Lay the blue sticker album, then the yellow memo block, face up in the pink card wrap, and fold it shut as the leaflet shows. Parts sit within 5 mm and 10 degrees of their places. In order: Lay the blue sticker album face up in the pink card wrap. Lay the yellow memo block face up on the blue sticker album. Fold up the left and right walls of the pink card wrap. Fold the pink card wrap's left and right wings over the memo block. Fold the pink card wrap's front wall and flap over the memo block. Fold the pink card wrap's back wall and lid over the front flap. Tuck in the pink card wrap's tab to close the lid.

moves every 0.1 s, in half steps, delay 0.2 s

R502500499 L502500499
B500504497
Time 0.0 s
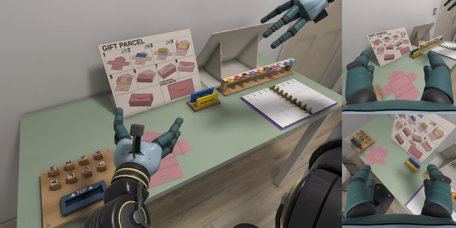C541 R571548397434573518528502596112t519434631i519566631m481566631r481434631e664553407 L488577330510509599599511489112t519566631i519434631m481434631r481566631e535614239

B500513489
B500525478
R493496490 L494500492 B500537469
B500548460
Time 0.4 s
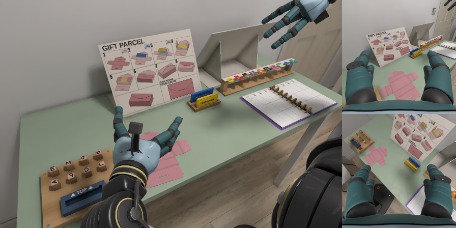C541 R571548396434573519530502595112t519434631i519566631m481566631r481434631e664553404 L487577331512509599599511487112t519566631i519434631m481434631r481566631e532614238

B500556454
B500560449
B501562447
B501562448
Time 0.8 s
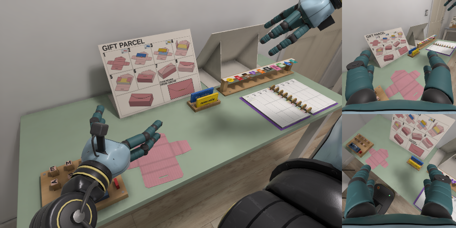C541 R566548383438573527542502591112t519434631i519566631m481566631r481434631e661553384 L475577330524509597596511475112t519566631i519434631m481434631r481566631e511614234

B501559451
B501552456
B500544463
B500533472
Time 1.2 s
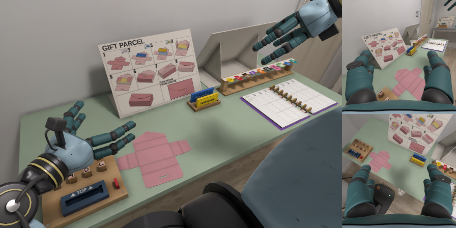C541 R560548371443573537555502583112t519434631i519566631m481566631r481434631e654553355 L462577332539509592591511460112t519566631i519434631m481434631r481566631e482614232

B500521482
hold
hold
hold
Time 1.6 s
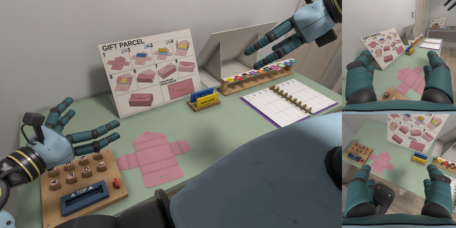C541 R556548365446573541561501579112t519434631i519566631m481566631r481434631e648553340 L455577334546509588588510453112t519566631i519434631m481434631r481566631e466614233

hold
hold
hold
hold
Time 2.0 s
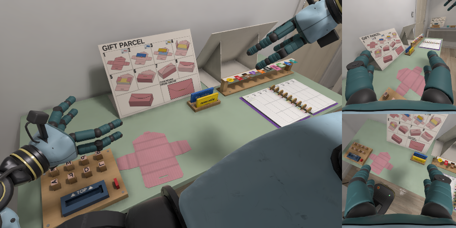C541 R557548366445573541561502579112t519434631i519566631m481566631r481434631e648553340 L456577335546509588588511453112t519566631i519434631m481434631r481566631e466614232

hold
hold
hold
hold
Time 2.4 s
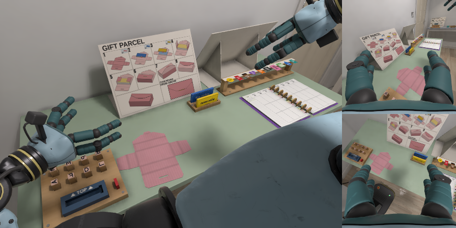C541 R557548366445573541561502579112t519434631i519566631m481566631r481434631e648553340 L456577334546509588588511453112t519566631i519434631m481434631r481566631e466614232

hold
R495500493495500503500
R481500487486500512500
R460500472470500526500
R437496456448500541500e493510507
R419486437423502557500e492512506
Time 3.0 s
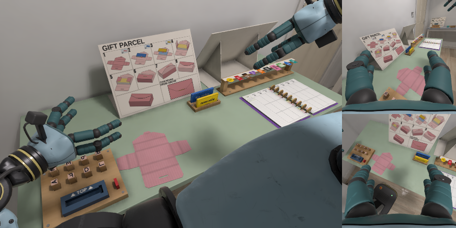C541 R555548364443573537561508579112t519434631i519566631m481566631r481434631e647554341 L456577334546509588588511453112t519566631i519434631m481434631r481566631e466614232

R407468424395506567500e491516509
R403444419367512575500e487520509
R406412429336516577500e486528512
R418382453306518576500e482532513
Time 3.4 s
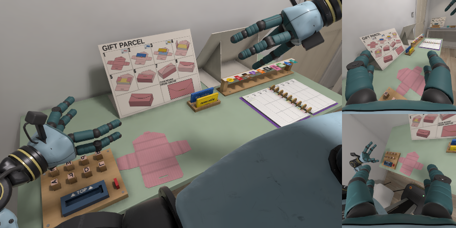C541 R541545353421561507552560560112t519434631i519566631m481566631r481434631e646556342 L456577334546509588588511453112t519566631i519434631m481434631r481566631e466614232

R436360499279518573500e484542512
R455356561254514568500e481544511
R476378632235510565500e475550510
R494428700222506564500
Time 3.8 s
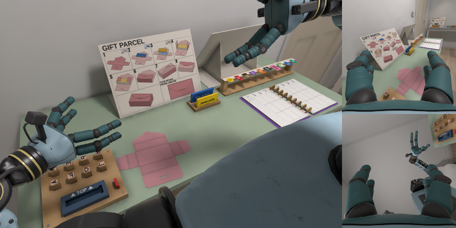C541 R527524346403508475518589458112t519434631i519566631m481566631r481434631e643560345 L456577334546509588588511453112t519566631i519434631m481434631r481566631e466614232

R511502747216502566500
R526578768222504574500e473556504
R537634758238512580500e467556506
R549670725261522585500e466550507
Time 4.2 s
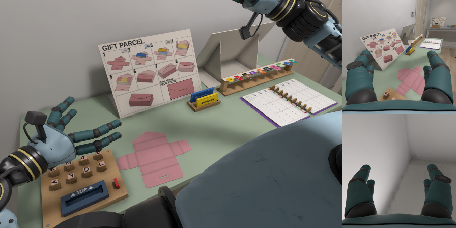C541 R526512380411457516505456410112t519434631i519566631m481566631r481434631e639568346 L456577334546509588588511453112t519566631i519434631m481434631r481566631e466614232

R556696680284532586500e467540506
R556712632304542582500e470534506
R554716584325550575500e472532505
R547706543346554562500e472528505
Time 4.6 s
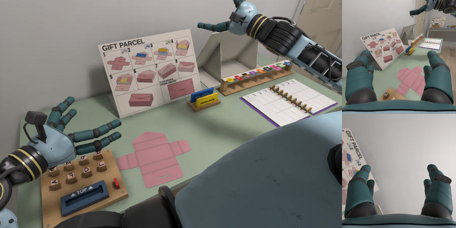C541 R534540419433486573541411521112t519434631i519566631m481566631r481434631e635576347 L456577334546509588588511453112t519566631i519434631m481434631r481566631e466614232

R540684511369554551500e473526504
R534654489393550539500e478520503
R527620479416542527500e482516503
R519584479441532517500e485510503
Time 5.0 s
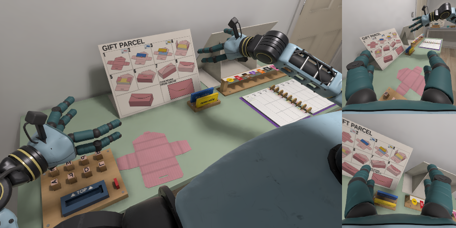C541 R542575427453536580577473558112t519434631i519566631m481566631r481434631e631581347 L456577334546509588588511453112t519566631i519434631m481434631r481566631e466614232

R511550485464520508500
R506524491482510503500
hold
hold
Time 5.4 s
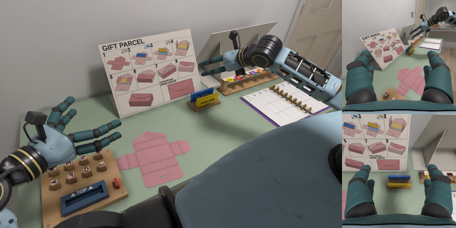C541 R545590424461557572588499548112t519434631i519566631m481566631r481434631e629583347 L456577334546509588588511453112t519566631i519434631m481434631r481566631e466614232

R500498497
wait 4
R502498496
hold
hold
R500498497
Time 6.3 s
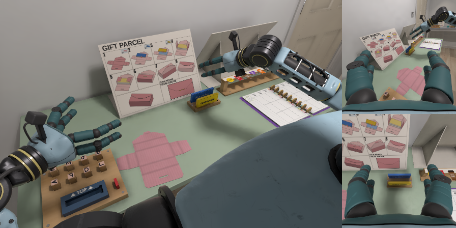C541 R545590424462559571588500547112t519434631i519566631m481566631r481434631e628583348 L456577334546509588588511453112t519566631i519434631m481434631r481566631e466614232

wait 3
L503494500502500496500
L507482503502502486500
L513464508504504475500e489500508
L518446512506506459500e481500511
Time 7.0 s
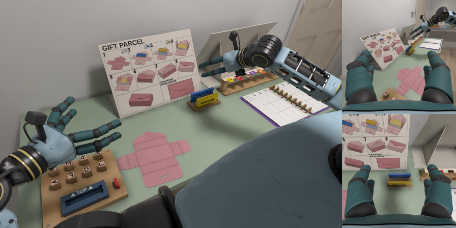C541 R545590424462559571588500547112t519434631i519566631m481566631r481434631e628583348 L456577334546509588588510453112t519566631i519434631m481434631r481566631e466614232

L522428514507510444500e479500515
L525410514506514429500e476500522
L526394513505522413500e474498526
L526382509501530397500e470496531
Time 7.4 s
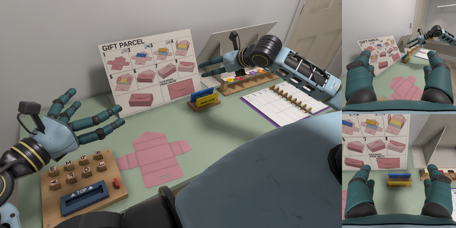C541 R545590424462559571588500547112t519434631i519566631m481566631r481434631e628583348 L459568336549497587587493451112t519566631i519434631m481434631r481566631e463614234

L519372506496540383500e468496535
L512370504489552370500e465494537
L501372504481564359500e463492541
L490380507473578350500e460488543
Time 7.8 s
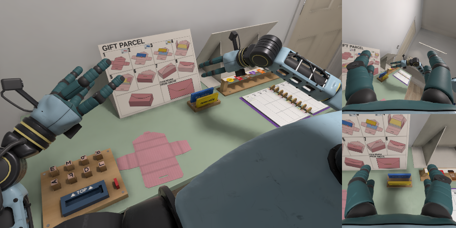C541 R545590424462559571588500547112t519434631i519566631m481566631r481434631e628583348 L463552338552471580568456441112t519566631i519434631m481434631r481566631e458613239

L479392515464590345500
L469410529457600339500
L465434547448608333500
L467464567440614329500
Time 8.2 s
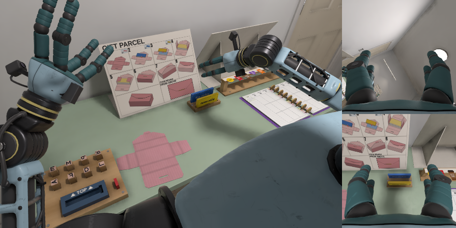C541 R545590424462559571588500547112t519434631i519566631m481566631r481434631e628583348 L462529340543440567489423437112t519566631i519434631m481434631r481566631e450611246

L472498586434616326500
L482530599427612324500e454462540
L494558602420606321500e452456536
L501574595417594321500e449450531
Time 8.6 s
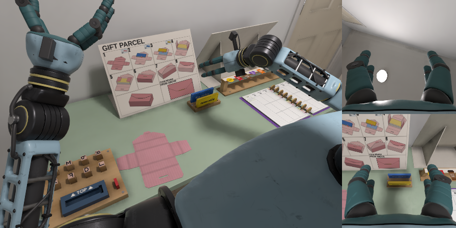C541 R545590424462559571588500547112t519434631i519566631m481566631r481434631e628583348 L455519350516430569402482504112t519566631i519434631m481434631r481566631e442606254

L504580578419580322500e450446530
L504572558421566326500e449442529
L505562535422550330500e451438525
L509556516422536337500e452434522
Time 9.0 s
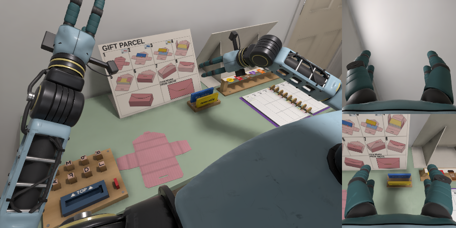C541 R545590424462559571588500547112t519434631i519566631m481566631r481434631e628583348 L454530368503459591454581538112t519566631i519434631m481434631r481566631e435599260

L513556498420520348500e456432517
L510560483417502365500e456424514
L504566470415486384500e460422509
L493568456418472401500e464426501
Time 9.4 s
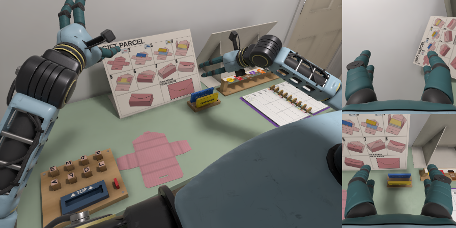C541 R545590424462559571588500547112t519434631i519566631m481566631r481434631e628583348 L455541373507500600550586497112t519566631i519434631m481434631r481566631e427589263

L484566446421460416500e470430499
L477558436428452429500e475436493
L470548430434448441500e480440492
L469538429443448450500e485448489
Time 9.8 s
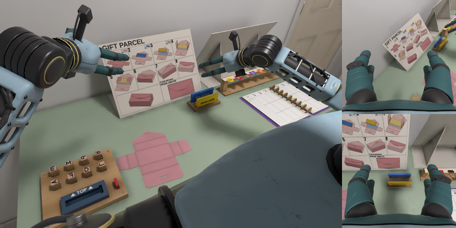C541 R545590424462559571588500547112t519434631i519566631m481566631r481434631e628583348 L455554367508541591592531478112t519566631i519434631m481434631r481566631e421577263

L472530432451450461500e488458489
L476522438459456470500e491466491
L480516448467462477500e494474495
L486510459476470483500e496482498
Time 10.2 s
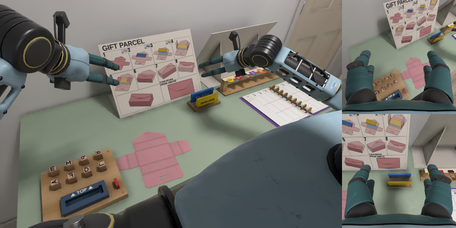C541 R545590424462559571588500547112t519434631i519566631m481566631r481434631e628583348 L450562355501569572600496502112t519566631i519434631m481434631r481566631e418568260

L490506473483480490500e498488504
hold
hold
hold
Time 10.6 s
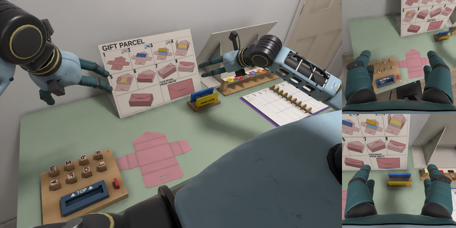C541 R545590424462559571588500547112t519434631i519566631m481566631r481434631e628583348 L447565347497580560596486523112t519566631i519434631m481434631r481566631e417564259

hold
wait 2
L502498496
hold
L502498496
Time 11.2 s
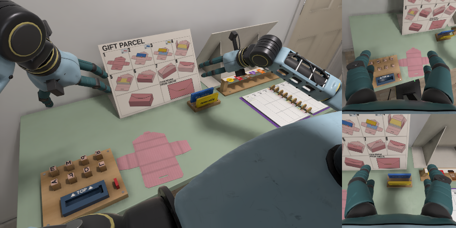C541 R545590424462559571588500547112t519434631i519566631m481566631r481434631e628583348 L446565346497581559596486525112t519566631i519434631m481434631r481566631e417564259

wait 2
Rt500499500i500501500m500501500r500499500
Rt500494497i500506497m500506497r500493497
Rt500484491i500516491m500516491r500484491
Rt500477485i500523485m500523485r500477485
Rt500479485i500522484m500522484r500478484
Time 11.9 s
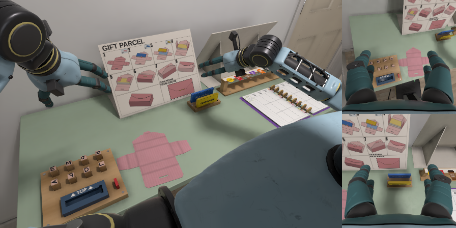C541 R545590424462559571588500547112t519432630i519568631m481568631r481432631e628583348 L447565346497581559596486525112t519566631i519434631m481434631r481566631e417563259

Rt500487490i500515489m500515489
hold
hold
hold
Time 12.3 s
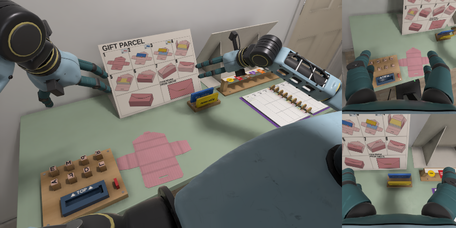C541 R545590424462559571588500547112t519408614i519591615m481592615r481409615e628583348 L447565346497581559596486525112t519566631i519434631m481434631r481566631e417563259

R500516503t500509507i500490507m500490507r500510506 L500530497496502491500t500492500i500508500m500508500r500492500
R497534507t500514509i500486509m500486509r500513508 L501562494491506480500t500488500i500512500m500512500r500488500
R494554512t500513508r500506504 L500592493485508472500t500489500i500511500m500511500r500489500
R490566514t500504502i500497501m500497501r500505503 L497604492482510468500t500489500i500511500m500511500r500489500
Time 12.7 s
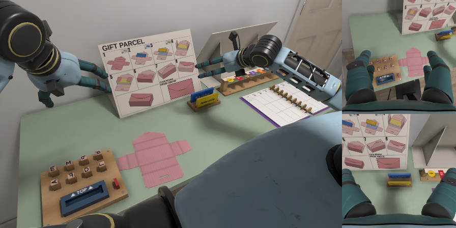C541 R545591424462559571588500547112t519408615i519593615m481593615r481410616e628584348 L447566346498581558596485524112t519564631i519436631m481436631r481564631e417564259

R490574517t500503502i500497502m500497502r500503502e487520492 L496612491483512466500t500489500i500511500m500511500r500489500
R493578517i500497502m500497502r500504502 L496616491483512466500t500489500i500511500m500511500r500489500
R493576517t500509504i500488506m500488506r500512505 L499618491483512466500t500489500i500511500m500511500r500489500
R493574517t500503502i500498501m500498501r500505503 L499616491483510466500t500489500i500511500m500511500r500489500
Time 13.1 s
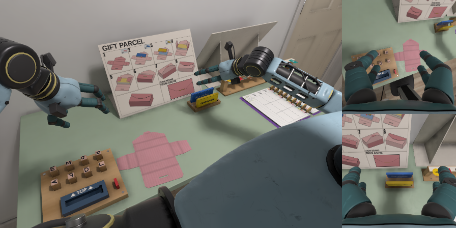C541 R544601427462559571588500547112t519419622i519582621m481582621r481419622e627587346 L447583345516585550593470521082t519548631i519450631m481450631r481550632e417565250

R493566515t500499499r500498499 L499608491482510468500t500489500i500511500m500511500r500489500
R494556512t500496498 L499592491486508473500t500488500i500511500m500511500r500489500
R496534505r500496498 L501562494490506483500t500488500i500512500m500512500r500488500
Lt500487500i500512500m500512500r500488500
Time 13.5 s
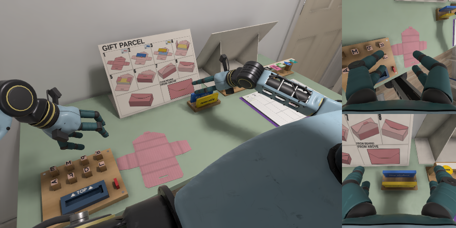C541 R542614430462559571588500547112t519423624i519577624m481577624r481425625e624591345 L447603344536584540587454519055t519534631i519463632m481463632r481537632e418568247

Lt500494499i500512499m500513499r500488499
Lt500495499i500506499m500506499r500494499
Lt500498499i500502499m500502499r500498499
Lt500494499i500507498m500506498r500493498
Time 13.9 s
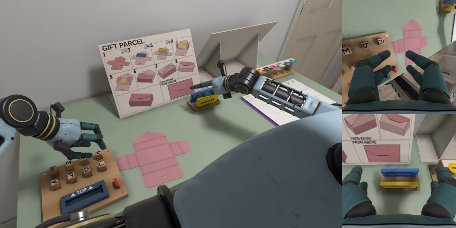C541 R541618431462559571588500547112t519421623i519579623m481579623r481421623e623592344 L447610343544583535583448519028t519520631i519477632m481477632r481523632e419572248

R497504507t500504503i500495503m500495503r500505503 Lt500498500i500504499m500504499r500496499
R492516520 Lt500493498i500513496m500513496r500487496
R486526532t500501500i500499500m500499500r500501500 Lt500499500i500501500m500501500r500498500
R482532540t500504502i500493503m500493503r500507503 Lt500503501i500497502m500497502r500503502
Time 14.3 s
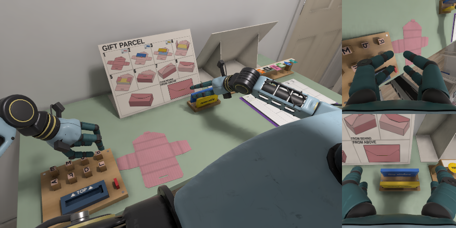C541 R541619431462559571588500547112t519422624i519578624m481578624r481422624e622593344 L447610343544583535583448519017t519516630i519483630m481482630r481517630e419572248

R480532541500502500500t500502501i500499501m500499501r500501501
R482532540t500505502i500494503m500494503r500506503e457500518
R486526532t500502502i500500501m500500501r500500501
R492516520t500509504i500491504m500491504r500509504
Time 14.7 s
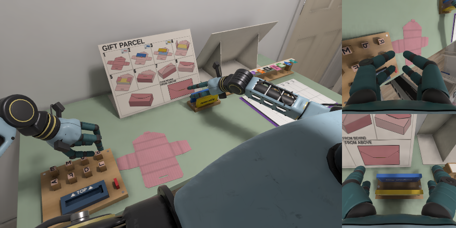C541 R538624438462559571588500547112t519426626i519573626m481573626r481427626e616594346 L447610343544583535583448519017t519517631i519483631m481483631r481516631e419572248

Rt500508504i500492504m500492504r500508504
Rt500509503i500491503m500491503r500509503
Rt500506502i500492503m500491503r500509503
Rt500510503i500484504m500481505r500519505
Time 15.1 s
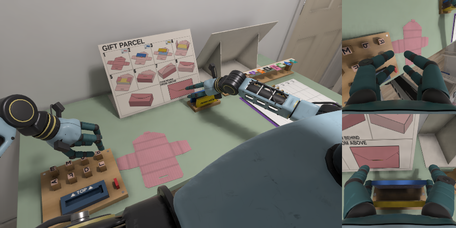C541 R536627442463559571589500546112t519434630i519567630m481568629r481432629e611593348 L447610343544583535583448519019t519517631i519482631m481482631r481518631e419572248

Rt500516503i500475504m500471506r500530506
Rt500516503i500474503m500467506r500533506
Ri500483501m500469505
Rt500488497i500518496m500494501r500506501
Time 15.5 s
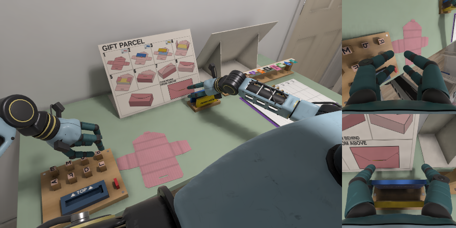C541 R536627442463559572589500546088t519446633i519550634m481566630r481434630e611593348 L447610343544583535583448519019t519517631i519482631m481482631r481518631e419572248

Rm500493501r500507501
Rm500492502r500509502
R502500499m500490502r500511502
R503500500m500489503r500512503
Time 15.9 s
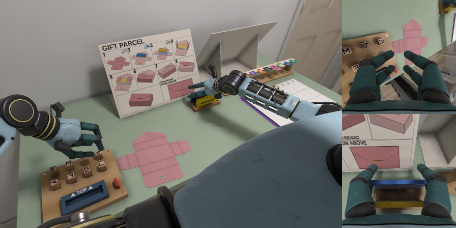C541 R536627442463559572589500546090t519444633i519551634m481566629r481433629e611593348 L447610343544583535583448519019t519517631i519482631m481482631r481518631e419572248

Rm500487503r500513503
Rm500486504r500514504
Rm500485504r500515505
Rm500484504r500517505
Rm500483504r500518505
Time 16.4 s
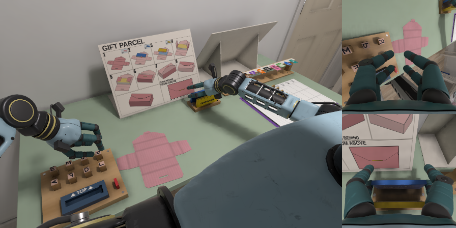C541 R536627442463559572589500546103t519440631i519559631m481566629r481434628e611593349 L447610343544583535583448519019t519517631i519482631m481482631r481518631e419572248

R502494499m500482505r500519505
R502472499m500481505r500520505
R500444497m500480505r500522505
R499416491498500501500m500479505r500523505
R491406480496500498500m500477505r500524505
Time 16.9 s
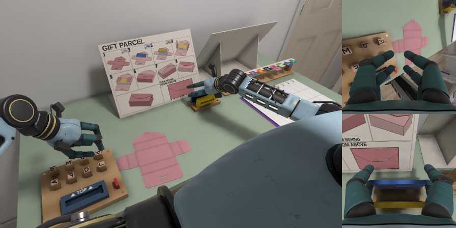C541 R536625442463559572589500546103t519440631i519559631m481566629r481434629e611593349 L447610343544583535583448519019t519517631i519482631m481482631r481518631e419572248

R472426454489502495500m500476505r500525505e493478517
R452456429483504493500m500475505r500526505e479486515
R439486406476504490500m500474506r500527506
R432504396475504488500m500473506r500528506
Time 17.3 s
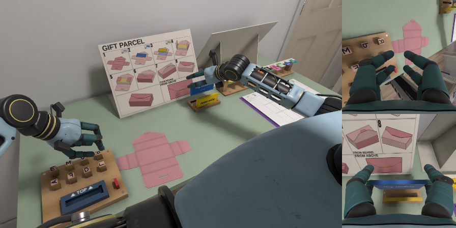C541 R534612438464562570589500546103t519440631i519559631m481566629r481435629e612590351 L447610343544583535583448519019t519517631i519482631m481482631r481518631e419572248

R429512393475506488500m500472505r500529505
R428516392473506490500m500470505r500530505
R428516392473506490500m500469505
R428518392472506488500m500468505r500532505e427504500
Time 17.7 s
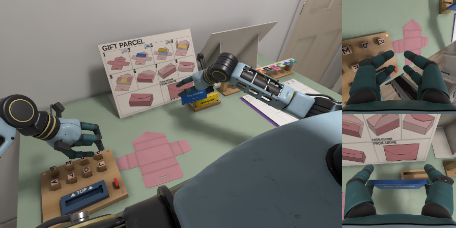C541 R522613421470573561590501543103t519440631i519559631m481566629r481435630e606590352 L447610343544583535583448519019t519517631i519482631m481482631r481518631e419572248

R428516392472504488500m500467505e421502499
R430516390472504488500m500466505r500533505e419500496
R431516392472506488500m500465504r500534504e417502490
R431516392475506488500m500464504r500535504
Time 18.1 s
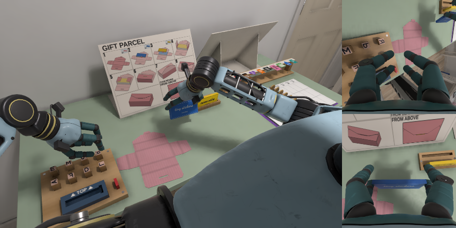C541 R512615405476582552592502540103t519440631i519559631m481566629r481435630e594592352 L447610343544583535583448519019t519517631i519482631m481482631r481518631e419572248

R432518394475506488500m500463504r500536504
R435520397476504490500m500462504r500537504
R438526402477504492500m500461504r500538504
R443530408480504492500m500460503r500539503
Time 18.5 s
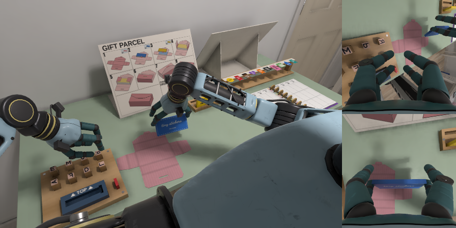C541 R500619387484591539593501537103t519440631i519559631m481565630r481435630e580592349 L447610343544583535583448519019t519517631i519482631m481482631r481518631e419572248

R449532421483502493500m500459503r500540503
R458528434487502495500m500458503r500541503
R474518457e470496485
R488508476m500457503r500542503
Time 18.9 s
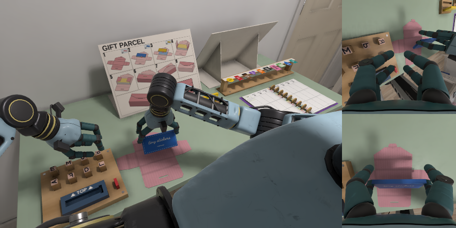C541 R490624371490596528594500534103t519440631i519559631m481565630r481435630e568593344 L447610343544583535583448519019t519517631i519482631m481482631r481518631e419572248

R499502491m500456503
Rr500543503
Rm500455503
Rr500544503
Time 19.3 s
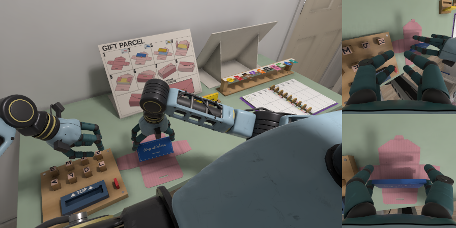C541 R486627365491596525594500534103t519440631i519559631m481565630r481435630e564593341 L447610343544583535583448519019t519517631i519482631m481482631r481518631e419572248

R504506499499500498500m500454503
R504522499m500454502r500545502
R504530499m500453502
R502528503r500546502
R500522507m500452502
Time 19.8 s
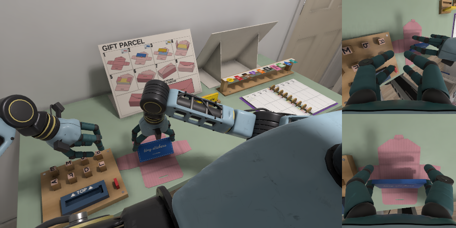C541 R486628365492597524594500534103t519440631i519559631m481565630r481435630e565593341 L447610343544583535583448519019t519517631i519482631m481482631r481518631e419572248

R498518514m500451502r500547502
R497516517
R495518518r500548502
R496520515
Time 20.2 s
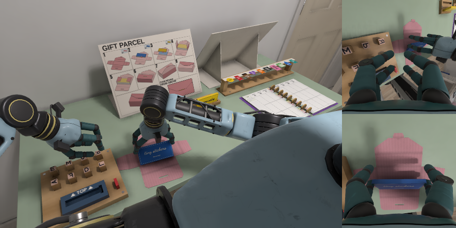C541 R486633366492597524594500534103t519440631i519559631m481565630r481435630e565594341 L447610343544583535583448519019t519517631i519482631m481482631r481518631e419572248

R496522512
R500522510t500487496i500513496m500464506r500536506
R499522508501498502500t500481491i500520491m500474505r500526505
R499518506t500484492i500517492m500477505r500523505
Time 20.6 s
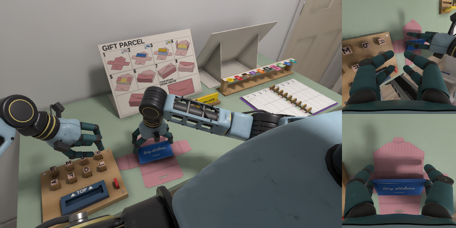C541 R485636369492597524594500533103t519440631i519559631m481565630r481435630e563594340 L447610343544583535583448519019t519517631i519482631m481482631r481518631e419572248

Rm500480505r500520505
R503504500m500483504r500517504
Rt500499500m500485504r500514504
Rm500488503r500511503
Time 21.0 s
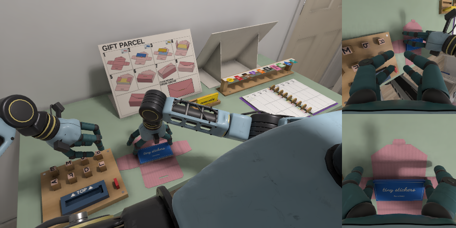C541 R484639371492597524594500534112t519422623i519577624m481565630r481435630e563594340 L447610343544583535583448519019t519517631i519482631m481482631r481518631e419572248

Rm500491502r500509502
Rm500494501r500506501
Rm500497501r500504501
Rm500499500r500501500
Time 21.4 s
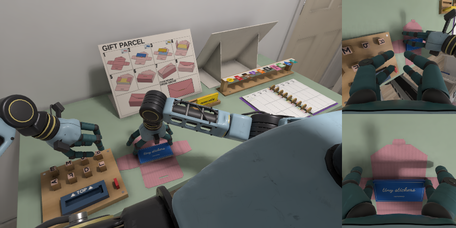C541 R484639371491597524594500534112t519421623i519579623m481566630r481434630e563594340 L447610343544583535583448519019t519517631i519482631m481482631r481518631e419572248

Rm500502499r500499499
Rm500504498r500496498
Rm500506498r500494498
Rm500509496r500491496
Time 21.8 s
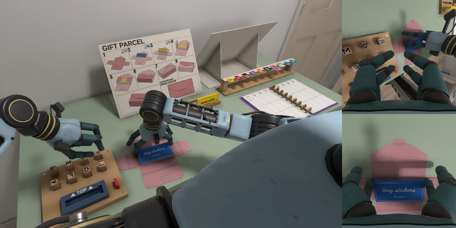C541 R484639371491597524594500534112t519421623i519579623m481568628r481433628e563594340 L447610343544583535583448519019t519517631i519482631m481482631r481518631e419572248

Rm500508496r500491496
Rm500506497
R502496499m500504498r500496498
R502474499504500502500
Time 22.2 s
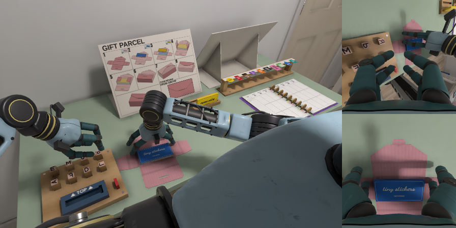C541 R484639371491597524594500534112t519421623i519579623m481576625r481424625e564594340 L447610343544583535583448519019t519517631i519482631m481482631r481518631e419572248

R504446499508498504500
R516424508517496507500e525492524
R533418523521496509500
R560436543524494510500
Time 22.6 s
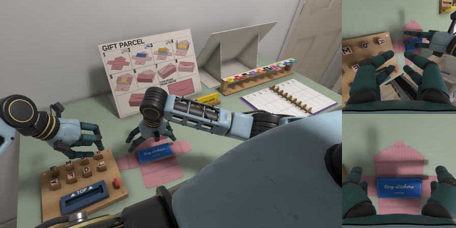C541 R484634371489596527594501535112t519421623i519579623m481579623r481421623e564594340 L447610343544583535583448519019t519517631i519482631m481482631r481518631e419572248

R583458562525494512500
R598478573525494512500
R604488578525496512500e617510523
R605492580526496509500e619502516
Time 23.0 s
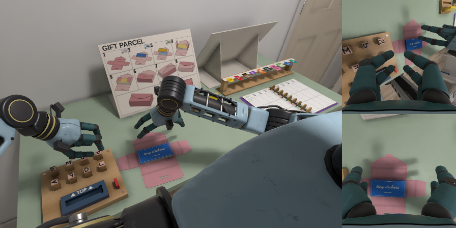C541 R492624377483591538593501538112t519421623i519579623m481579623r481421623e575594346 L447610343544583535583448519019t519517631i519482631m481482631r481518631e419572248

R605492580526496509500e618498507
R605492580526494509500e616494499
R605492580524494510500e615492492
R605492580524494510500e613486486
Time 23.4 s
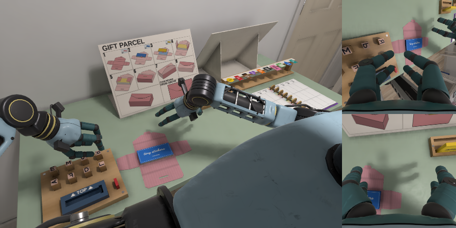C541 R511622393475582552591502541112t519421623i519579623m481579623r481421623e595596349 L447610343544583535583448519019t519517631i519482631m481482631r481518631e419572248

R605494580525496512500e608482480
R605494580525496512500e603476476
R604492578525496512500e595472475
R599492574524494510500
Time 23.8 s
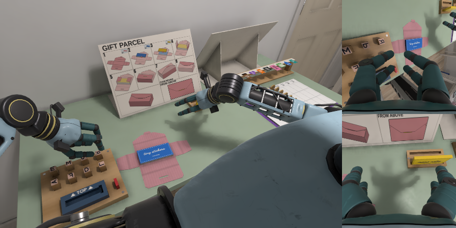C541 R528621407469572562590501544112t519421623i519579623m481579623r481421623e614594347 L447610343544583535583448519019t519517631i519482631m481482631r481518631e419572248

R591494566523496508500
R564494545516496506500
R533496523
hold
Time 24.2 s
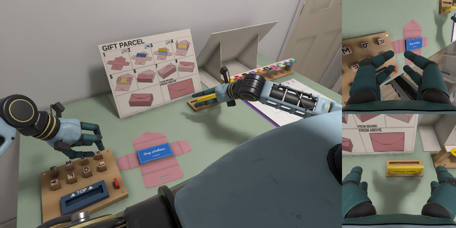C541 R544620420463561570588500547112t519421623i519579623m481579623r481421623e629589343 L447610343544583535583448519019t519517631i519482631m481482631r481518631e419572248

hold
hold
hold
R494510512t500506504i500496503m500494504r500506504
R488520525501502502500
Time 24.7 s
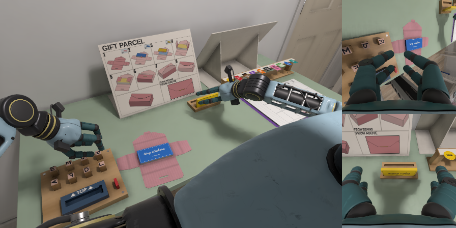C541 R547619422462559571588500548112t519421623i519579623m481579623r481421623e632588341 L447610343544583535583448519019t519517631i519482631m481482631r481518631e419572248

R481530535t500506504i500496503m500494504r500506504
R479534539t500504502i500496503m500496502r500504502
R476532539t500502501i500499501
R479528537t500505502i500493503m500492503r500508503
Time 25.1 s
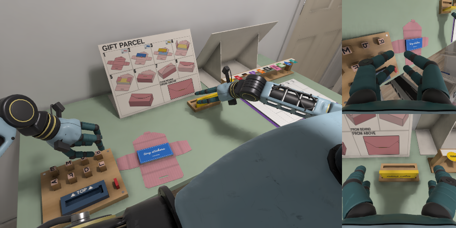C541 R545621425462559571588500547112t519426627i519576625m481574626r481426626e629590342 L447610343544583535583448519019t519517631i519482631m481482631r481518631e419572248

R486520525t500504502i500495503m500496502r500504502
Rt500511503i500488504m500490503r500510503
Ri500490503m500491502r500509502
Rt500507501i500491502
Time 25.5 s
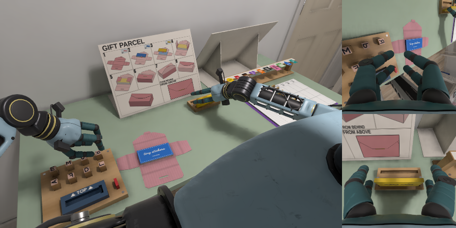C541 R541628432462559571588500547112t519432629i519570628m481568629r481432629e622592345 L447610343544583535583448519019t519517631i519482631m481482631r481518631e419572248

Rt500504500i500494501m500499501r500501501
Rt500502500i500495501m500493502r500507502
Rt500508502i500486503m500482504r500518504
Rt500515502i500476503m500471504r500529504
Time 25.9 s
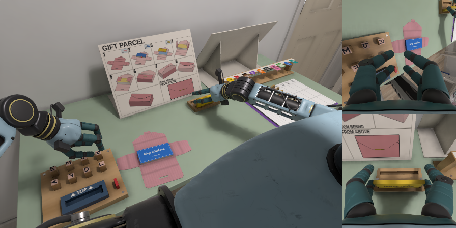C541 R541628432462559571588500547102t519441631i519560631m481564630r481436630e621593345 L447610343544583535583448519019t519517631i519482631m481482631r481518631e419572248

Rt500516502i500475502m500468504r500532504
Rt500510501i500484501m500470504r500530504
R502484499t500488497i500518496m500494500r500506500
R502456499t500485497m500493500r500507500e505482511
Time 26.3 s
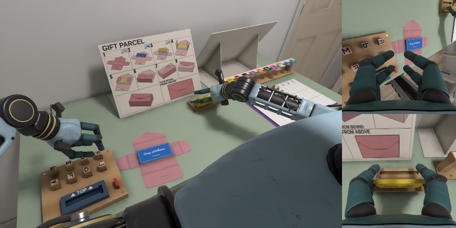C541 R541628432462559571588500547074t519453633i519543634m481562631r481438631e621593345 L447610343544583535583448519019t519517631i519482631m481482631r481518631e419572248

R497424495t500488498m500492501e507472517
R491404487497502500500m500490501r500510501e503468522
R473412465492502496500m500489502r500511502e489476522
R451442437483504493500i500501500m500488502r500512502e467490523
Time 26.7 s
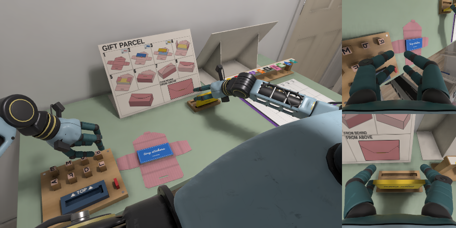C541 R541622432462559571588500547093t519444631i519554632m481563629r481437629e622590346 L447610343544583535583448519019t519517631i519482631m481482631r481518631e419572248

R430474415476506490500m500487503r500513503e446502524
R420498400472506488500m500486503r500514503e430510522
R413506395471506486500m500485504r500515504e419512521
R413510395471506486500m500484504r500516504e411512516 L500498497
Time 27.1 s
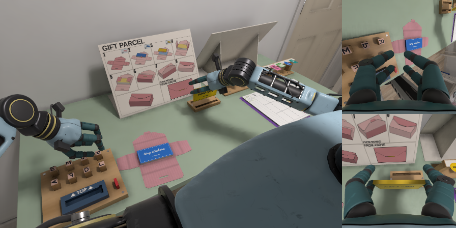C541 R534611424466566567589501545097t519443631i519557631m481562629r481438629e619588350 L447610343544583535583448519019t519517631i519482631m481482631r481518631e419572248

R415512394471506486500m500483504r500517504e403510512
R415514394471506486500m500482504r500518504e400508507
R415514394469506488500m500481504r500519504e396506502
R413512395469506488500m500480504r500520504e393502497
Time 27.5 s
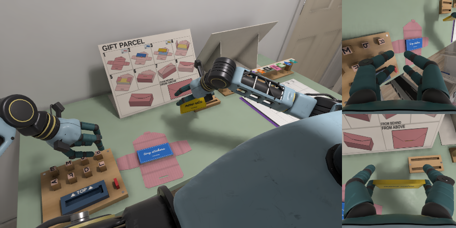C541 R520613406473578557591501541097t519443631i519557631m481562629r481438629e605590352 L447610343544583535583448519019t519517631i519482631m481482631r481518631e419572248

R416512395470506489500m500479504r500521504e391500489
R417514397472506488500m500478504r500522504e392496483
R421518399473506490500m500477504r500523504
R425524404476504490500m500476504r500524504
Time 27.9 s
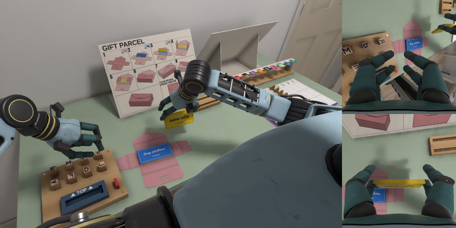C541 R505616388482589543593501537097t519443631i519557631m481562630r481438630e587591352 L446610343544583535583448519019t519517631i519482631m481482631r481518631e419572248

R433530415479504491500m500475504r500525504
R442532426483504493500m500474504r500526504
R459528446488502496500m500473504
R477516467r500528504
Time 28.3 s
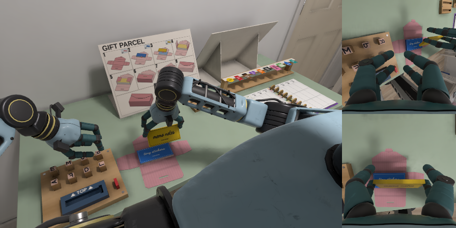C541 R492620372489595530594500534097t519443631i519557631m481562630r481438630e571591347 L446610343544583535583448519019t519517631i519482631m481482631r481518631e419572248

Rm500472503
Rm500471503r500530504
R503498498500500500500m500470503
Rm500469503r500531503
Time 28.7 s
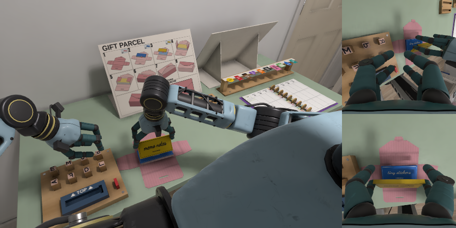C541 R486624365491597525594500533097t519443631i519557631m481562630r481438630e565591344 L446610343544583535583448519019t519517631i519482631m481482631r481518631e419572248

Rm500468503r500532503
R502502499m500467503r500533503
R503516498r500534503
R504532499498498501500m500466502r500535502
R503534505m500465502r500536502
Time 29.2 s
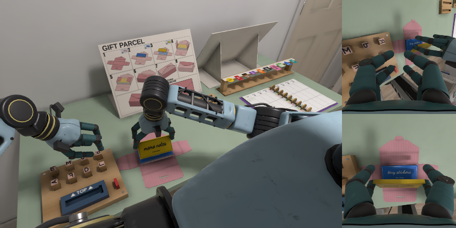C541 R486624365491597525594500533097t519443631i519557631m481561630r481438630e565591344 L446610343544583535583448519019t519517631i519482631m481482631r481518631e419572248

R500528510500498500500m500464502r500537502
R499524516m500463502
R495522518m500462502r500538502
R495522518r500539501
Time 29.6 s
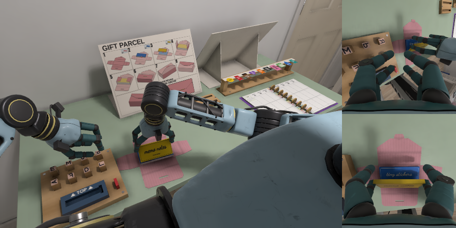C541 R486630365491597524594500534097t519443631i519557631m481561630r481439630e565592343 L447610343544583535583448519019t519517631i519482631m481482631r481518631e419572248

R496524515t500493500i500507500m500467505r500534505
R496526512t500481494i500518494m500481505r500519505e497496502
R498524511t500480492i500521492m500489504r500511504
R500516507i500515493m500492502r500508502
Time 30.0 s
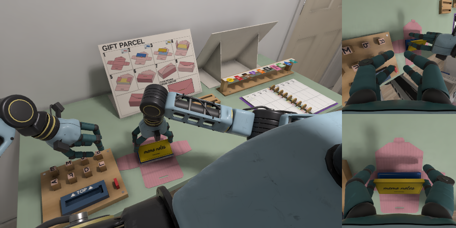C541 R485633369491597524594500534101t519441631i519558631m481562630r481439630e565592342 L447610343544583535583448519019t519517631i519482631m481482631r481518631e419572248

Rm500495502r500505502
Rm500499500r500502500
Rm500502499r500499499
Rm500505498r500496499
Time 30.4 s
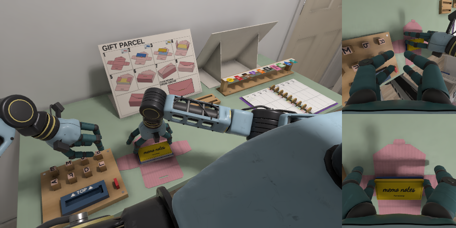C541 R484637370491597524594500534112t519422624i519577624m481563631r481437631e564592343 L446610343544583535583448519019t519517631i519482631m481482631r481518631e419572248

Rm500507497r500493498
Rm500510495r500489495
Rm500511495r500489495
Rm500509496r500491495
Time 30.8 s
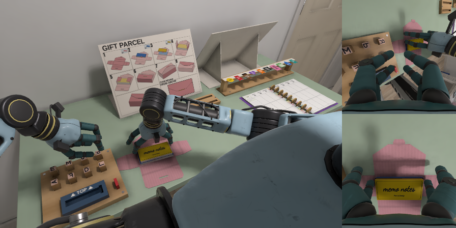C541 R484637370491597524594500534112t519421623i519578623m481567629r481433629e564592343 L446610343544583535583448519019t519517631i519482631m481482631r481518631e419572248

hold
R503506500m500503498
R501516502
R501526502
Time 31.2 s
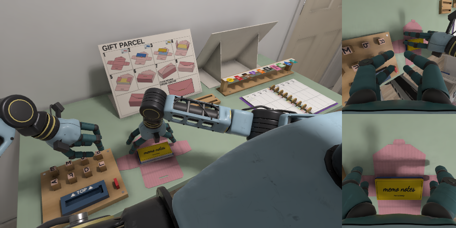C541 R484637370491597524594500534112t519421623i519578623m481577625r481423625e564592343 L446610343544583535583448519019t519517631i519482631m481482631r481518631e419572248

R500530503
R501526502
hold
R510506500
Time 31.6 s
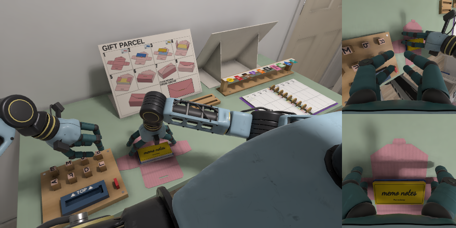C541 R484641371491597524594500534112t519421623i519578623m481579623r481421623e564593342 L446610343544583535583448519019t519517631i519482631m481482631r481518631e419572248

R521506502m500499501
R535506505
R548506505
R555506505
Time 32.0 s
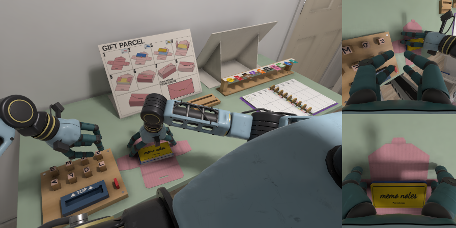C541 R484642371491597524594500535112t519421623i519578623m481579623r481420622e565593342 L447610343544583535583448519019t519517631i519482631m481482631r481518631e419572248

R559506504m500499500r500503502
R559506504
R559506504r500504502
R558506503e555510508
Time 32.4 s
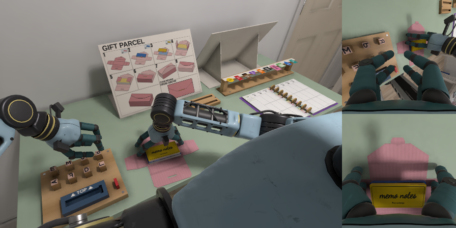C541 R492642372491597525594500535112t519421623i519578623m481579623r481419622e572596343 L447610343544583535583448519019t519517631i519482631m481482631r481518631e419572248

R558506506r500505503
R555506505r500505503
R552506505
R541504503r500506503
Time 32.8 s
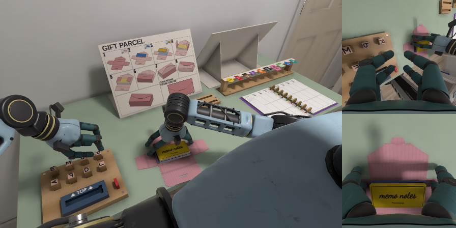C541 R500642372491597525594500535112t519421623i519578623m481579623r481419622e581598345 L446610343544583535583448519019t519517631i519482631m481482631r481518631e419572248

hold
hold
Rm500499502r500506504
hold
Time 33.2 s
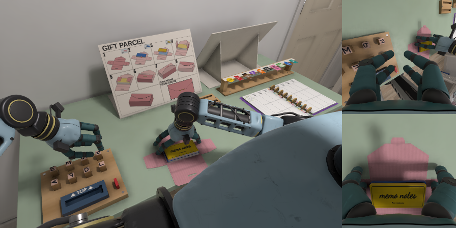C541 R508642373491597524594500534112t519421623i519578623m481579622r481420622e587599345 L447610343544583535583448519019t519517631i519482631m481482631r481518631e419572248

hold
R507478500r500507504 L523512505496500498500
R513452501497500502500t500506504i500495504m500491506r500510506 L545524512493500497500
R531434502491498511500t500512508i500489508m500484508r500514508 L566538517489500495500
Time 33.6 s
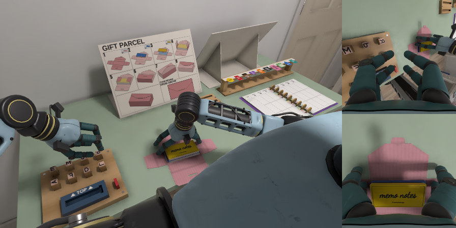C541 R508642373491597524594500534112t519421623i519578623m481579623r481420623e587599345 L447610343544583535583448519019t519517631i519482631m481482631r481518631e419572248

R555432505482496520500t500512507i500488507m500484506r500511505e564492511 L577544519488500496500
R575448506472496527500t500513504i500486505m500485503r500511503e593498503 L584548522488500496500
R589466508468494530500t500514501i500485502m500488501r500511501 L587550522487498495500
R593478507467494533500t500512500i500488500m500488500r500513500 L587552522485498496500
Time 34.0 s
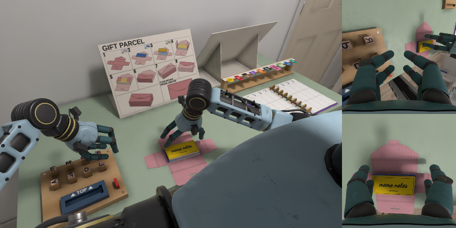C541 R514632374484597518593509535112t519433631i519569630m481564631r481434630e593599346 L457617346546584530582447522019t519518631i519482631m481482631r481518631e421578253

R595486509467494533500t500511500i500489500m500489500r500512500 L585552523487500495500
R593500507467494533500t500511500i500489500m500489500r500511500 L580552519488500496500
R591514507467494533500t500511500i500488500m500489500r500512500 L572552518489500495500
R581532507471494528500t500511500i500489500m500489500r500512500 L552550512
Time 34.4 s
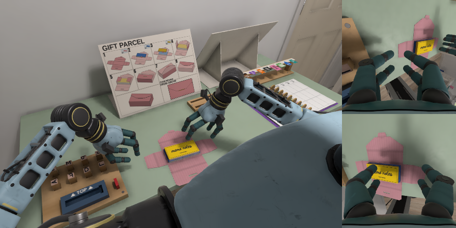C541 R528628375466594499588533534088t519449631i519553631m481550631r481449631e611599344 L471626350549584522580447527019t519518631i519482631m481482631r481518631e426587263

R562546505477496523500t500511500i500489500m500489500r500511500 L532546507496500498500
R538554502t500511500i500489500m500489500r500512500 L516542501
R517550500t500512500i500489500m500488500r500512500 L504538499
R506534498498500501500t500512500i500488500m500488500r500512500 L500526497
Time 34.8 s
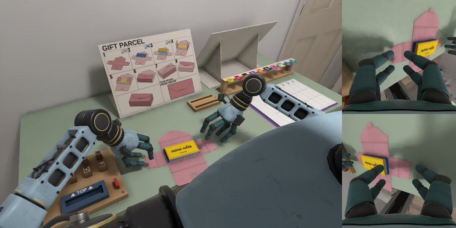C541 R541634376451586483580552530060t519463631i519540631m481537631r481462631e624600337 L480635353550584519579446529019t519518631i519482631m481482631r481518631e431593269

Rt500513500i500488500m500488500r500512500
Rt500506500i500491501m500496501r500511500
Rt500505500i500497501m500496501r500506500
Rt500502499m500500501r500502499
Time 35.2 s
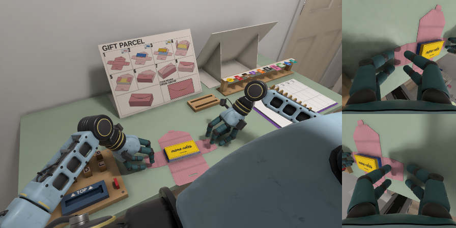C541 R543638376450585482579553530026t519479632i519521630m481520630r481476631e626600334 L480639352550584519579446529018t519518631i519483631m481483631r481518631e432595268

Rt500507498i500497499m500495499r500506498 Lm500498501
R495504496t500501500i500501501m500501501r500502500 L503500500i500497501m500497501
R493500493m500502501 L510500503
R489498491i500503502m500504501 L515498504
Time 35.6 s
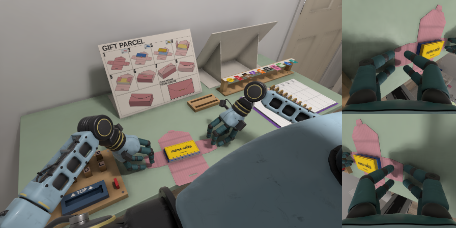C541 R542639376450585481579553530016t519484630i519516630m481515630r481482630e625601334 L480639352550584519579446529018t519518631i519484631m481484631r481518631e432595268

R486498490i500503502m500504501 L515500504i500497501m500496501
R488500494t500502499i500500501m500499500r500502499 L512500504t500498500i500502500m500502500r500497499
R492502496t500505499i500495499m500494499r500507498 L507504500t500496499i500506498m500507498r500493498
Ri500495498m500493498 L504502499500500500500i500507498r500493498
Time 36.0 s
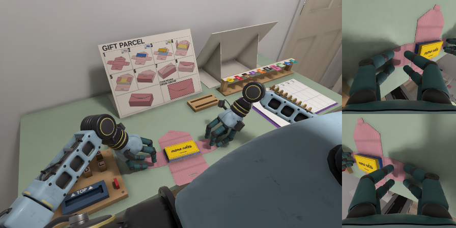C541 R541639375450585481579553529018t519482631i519517631m481517631r481482631e625601334 L482639353550584519579446529019t519517631i519483631m481483631r481518631e433595269

R495500496t500503499 L504500499
R495494496 L506492501
R494488495 L507486500
R494482495 L508480501
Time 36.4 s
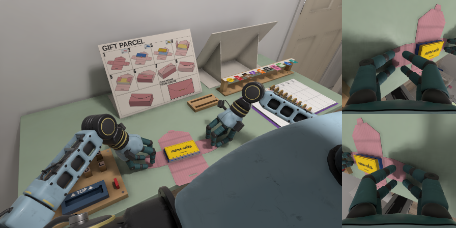C541 R541639375451585482580553529012t519487630i519515630m481515630r481488629e625601334 L482639353550585518580447530014t519514630i519484630m481484630r481511629e433595270

R491478494 L510476500
R488478494 L514476502
R485480493 L515478504
R484482492 L517484503
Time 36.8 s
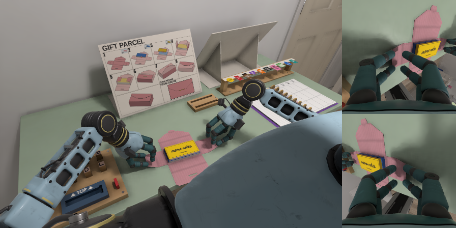C541 R540636375451585482580553529012t519487630i519516630m481516630r481489629e625601335 L482636353549585518580447530013t519514630i519485630m481484630r481511629e433595270

R481486491m500495499 L517488503
R488490494t500499500m500497499 L510490500i500501500m500502500
R500492497t500497501i500501501m500501501r500497501 L498490497t500502500i500497501m500498501r500503501
R514494502t500498501m500504502r500498501 L485492493t500500501i500497502m500498501r500501501
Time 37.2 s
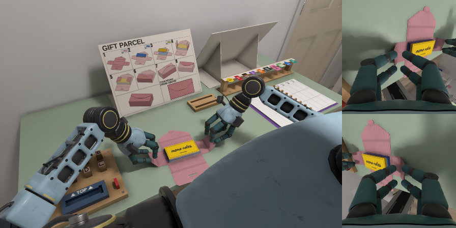C541 R538633374450585482580553530009t519487630i519513629m481511629r481489629e624600336 L485633354550585519580447529008t519514630i519490629m481489629r481511629e433594272

R523496505t500502500i500498500m500499501r500503500 L476496490t500498499i500502500m500503499r500497499
R525504507r500504499 L476504487t500497499r500496499
R520514503t500503499i500496499m500497499r500504499 L481514491t500497499i500504499m500504499r500496499
R512526504t500500501i500501501m500501501r500498501 L488524494t500500502i500498502m500498502r500503502
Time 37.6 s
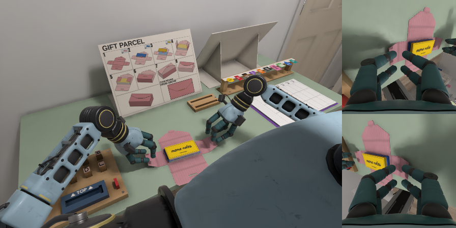C541 R540632375450585481579553530010t519487630i519513630m481512630r481489630e625600336 L482632353550585519579447529009t519513630i519489630m481489630r481510629e432594271

R507534503t500501500i500499500m500499500r500501500 L495534496t500501500i500501500m500500501r500500501
R503532500t500498501i500503501m500503501r500497501 L498532497t500502501i500497501m500497501r500503501
Rt500502499i500497499m500497499r500503499 L500522497t500500501i500498501m500498501r500502501
Rt500498501i500502501m500502501r500497501 Lt500500501
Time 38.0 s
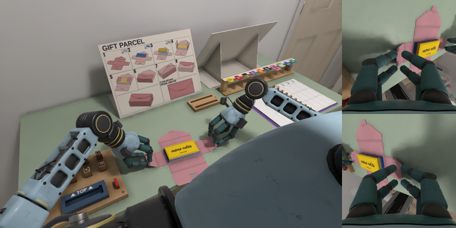C541 R542637376450585481579553529007t519488630i519511630m481511630r481490630e626600335 L480636352550585518579447529007t519513630i519490630m481489630r481510630e432594269

Rt500502499i500497499m500497499r500503499
R500500497t500503499i500496499m500496499r500504499
Rt500503499 Lr500501500
hold
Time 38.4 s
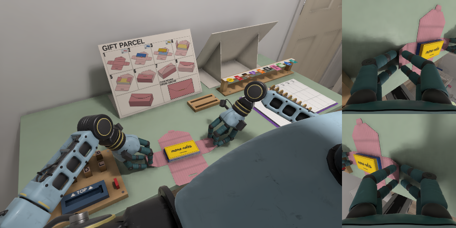C541 R542639376450585481579553529006t519488630i519511630m481510630r481490630e626601334 L480638352550584519579446529009t519513631i519487631m481487631r481512631e432595268

Rt500497502i500504502m500504502r500495502
Ri500505502
R502498499t500494501i500508502m500508502r500492502
R502496499500502500500r500494501
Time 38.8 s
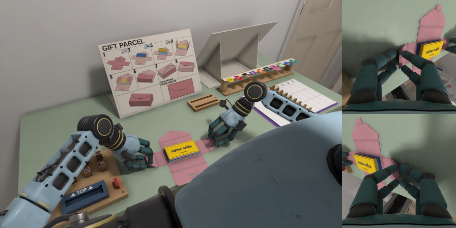C541 R542639376450585481579553529004t519489631i519509630m481509630r481491630e626601334 L480638352550585519579447529010t519513631i519487631m481487631r481513631e432595268

R502494499m500504500
hold
R502496499t500501499i500498499m500498499r500502499
R503498498t500504499i500493498m500492498r500508498
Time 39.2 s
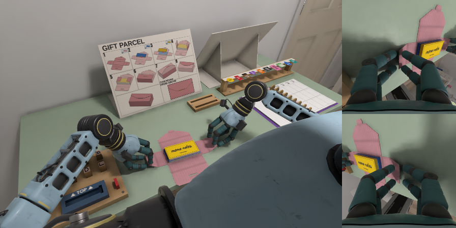C541 R543638376450585482580553529015t519484631i519516631m481516631r481485631e626601334 L480638352550585519579447529010t519513631i519487631m481487631r481513631e432595268

R503500498t500501500i500499500m500499500r500501500
R502502499t500502500i500496499m500496499r500504499
R499502498t500499501i500501501m500501501r500499501
Rt500502500i500496499m500496499r500505499
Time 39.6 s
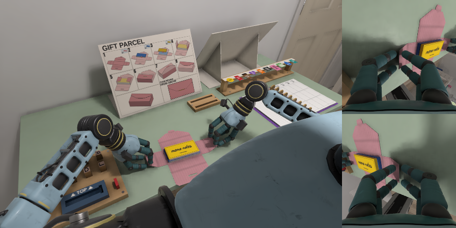C541 R543638376450585482580553529010t519486630i519512630m481512630r481488630e626601334 L480638352550585519579447529010t519513631i519487631m481487631r481513631e432595268

Rt500499500i500500501m500501500r500500501
Rt500501501i500501501m500501501r500498501
Rt500501500i500502501r500497501
Rt500501500
hold
R495500496 L506500501
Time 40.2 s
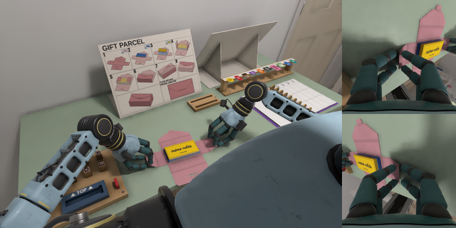C541 R543639376450585482580553529008t519487631i519512631m481512631r481488631e626601334 L480638352550585519579447529010t519513631i519487631m481487631r481513631e432595268

R488502494 L511502505
R481502491503500490500 L520502508497502510500
R475502488507500478500 L526502509492502523500
R468500486511500468500 L533500509487500534500
R466500487516500460500 L534500510486500539500
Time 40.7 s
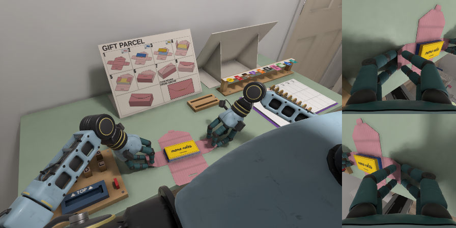C541 R541639375451585482580552529009t519487631i519512631m481512631r481488631e625601334 L481639353549585518580448529010t519513631i519487631m481487631r481513631e433595270

R466498487516500457500 L535498512486500542500
R466500487518500456500 L532498511485500545500
R469500488518500456500 L531500510485500545500
R472500488518500456500 L530500508485500545500e548484579
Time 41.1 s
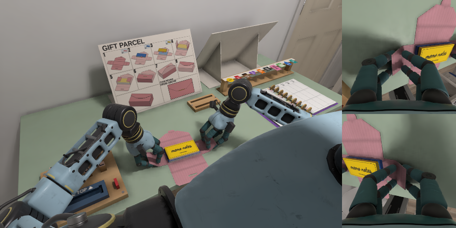C541 R536640373470595489589532532009t519487631i519512631m481512631r481488631e616601340 L487639355531595510589468532010t519513631i519487631m481487631r481513631e437595280

R478500489516500457500 L525500507485500545500
R481500491514500461500m500499499 L521498505487500541500
R487500492511500470500i500497499m500497499 L515500504489500530500i500504499m500504499
R492500496m500496498 L511500502494500516500
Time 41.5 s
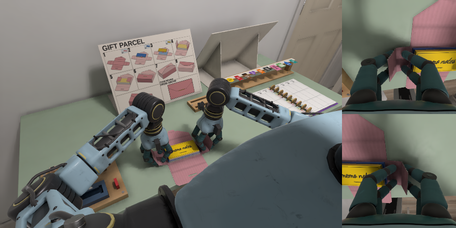C541 R532640372496600498594504534011t519487631i519515632m481515632r481488631e604599345 L491640356505600501594495534012t519512631i519484632m481484632r481513631e445593293

Ri500495498m500495498r500497501 Li500506498m500507498
Rt500498501m500494498 Li500507498
R498502497i500494498m500494498 Li500508497m500508497r500502501
Rt500497501i500494498m500493498r500496501 Lt500502501i500509497m500509497
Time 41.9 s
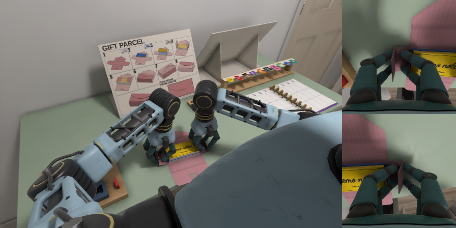C541 R531639371509600503594490533010t519489630i519516632m481516632r481489631e597598347 L492639357491600497593509534012t519511631i519483632m481483632r481511630e449592299

R498498497497498507500 L504496499501500494500i500509497m500510497r500503501
R499490498495498513500t500497501i500493497r500496501 L503488498504500488500i500509497m500510497
R498480497493500517500m500493497 L504480499506500481500t500502501i500510497
R497474495492500520500i500493497m500492497r500499500 L507474500507500478500t500501500m500510497r500500501
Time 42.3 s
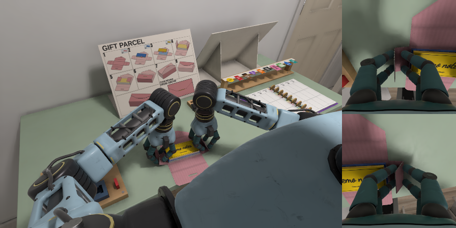C541 R531639371509600503594491534010t519488631i519515632m481515632r481488631e598598347 L492639357491600497593509534012t519512631i519484632m481484632r481512631e449592299

R491472494492500523500t500501500r500501500e522498499 L511474502508502477500t500499499m500508497r500499500
R488474494490500524500t500498500i500498499m500498499r500499500 L511474502508502477500t500501499i500503498m500503498r500501499
R494482495489500530500t500494500i500507501m500506500r500494500 L507482500511500470500t500507500i500491501m500493500r500507500
R503494498487500536500t500498500i500505502m500504500r500499500 L498492497513500464500t500502500i500493502m500494501r500502500
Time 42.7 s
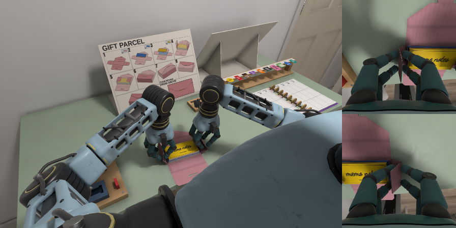C541 R530636371498600499594502534008t519486631i519510630m481510630r481486631e601598346 L493635357502600501594498534005t519513631i519492630m481492630r481513632e447592296

R510504500486500542500t500489500i500516502m500516501r500488500 L491504494514500458500t500511500i500482502m500482502r500512500
R514510502484500543500t500489500i500515501m500515502r500488500 L488510494516500457500t500512500i500483501m500483502r500512500
R515516504484500543500m500513501 L485516493515500455500m500486501
R519518506484500543500 L481518491516500457500
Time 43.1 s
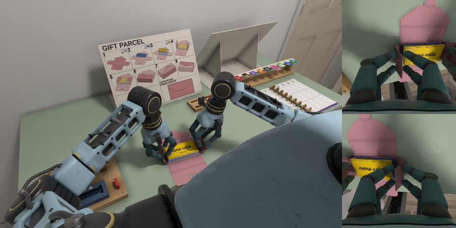C541 R529634371479597492592523533020t519481632i519517631m481516630r481481631e608600343 L493633358521597508592477533019t519519631i519484631m481485630r481518631e442594289

R518514505488500535500 L483516493513500466500e476508446
R512508504
hold
L499500498
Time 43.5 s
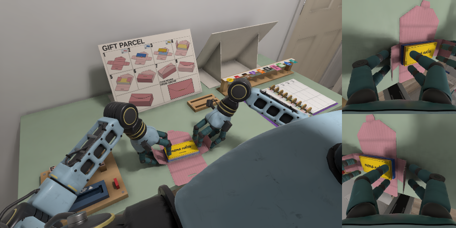C541 R531636371456588483583547530041t519472632i519528631m481529631r481471631e617603337 L491636357544588516583453530042t519529631i519471631m481471631r481528631e438597278

hold
hold
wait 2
R500498497
hold
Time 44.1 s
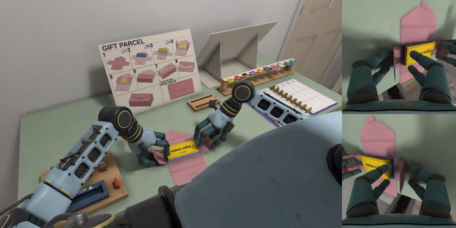C541 R532637372453586483581550530041t519471632i519529631m481529631r481471631e618603336 L491636357547587517582450529043t519529631i519471631m481471631r481529631e437597276

hold
R490500493498500504500 L507500500502500496500
R480500489497500507500 L512500504503500493500
R476496490 L518496505503500493500
R477490492 L519490506
R476482490 L523482505
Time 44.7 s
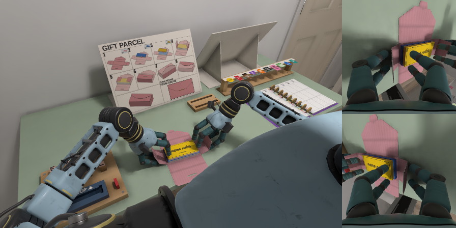C541 R530637371451585482580552529041t519471632i519529631m481529631r481471631e617604336 L492636357549585518580448529043t519529631i519471631m481471631r481529631e437597276

R472480488 L527480508
R471480486 L530480508
R469484488 L531484510
R472488488 L529488509
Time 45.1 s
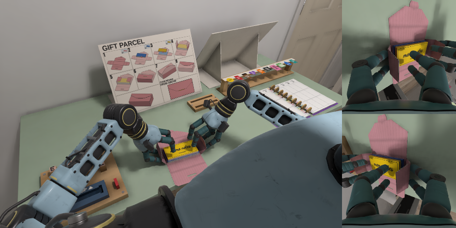C541 R525634369451585481580553529041t519471632i519529631m481529631r481471631e615604337 L496634359550585518580447529043t519529631i519470631m481471631r481529631e438598278

R478494489 L525492507i500501500
R487496492
hold
R510492503 L491492494
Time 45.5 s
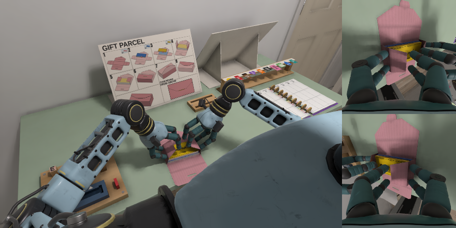C541 R521633368451585481580553529042t519471632i519529631m481530631r481471631e611605338 L500632360550585518580447529043t519529631i519470631m481471631r481529631e441598282

R522486507 L479486491
R531484510 L469484488
R533484509t500494500i500505500m500505500r500495500 L468482486t500494500i500506500m500506500r500494500
R527476508t500482500i500517500m500517500r500483500 L476470483501500502500t500488500i500512500m500512500r500488500
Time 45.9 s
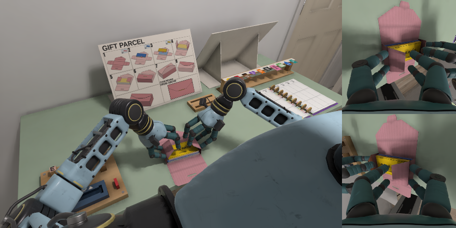C541 R522631368451585482580553529042t519471632i519529631m481530631r481471631e611604338 L499631360550585518580447529043t519529631i519471631m481471631r481529631e440598281

R518464505t500472500i500528500m500528500r500472500 L484456477502498506500t500488500i500512500m500512500r500487500
R508454501504500492500t500469498i500535497m500534498r500465497 L500456458506496515500t500492500i500509500m500509500r500492500
R498452497507500483500t500464489i500538489m500538489r500462489 L515468438511494526500t500496499i500506498m500506498r500493498
R485456496509500474500t500464483i500540481m500540481r500460481 L526482423513494535500t500496500i500504500m500505500r500496500
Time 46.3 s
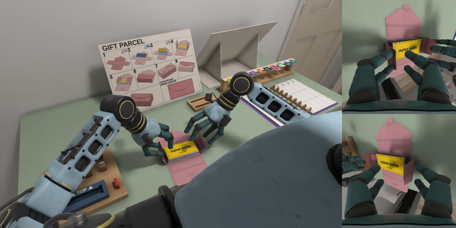C541 R527627370450585482580553529084t519449632i519549632m481549632r481451632e614603338 L495625357548586519581448529021t519518631i519481631m481481631r481518631e437596279

R476468497511500470500t500473484 L533492418515492538500t500497499i500504499m500504499r500496499
R467484501511500470500 L542502424516492540500t500495498i500507497m500507497r500492497
R457498506512500469500 L551514434516492540500t500499500i500501500m500501500r500498500
R451506510512500469500 L567530443515492538500t500497500i500504499m500504499r500495499
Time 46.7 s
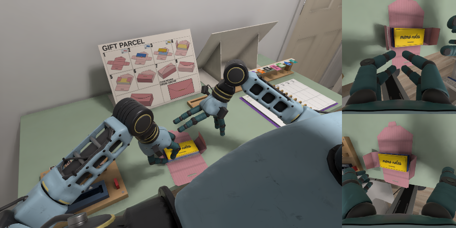C541 R524620370463592486587539531112t519408615i519591616m481591616r481409616e609599344 L498623344529592528588463529011t519513631i519487630m481487630r481512631e434595275

R448512513512500469500 L579546449515492538500t500501501i500499501m500499501r500501501e581558531
R445516512511500470500 L589556449515492538500t500502501i500498502m500498502r500504502e609578516
R445516512511500470500 L592560450517492537500t500502501e628586498
R448516513512500472500 L587556453515494536500m500498501r500503501e627576482
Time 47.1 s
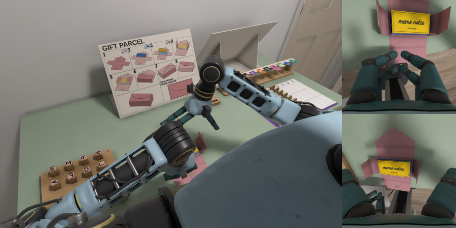C541 R516622372481598492592520533112t519406613i519594613m481594613r481406613e596595349 L509629335506593537593482531006t519511630i519489630m481489630r481509630e441600278

R452514512512500475500 L574548462514494530500e612560475
R466510507510500483500 L549530475509496520500e574536480
R482504503506500491500 L527516486
hold
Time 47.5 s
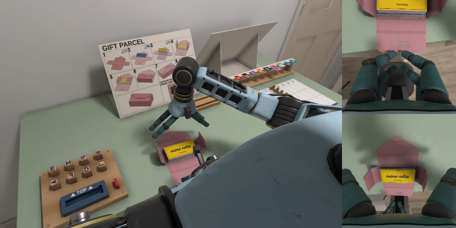C541 R508625374498600498594503534112t519406613i519594613m481594613r481406613e581590352 L522638329486588545594498534010t519513631i519487631m481487631r481513631e462613277

hold
hold
hold
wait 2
L499500498
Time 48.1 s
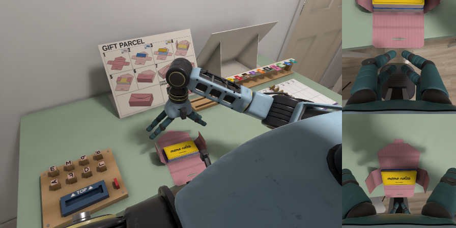C541 R507625374500600500594500534112t519406613i519594613m481594613r481406613e577588352 L524639328484587546594500534010t519513631i519487631m481487631r481513631e466615275

hold
hold
L500500500
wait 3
R497502495502500496500 L500502497
R491508494505498489500 L499504498e505504487
R491518494508498477500 L499506498501500502500e506506481
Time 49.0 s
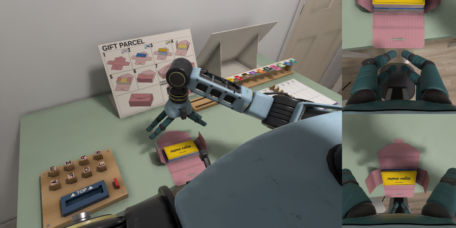C541 R507625374500600500594500534112t519406613i519594613m481594613r481406613e577588352 L524639328484587546594500534010t519513631i519487631m481487631r481513631e466615275

R494526495511500470500 L499508498e509508479
R503522498510500476500 L500508500503500500500e508508480
R511512502 L500510500503500500500e508508480
R514504502 L500508500e506506481
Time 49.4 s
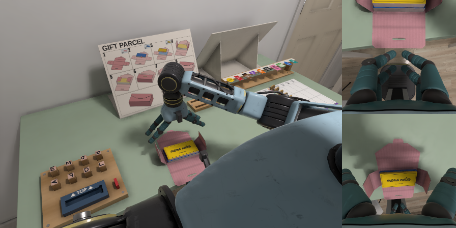C541 R506628374511599503593489534112t519406613i519594613m481594613r481406613e572586351 L524640328483587546594500534010t519513631i519487631m481487631r481513631e467616273

R512500504500500503500 L502508499504500502500e508506480
R508508501496500512500 L500508500e508506480
R504516499493500522500 L499508498e508506480
R502520499491500526500 L499508498503500500500e508506480
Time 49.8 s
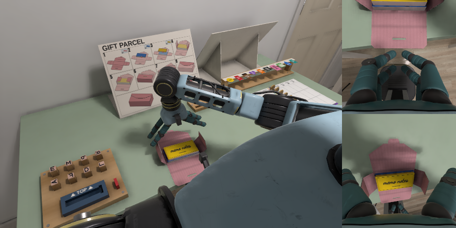C541 R507630375516598506592483534112t519406613i519594613m481594613r481405613e571586351 L524641328483587547594500534010t519513631i519487631m481487631r481513631e468617269

R499520498492500523500 L500508500e508504480
R496516498494500516500 L500508500504500502500e509504481
R496510498t500507505i500493505m500493505r500507505 L500508500e509504481
R496502498t500513509i500487509m500487509r500514509 L500508500504500502500e509504481
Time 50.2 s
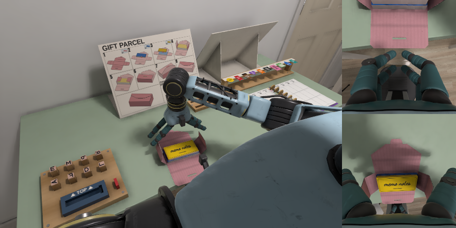C541 R507633375503600501594496535112t519406613i519594613m481594613r481405613e577590350 L523643329483586548594500534010t519513631i519487631m481487631r481513631e470619266

R499494498i500488507m500488507 L500508500e509504481
R499488498t500511507i500490506m500490506r500511507 L500508500503500500500e508504480
R500486497t500510506i500490506m500490506r500496498 L500508500503500500500e509504479
R500486497t500508505i500490507m500490507r500494496 L500508500504500502500e509504479
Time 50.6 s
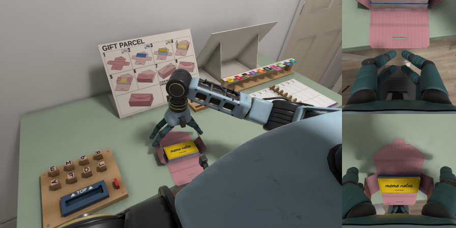C541 R506634375500600500594500535112t519417621i519584621m481584620r481416620e578591350 L523645329482585550594500534010t519513631i519487631m481487631r481513631e471619262

Rt500514507i500486508m500486508 L500508500e511502480
Rt500513505i500486506m500486506 L500508500e509502481
Rt500512503i500486503m500486503 L500508500503500500500e509502481
R502502499t500513501i500489501m500501500 L500508500503500500500e509502481
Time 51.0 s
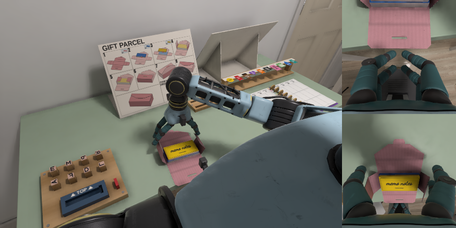C541 R506632374500600500594500535112t519429628i519572628m481573628r481413618e578590350 L523646329481584551594500534010t519513631i519487631m481487631r481513631e473620259

R502506499t500511500i500488500m500505499 L500508503504500502500e509502481
R502508499t500501501i500497501m500493502r500505504 L500508503e512502482
R500508497t500498500i500498501m500487502r500507504 L500506503503500500500e510502483
R499508498t500499500i500498501m500486502r500509505 L500504503503500500500e512502482
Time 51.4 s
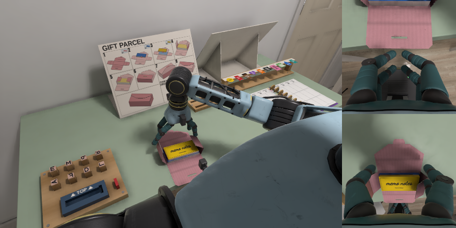C541 R507632374500600500594500535094t519446632i519556631m481567630r481413618e578590350 L523648330481583552594500534010t519513631i519487631m481487631r481513631e475620256

R499508498t500502500m500491501 L498504501e510502483
L498502501e507500490
R502506499t500502500i500498500m500494501r500503502 Le504500495
Ri500498500
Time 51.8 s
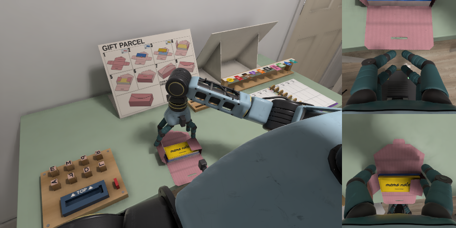C541 R506633374500600500594500535092t519445632i519554632m481557631r481420622e578590350 L523649330480582553594500534010t519513631i519487631m481487631r481513631e477620253

Rt500502500i500498500m500494501r500503501
Rt500502500i500498500m500494501r500503502
Ri500498500m500493501
Ri500498500
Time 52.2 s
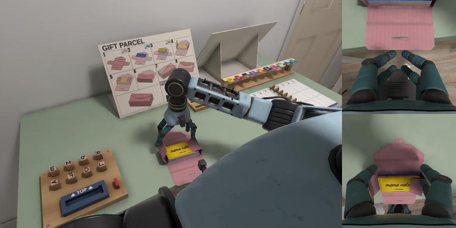C541 R507633374501600500594499535088t519448632i519552632m481556631r481423624e577590350 L522649330480582553594500534010t519513631i519487631m481487631r481513631e477620252

Rt500502500i500498500m500493501r500503502
Ri500498500
Rt500502500i500498500m500494501r500503502
Rt500502500i500497500r500503502
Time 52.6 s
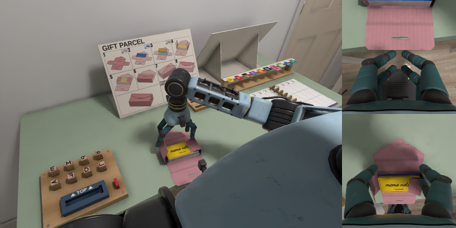C541 R506633374501600500594499535084t519449632i519550632m481553631r481425625e577590350 L522649330480582553594500534010t519513631i519487631m481487631r481513631e477620252

Rt500502500m500496501r500503502
Rt500502500i500497500m500497500r500504502
Rt500502500m500497500r500504502
Rt500503500i500497500r500504502
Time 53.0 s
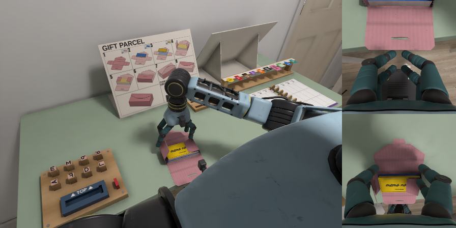C541 R506633374501600500594499535079t519452632i519547632m481547632r481427627e577590350 L522649330480582553594500534010t519513631i519487631m481487631r481513631e477620252

Rm500498500r500504502
Rt500503500i500497500r500504502
R502496499t500495499i500506499m500509499r500519503
R502492499t500494499i500507499m500511499r500521502
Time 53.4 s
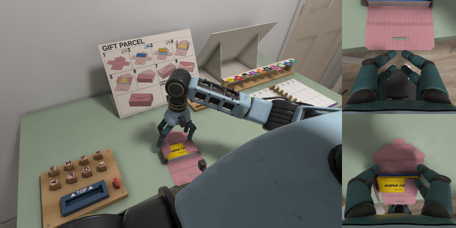C541 R506633374500600500594500535074t519455632i519545632m481543632r481430628e578590350 L522649330480582553594500534010t519513631i519487631m481487631r481513631e477620252

R502488499m500512499r500520501
R502488499m500509499r500514499
R502488499r500511499
Rm500498500
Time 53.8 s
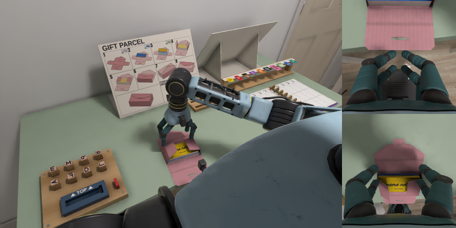C541 R506632374500600500594500535083t519450631i519550631m481552631r481448631e578590350 L522649331480582553594500534010t519513631i519487631m481487631r481513631e477620252

Rm500495501r500500501
R499496498r500494501
Rr500493501
Rr500494500
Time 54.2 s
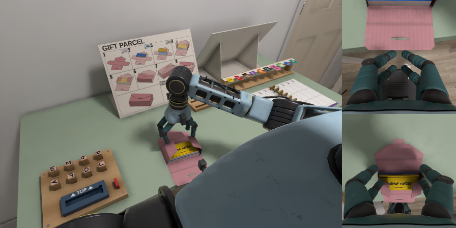C541 R507631374500600500594500534085t519449631i519551631m481554631r481457630e578590350 L522649331480582553594500534010t519513631i519487631m481487631r481513631e477620252

Rr500496500
R502500499m500499500r500497500
hold
hold
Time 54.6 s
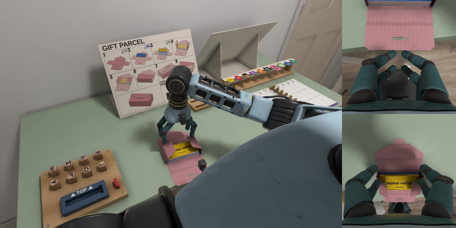C541 R506631374500600500594500535085t519449631i519551631m481552631r481449631e578590351 L522649331480582553594500534010t519513631i519487631m481487631r481513631e477620252

hold
R500504497
R500508497
R500510497
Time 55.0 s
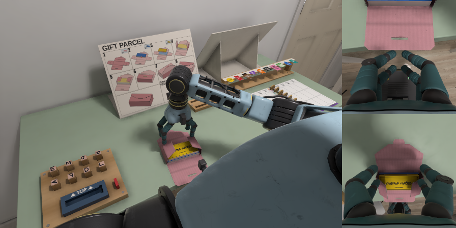C541 R507631375500600500594500535085t519449631i519551631m481551631r481448631e578590351 L522649331480582553594500534010t519513631i519487631m481487631r481513631e477620252

R502510499r500501500
R502510499
R502510499
hold
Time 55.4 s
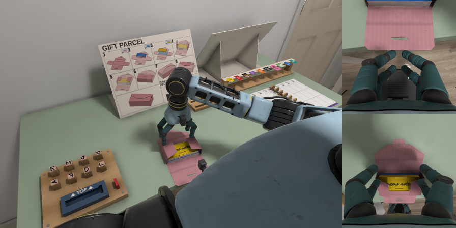C541 R506632374500600500594500535085t519449631i519551631m481551631r481448631e578590350 L522649331480582553594500534010t519513631i519487631m481487631r481513631e477620252

hold
R499506498
hold
hold
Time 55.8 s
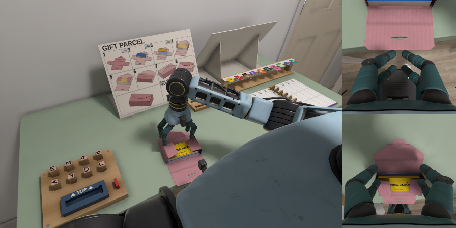C541 R507633375499600500594501535085t519449631i519551631m481551631r481449631e578590350 L523649330480582553594500534010t519513631i519487631m481487631r481513631e477620252

hold
Rm500499500
hold
hold
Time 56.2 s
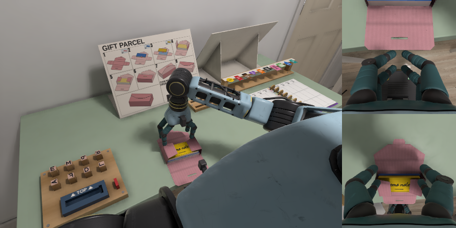C541 R506633374499600500594501535085t519449631i519551631m481551631r481449631e578591350 L523649330480582553594500534010t519513631i519487631m481487631r481513631e477620252

R502506499
Rr500501501
L501496502
L499492506e509502496
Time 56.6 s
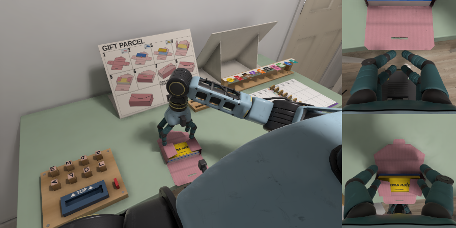C541 R506633374499600499594501535085t519449631i519551631m481551631r481449631e578591350 L523649330480582553594500534010t519513631i519487631m481487631r481513631e477620252

L497482507e519502489
L496474508e522502489
L497462510503500500500
Rm500501500 L493454515507500503500
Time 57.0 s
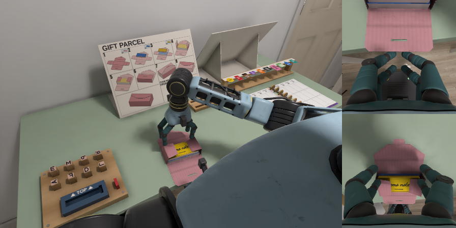C541 R507633375499600499594501535085t519449631i519551631m481550631r481450631e578591350 L522648331480582553594500534010t519513631i519487631m481487631r481513631e479621252

Rr500499500 L492452520511500505500
L490452527513500505500
L489454532516500506500i500500499
L487456536516500506500
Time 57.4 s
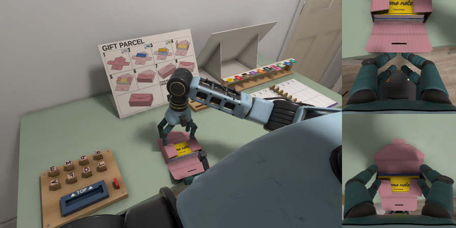C541 R507633375499600500594501535085t519449631i519551631m481551631r481450631e578591350 L522641333480580556594500534010t519513631i519487631m481487631r481513631e481621252

Rr500498500 L484462540516500506500
L482468544513500505500e491498533
L482480547511500505500
L481490550
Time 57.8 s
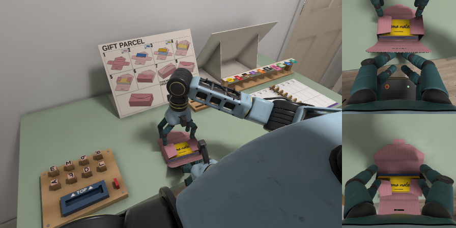C541 R507633375499600499594501535085t519449631i519551631m481551631r481450631e578591350 L519633340477574563594500534010t519513631i519487631m481487631r481513631e481621256

L482500547
Rm500499500 L484506540i500500501
L485510535t500501500
L489510530t500501500
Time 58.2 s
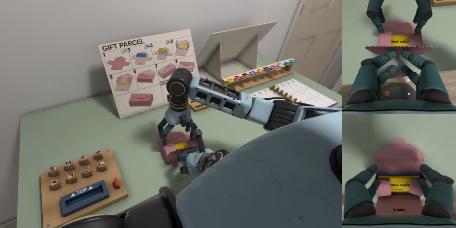C541 R507633375499600500594501535085t519449631i519551631m481551631r481449631e578591350 L516630348476571566594500534009t519512631i519487630m481487631r481513631e480620261

L492512523502500499500
Rr500500501 L494516519503500500500t500501500
L495518513506500501500
L494520509507500503500
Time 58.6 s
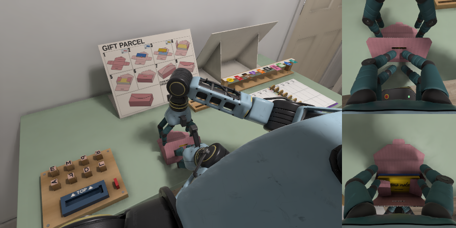C541 R507633375499600500594501535085t519449631i519551631m481551631r481448631e578591350 L514632353475571566594500534010t519513631i519487631m481487631r481513631e480620264

L496516505
Rr500501500 Li500499500
L500506500
hold
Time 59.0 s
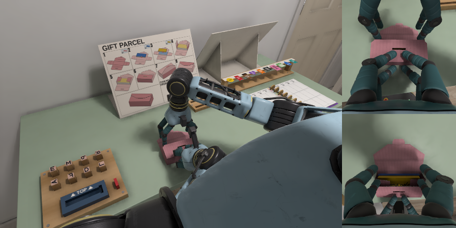C541 R507633375499600500594501535085t519449631i519551631m481551631r481448631e578591350 L514635355475568568594500535010t519513631i519488631m481487631r481513631e479620263

hold
R499504498
R497496502 Lt500500501
R496488508t500507501i500495500m500493501r500507501 Li500498501
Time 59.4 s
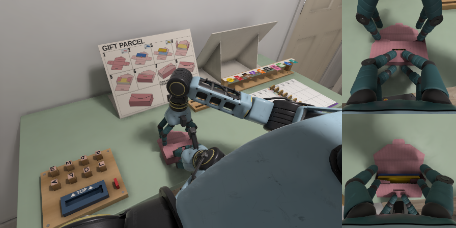C541 R507633375499600500594501535085t519449631i519551631m481551631r481449631e578591350 L514636356475568569594500535010t519513631i519488631m481487631r481513631e479620263

R493482515t500513500i500488500m500487500r500513500
R492478520t500512500
R488486525500498500500t500511500i500489500m500489500r500511500
R486496529499496498500t500512500i500489500m500488500r500512500
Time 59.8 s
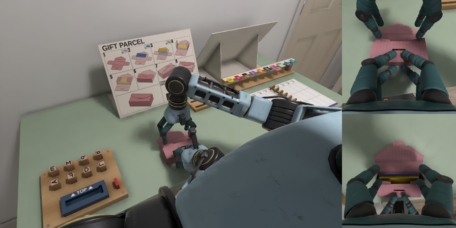C541 R506632376500600500594500535074t519456631i519546631m481545631r481455632e577589350 L514635356475568569594500534010t519513631i519487631m481487631r481513631e479620263

R483508532499494498500t500512500i500488500m500488500r500512500
R483518532497492500500t500512500i500488500m500488500r500512500
R482522530498492501500t500512500i500488500m500488500r500512500
R484524529498492501500t500512500i500487500m500487500r500513500 Lt499501500
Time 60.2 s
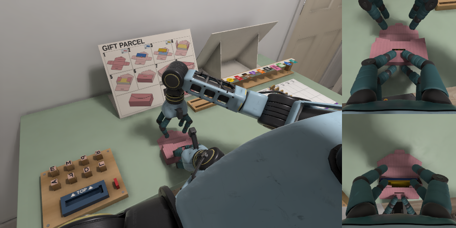C541 R504631381501600499593500536045t519471631i519533631m481531631r481468631e573586351 L514635356475568569594500534010t519513631i519487631m481487631r481513631e479620263

R482522530500492500500t500511500i500487500m500487500r500513500
R482522527499492498500t500506500i500488500m500492500r500508500
R488526518500494500500t500504500i500494500m500494500r500506500
R495530506t500503499i500497499m500496499r500503499
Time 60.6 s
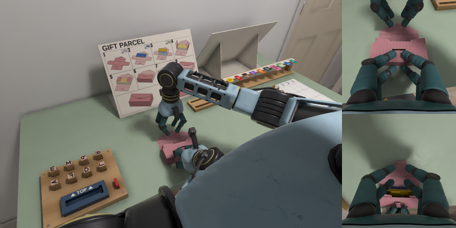C541 R501635386501600497591500541016t519486631i519518632m481517631r481483631e567583350 L514635356475568569594500534010t519513631i519487631m481487631r481513631e479620263

R502526499t500505499i500495498m500494498r500506498
R504518495500500500500t500501500i500498500m500498500r500502500
R504510492t500499500
R505504489m500501501
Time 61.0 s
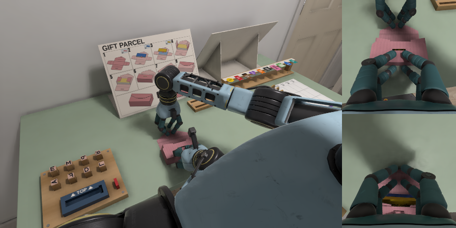C541 R499639388501600496590500543003t519491631i519511631m481510631r481489631e563581349 L513635356475568569594500534010t519513631i519487631m481487631r481513631e479620263

R505502487 Lt499500500
R505502487503500500500i500501500m500501500 Lr500501500
R505500487512500506500e539520510
R505498487522500511500r500499500 Lr500501500
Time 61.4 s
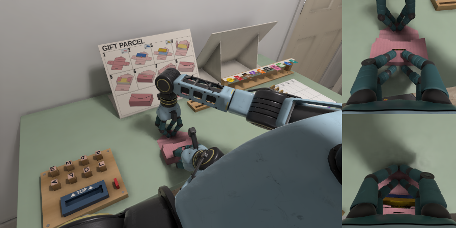C541 R500640387501600497590500543003t519490631i519509631m481509631r481490631e564582349 L513635356475568569594500534010t519513631i519487631m481487631r481513631e479620263

R507496483528500515500m500501500
R509496481526500513500
R509498479519500509500 Lt500501500
R508500477511500505500 Li500499500
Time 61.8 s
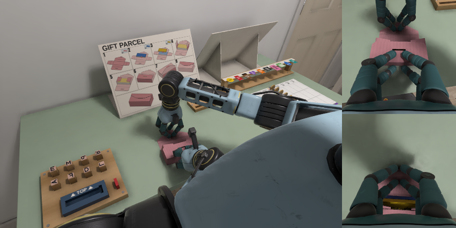C541 R500640386496600508590500543004t519490631i519510631m481510631r481491631e572587350 L514635355475568569594500534010t518513631i519487631m481487631r481513631e479620263

R507504478500500500500
R505506482489500495500i500501501
R502508489480502492500
R501508494476502490500
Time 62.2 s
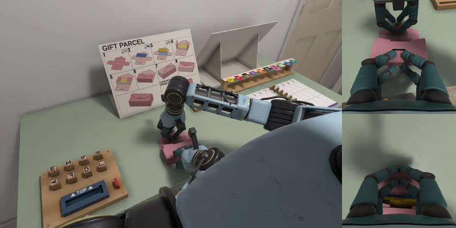C541 R501639383492598517590500544003t519490631i519510630m481510631r481490631e578590350 L514635355475568569594500534010t518513631i519487631m481487631r481513631e479620263

R500508497481500491500
R500502500489500495500i500501501
R500492503i500501501
R497482507
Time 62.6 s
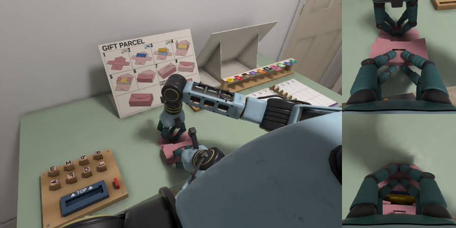C541 R502640382497600506590500543003t519490631i519510631m481510631r481490631e574588350 L514635355475568569594500534010t519513631i519487631m481487631r481513631e479620263

R493482517496500498500
R490488524489500495500 Lr500501501
R490500524485500493500i500499499
R493508517485500493500
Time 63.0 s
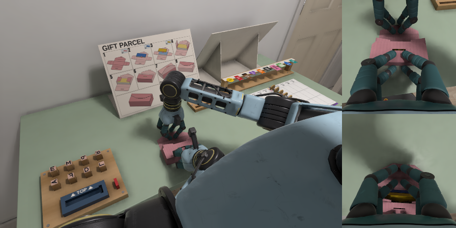C541 R501638383498600504590500543004t519490631i519511632m481510631r481490631e572587350 L514635355475568569594500534010t519513631i519487631m481487631r481513631e479620263

Lr500502501
hold
Lt500500501
hold
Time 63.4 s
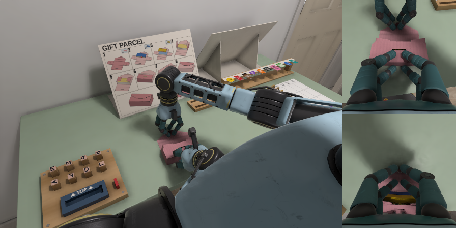C541 R500639387502600495590500543003t519490631i519510631m481510631r481490631e564581350 L513635356475568569594500534010t519513631i519487631m481487631r481513631e479620263

hold
hold
R502506496
R504512495 Lr500501500
R503510490 Li500500501
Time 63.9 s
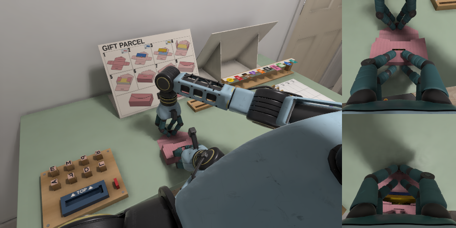C541 R500639387502600495590500543003t519490631i519510631m481510631r481490631e564581350 L514635356475568569594500534010t519513631i519486631m481487631r481514632e479620263

R504506488
R505500487
R505500487 Lt499501500r500499500
R506494491
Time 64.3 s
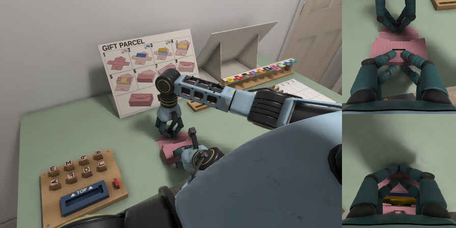C541 R500640385502600495590500543003t519490631i519510631m481510631r481490631e565583349 L514635356475568569594500534010t519513632i519487631m481487631r481514631e479620263

R504486492
R503480490 Lt500501500
R505478489i500501500 Li500500499r500498499
R505478487t498500501i500501501
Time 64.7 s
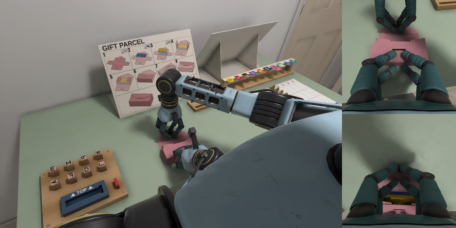C541 R500639385502600496590500543003t520490631i519510631m481510631r481490631e567584350 L514635355475568569594500534010t518513631i519487632m481487631r481514631e479620263

R507480485
R507482483
R509484479 Lr500498500
R510486476 Lt499500500
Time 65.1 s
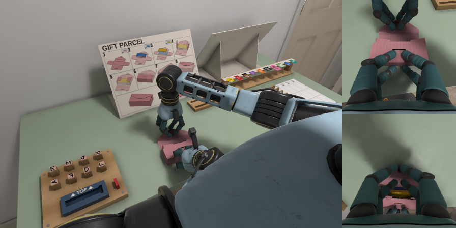C541 R501636383501600496590500543003t520490631i519510631m481510631r481490631e568584350 L514635355475568568594500534010t519513631i519487631m481487631r481514631e479620263

R509488479t498499500
R509492479
R508494484499500498500t498498500
R506488508506508501500 Lm500499501
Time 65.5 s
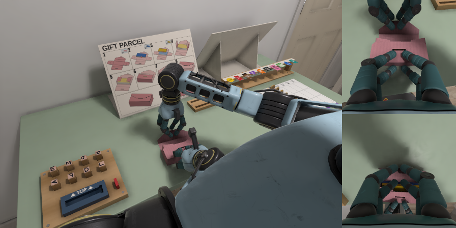C541 R502633380501600496590501543003t519491631i519510632m481510631r481490631e570585351 L514635355475568569594500534010t519513631i519487631m481487631r481512631e479620263

R504480537516518506500e511488512
R491480567527516510500t501500500e506482513 Lr500501500
R479490581534510513500i500500499e499482508 Lr500501500
R476514571538504515500e505498504
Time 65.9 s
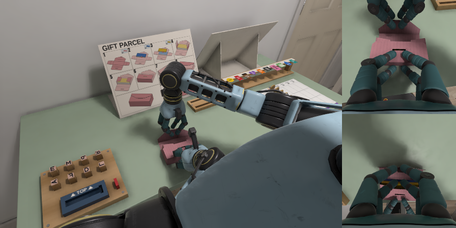C541 R503631381500600500592500539005t517489631i519510632m481510631r481490631e572585351 L514635356475568569594500535010t519513631i519487631m481487631r481512631e479620263

R481532550538500515500 Lt500499500
R491530526527500510500
hold
R500504503507500503500
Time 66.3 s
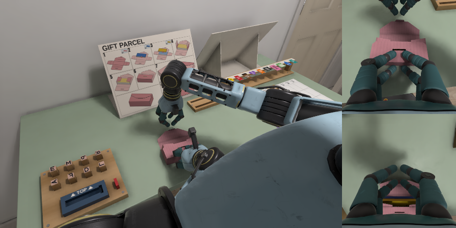C541 R499632394493598519594500535005t518489631i519510631m481510631r481490631e573584353 L514635356475568569594500535010t519513631i519487631m481487631r481512631e479620263

R499500498
hold
Lt499500500
R500506497503500500500
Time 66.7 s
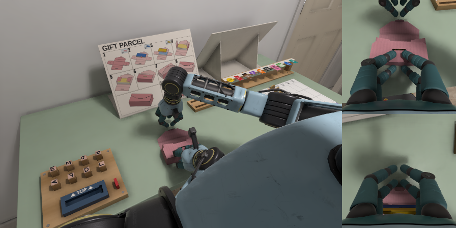C541 R499634395490596526594500535005t518489631i519510631m481510631r481490631e575585352 L514635356475568569594500534010t519513631i519487631m481487631r481513631e479620263

R504516495507500503500 L499504498e493498505
R507520490
R509516481504500502500 Lm500500499
R509502479497500500500
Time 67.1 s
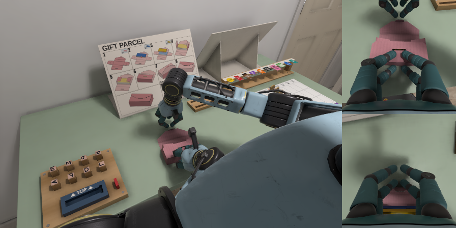C541 R499635395490596527594500535005t518489631i519510631m481510631r481490631e575586352 L514635356475568569594500535010t519513631i519487631m481487631r481513631e479620263

R508488480490500497500
R507474478480500492500
R509466474470500489500 Li500500501r500501501
R512462465466500487500 Lm500500501
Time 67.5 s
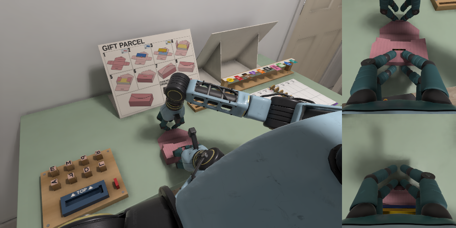C541 R500636392490596527594500535005t518489631i519510631m481510631r481490631e578588352 L514636356475568569594500534010t519513631i519487631m481487631r481513631e478620263

R517462454468500489500 L500504497
R517470448473500490500 L502504496
R519480447480500492500r500501500 L501504494
R519490450487500495500 L503504493
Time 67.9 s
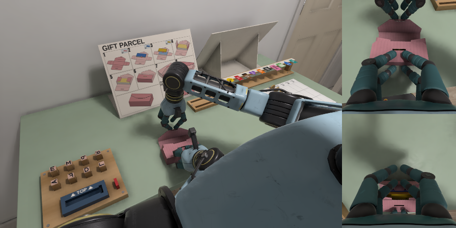C541 R502630387496599510594501535005t518489631i519510631m481510631r481490631e575585352 L514635355475568569594500534010t519513631i519487631m481487631r481513631e478620263

R517498451 L503504493
R518504456496500498500 L503504493
R516506460 Li500499500
R512506469e516510498 Lr500500499
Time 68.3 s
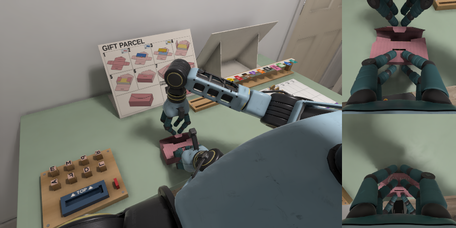C541 R505628378499600501594501535005t518489631i519510631m481511631r481490631e576587352 L514635355475568569594500535010t518513631i519487631m481487631r481513632e479620263

R509504474
R507504483
R505504489
R503506493
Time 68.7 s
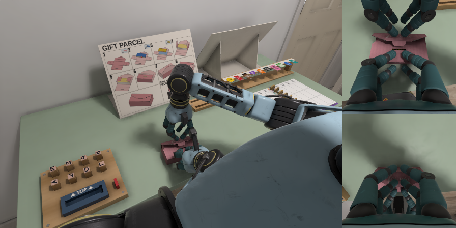C541 R507629372499600500594501535005t518489631i519510631m481511631r481490631e579590351 L514636354475568569594500535010t518513631i519487631m481487631r481513631e479620263

R500506497 Li500499501
R500506497r500499501 Lt500500501
Rm500499500
hold
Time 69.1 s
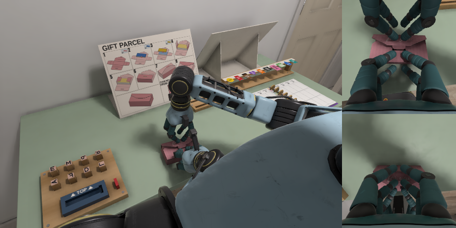C541 R508629371500600500594500535005t518489631i519510631m481511631r481491631e580590351 L514636354475568569594500535010t518513631i519487631m481487631r481513631e479620263

hold
R500500500
hold
R500502500r500498500 Lt499501500
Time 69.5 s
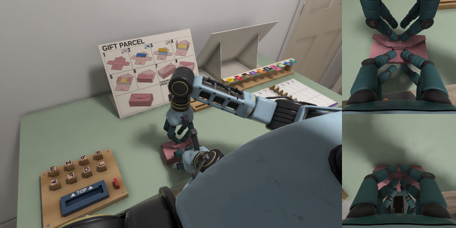C541 R508630371500600500594500535005t518489631i519510631m481510631r481491631e580590351 L514635354475568569594500534010t519512631i519487631m481487631r481513631e479620263

hold
R500504500
Li500499500
Rm500501501 Lt500501500
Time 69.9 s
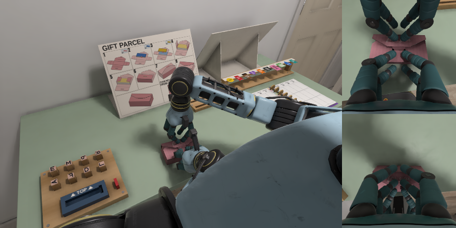C541 R508630371500600500594500535005t518489631i519510631m481510631r481490631e580590351 L514635354475568569594500534010t519513631i519487631m481487631r481513631e479620263

hold
hold
hold
R500502497r500501500
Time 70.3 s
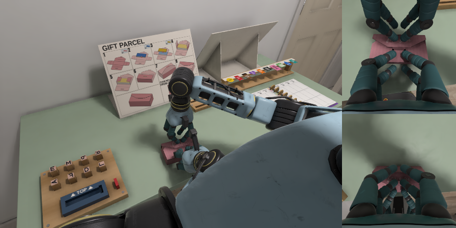C541 R508630371500600500594500535005t518489631i519510631m481509631r481490631e580591351 L514636354475568569594500534010t519513631i519487631m481487631r481513631e479620263

Lt499501500
L498504501
R500502500
Rm500502500 L498504504
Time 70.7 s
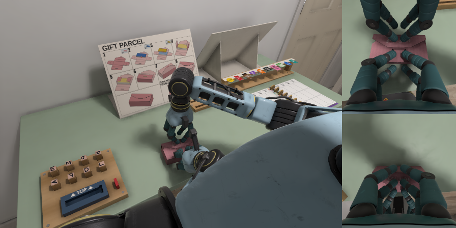C541 R508631371500600500594500535005t518489631i519510631m481510631r481490631e580591351 L514636354475568569594500534010t519513631i519487631m481487631r481513631e479620263

R500502500 L498504504t500501501
R500504500 L498504504
hold
R502506499
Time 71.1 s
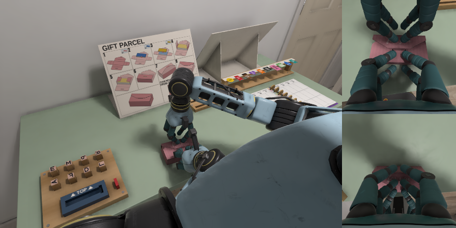C541 R508631371500600500594500535005t518489631i519510631m481510631r481490631e580591351 L514636355475568569594500534010t518513631i519487631m481487631r481513631e479620263

Rr500499500 L498504501
hold
R500504500
hold
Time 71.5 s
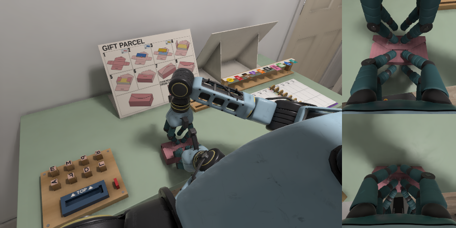C541 R508631371500600500594500535005t518489631i519510631m481510631r481490631e580591350 L514635355475568569594500534010t519513631i519487631m481487631r481513631e479620263

Lt500502501
Rm500501501r500499501
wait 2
R500506497
Rm500501501 L498502501
Lt499502500
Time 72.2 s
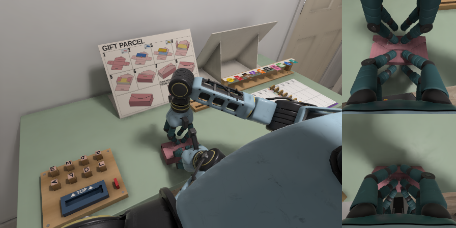C541 R508631371500600500594500535005t518489631i519510631m481510631r481490631e580591350 L514636355475568569594500534010t519513631i519487631m481487631r481513631e479620263

Li500498501
Rr500499501 L500502500
Lt499501501
hold
R502506499 Lm500500499
hold
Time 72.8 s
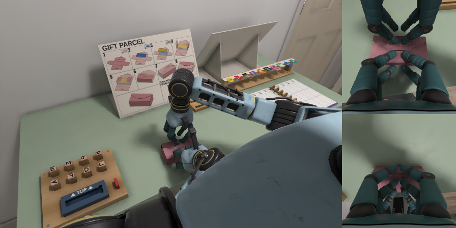C541 R508631371500600500594500535005t518489631i519510631m481510631r481490631e580591350 L514635355475568569594500535011t518513631i519487631m481487631r481513631e479620263

R502504499t500494500i500506500m500508501r500492501 L500500497t500507500i500493500m500494499r500506500
R502488499t500493500i500508501m500512501r500488501 L502484489t500522500i500478500m500482501r500518501
R504468499501500502500t500495500i500506500 L499464478496502498500t500534499i500463498m500471501r500529501
R524448500506498508500t500487500i500514500m500520500r500480499 L474446467491504491500t500538498i500463498m500466500r500534500
R549440500512498514500t500476500i500524500m500523499r500476499 L443438462486506483500t500521499i500478499e464496484
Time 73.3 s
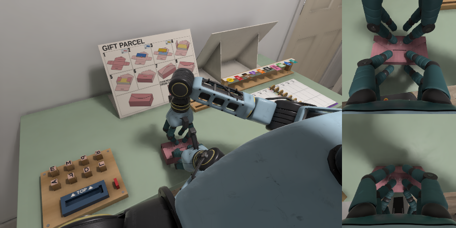C541 R508631371500600500594500535015t518484631i519515631m481517632r481484632e580591350 L513634355475568568594500534038t518527632i519474632m481477631r481523631e479620263

R576446500517498520500t500467500i500534500m500530499r500470499 L416438461481510479500t500507500i500491500e450494481
R593452500518498526500 L403438463479510478500i500499500e448492485
R602458502520498528500 L399440464477512477500e454492491
R603460501521496529500 L400440463477510477500e464492498
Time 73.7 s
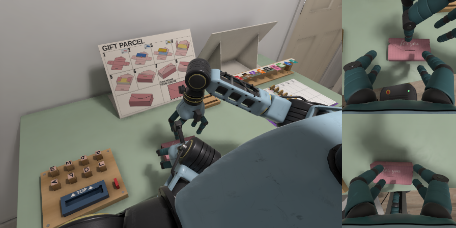C541 R516621372490599507593507536071t518455632i519542632m481544632r481456632e589591352 L504625348485576563595494530092t518554631i519446631m481448631r481552631e474620260

R594464497520496525500 L409446464478510479500e473494507
R579470498517496520500 L422454469483508483500
R550480499509498513500 L446470479488506489500
hold
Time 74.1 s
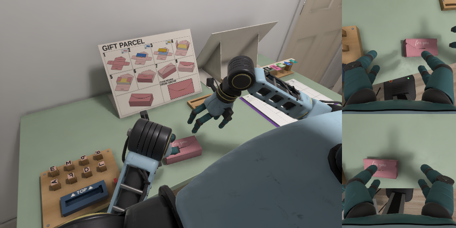C541 R532614372473595518590518539088t518448631i519552631m481552631r481448631e613593348 L488615342500584554595484526090t518553631i519447631m481447631r481553631e467619259

hold
L496498498
hold
hold
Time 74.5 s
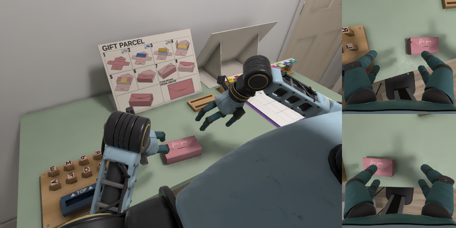C541 R537613372469593521589521540089t518448631i519553631m481553631r481448631e622592345 L483613341504586550595482524090t518553631i519447631m481447631r481553631e466618260

hold
hold
hold
hold
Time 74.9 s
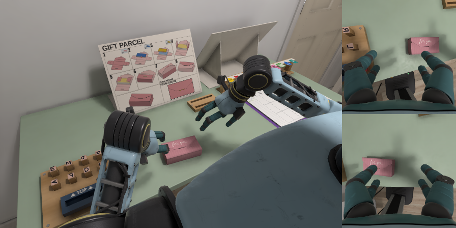C541 R537613372469593521589520540089t518448631i519553631m481553631r481448631e622592345 L483613341504587550595482525090t518553631i519447631m481447631r481553631e466618260

R500498497
hold
hold
hold
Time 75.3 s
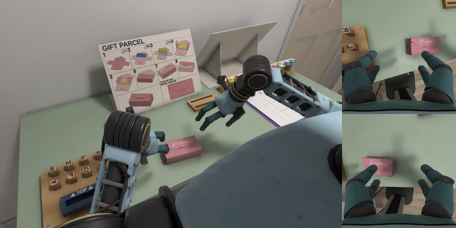C541 R537613372469593521589520540089t518448631i519553631m481553631r481448631e622592345 L483613341504587550595482525090t518553631i519447631m481447631r481553631e466618260

done
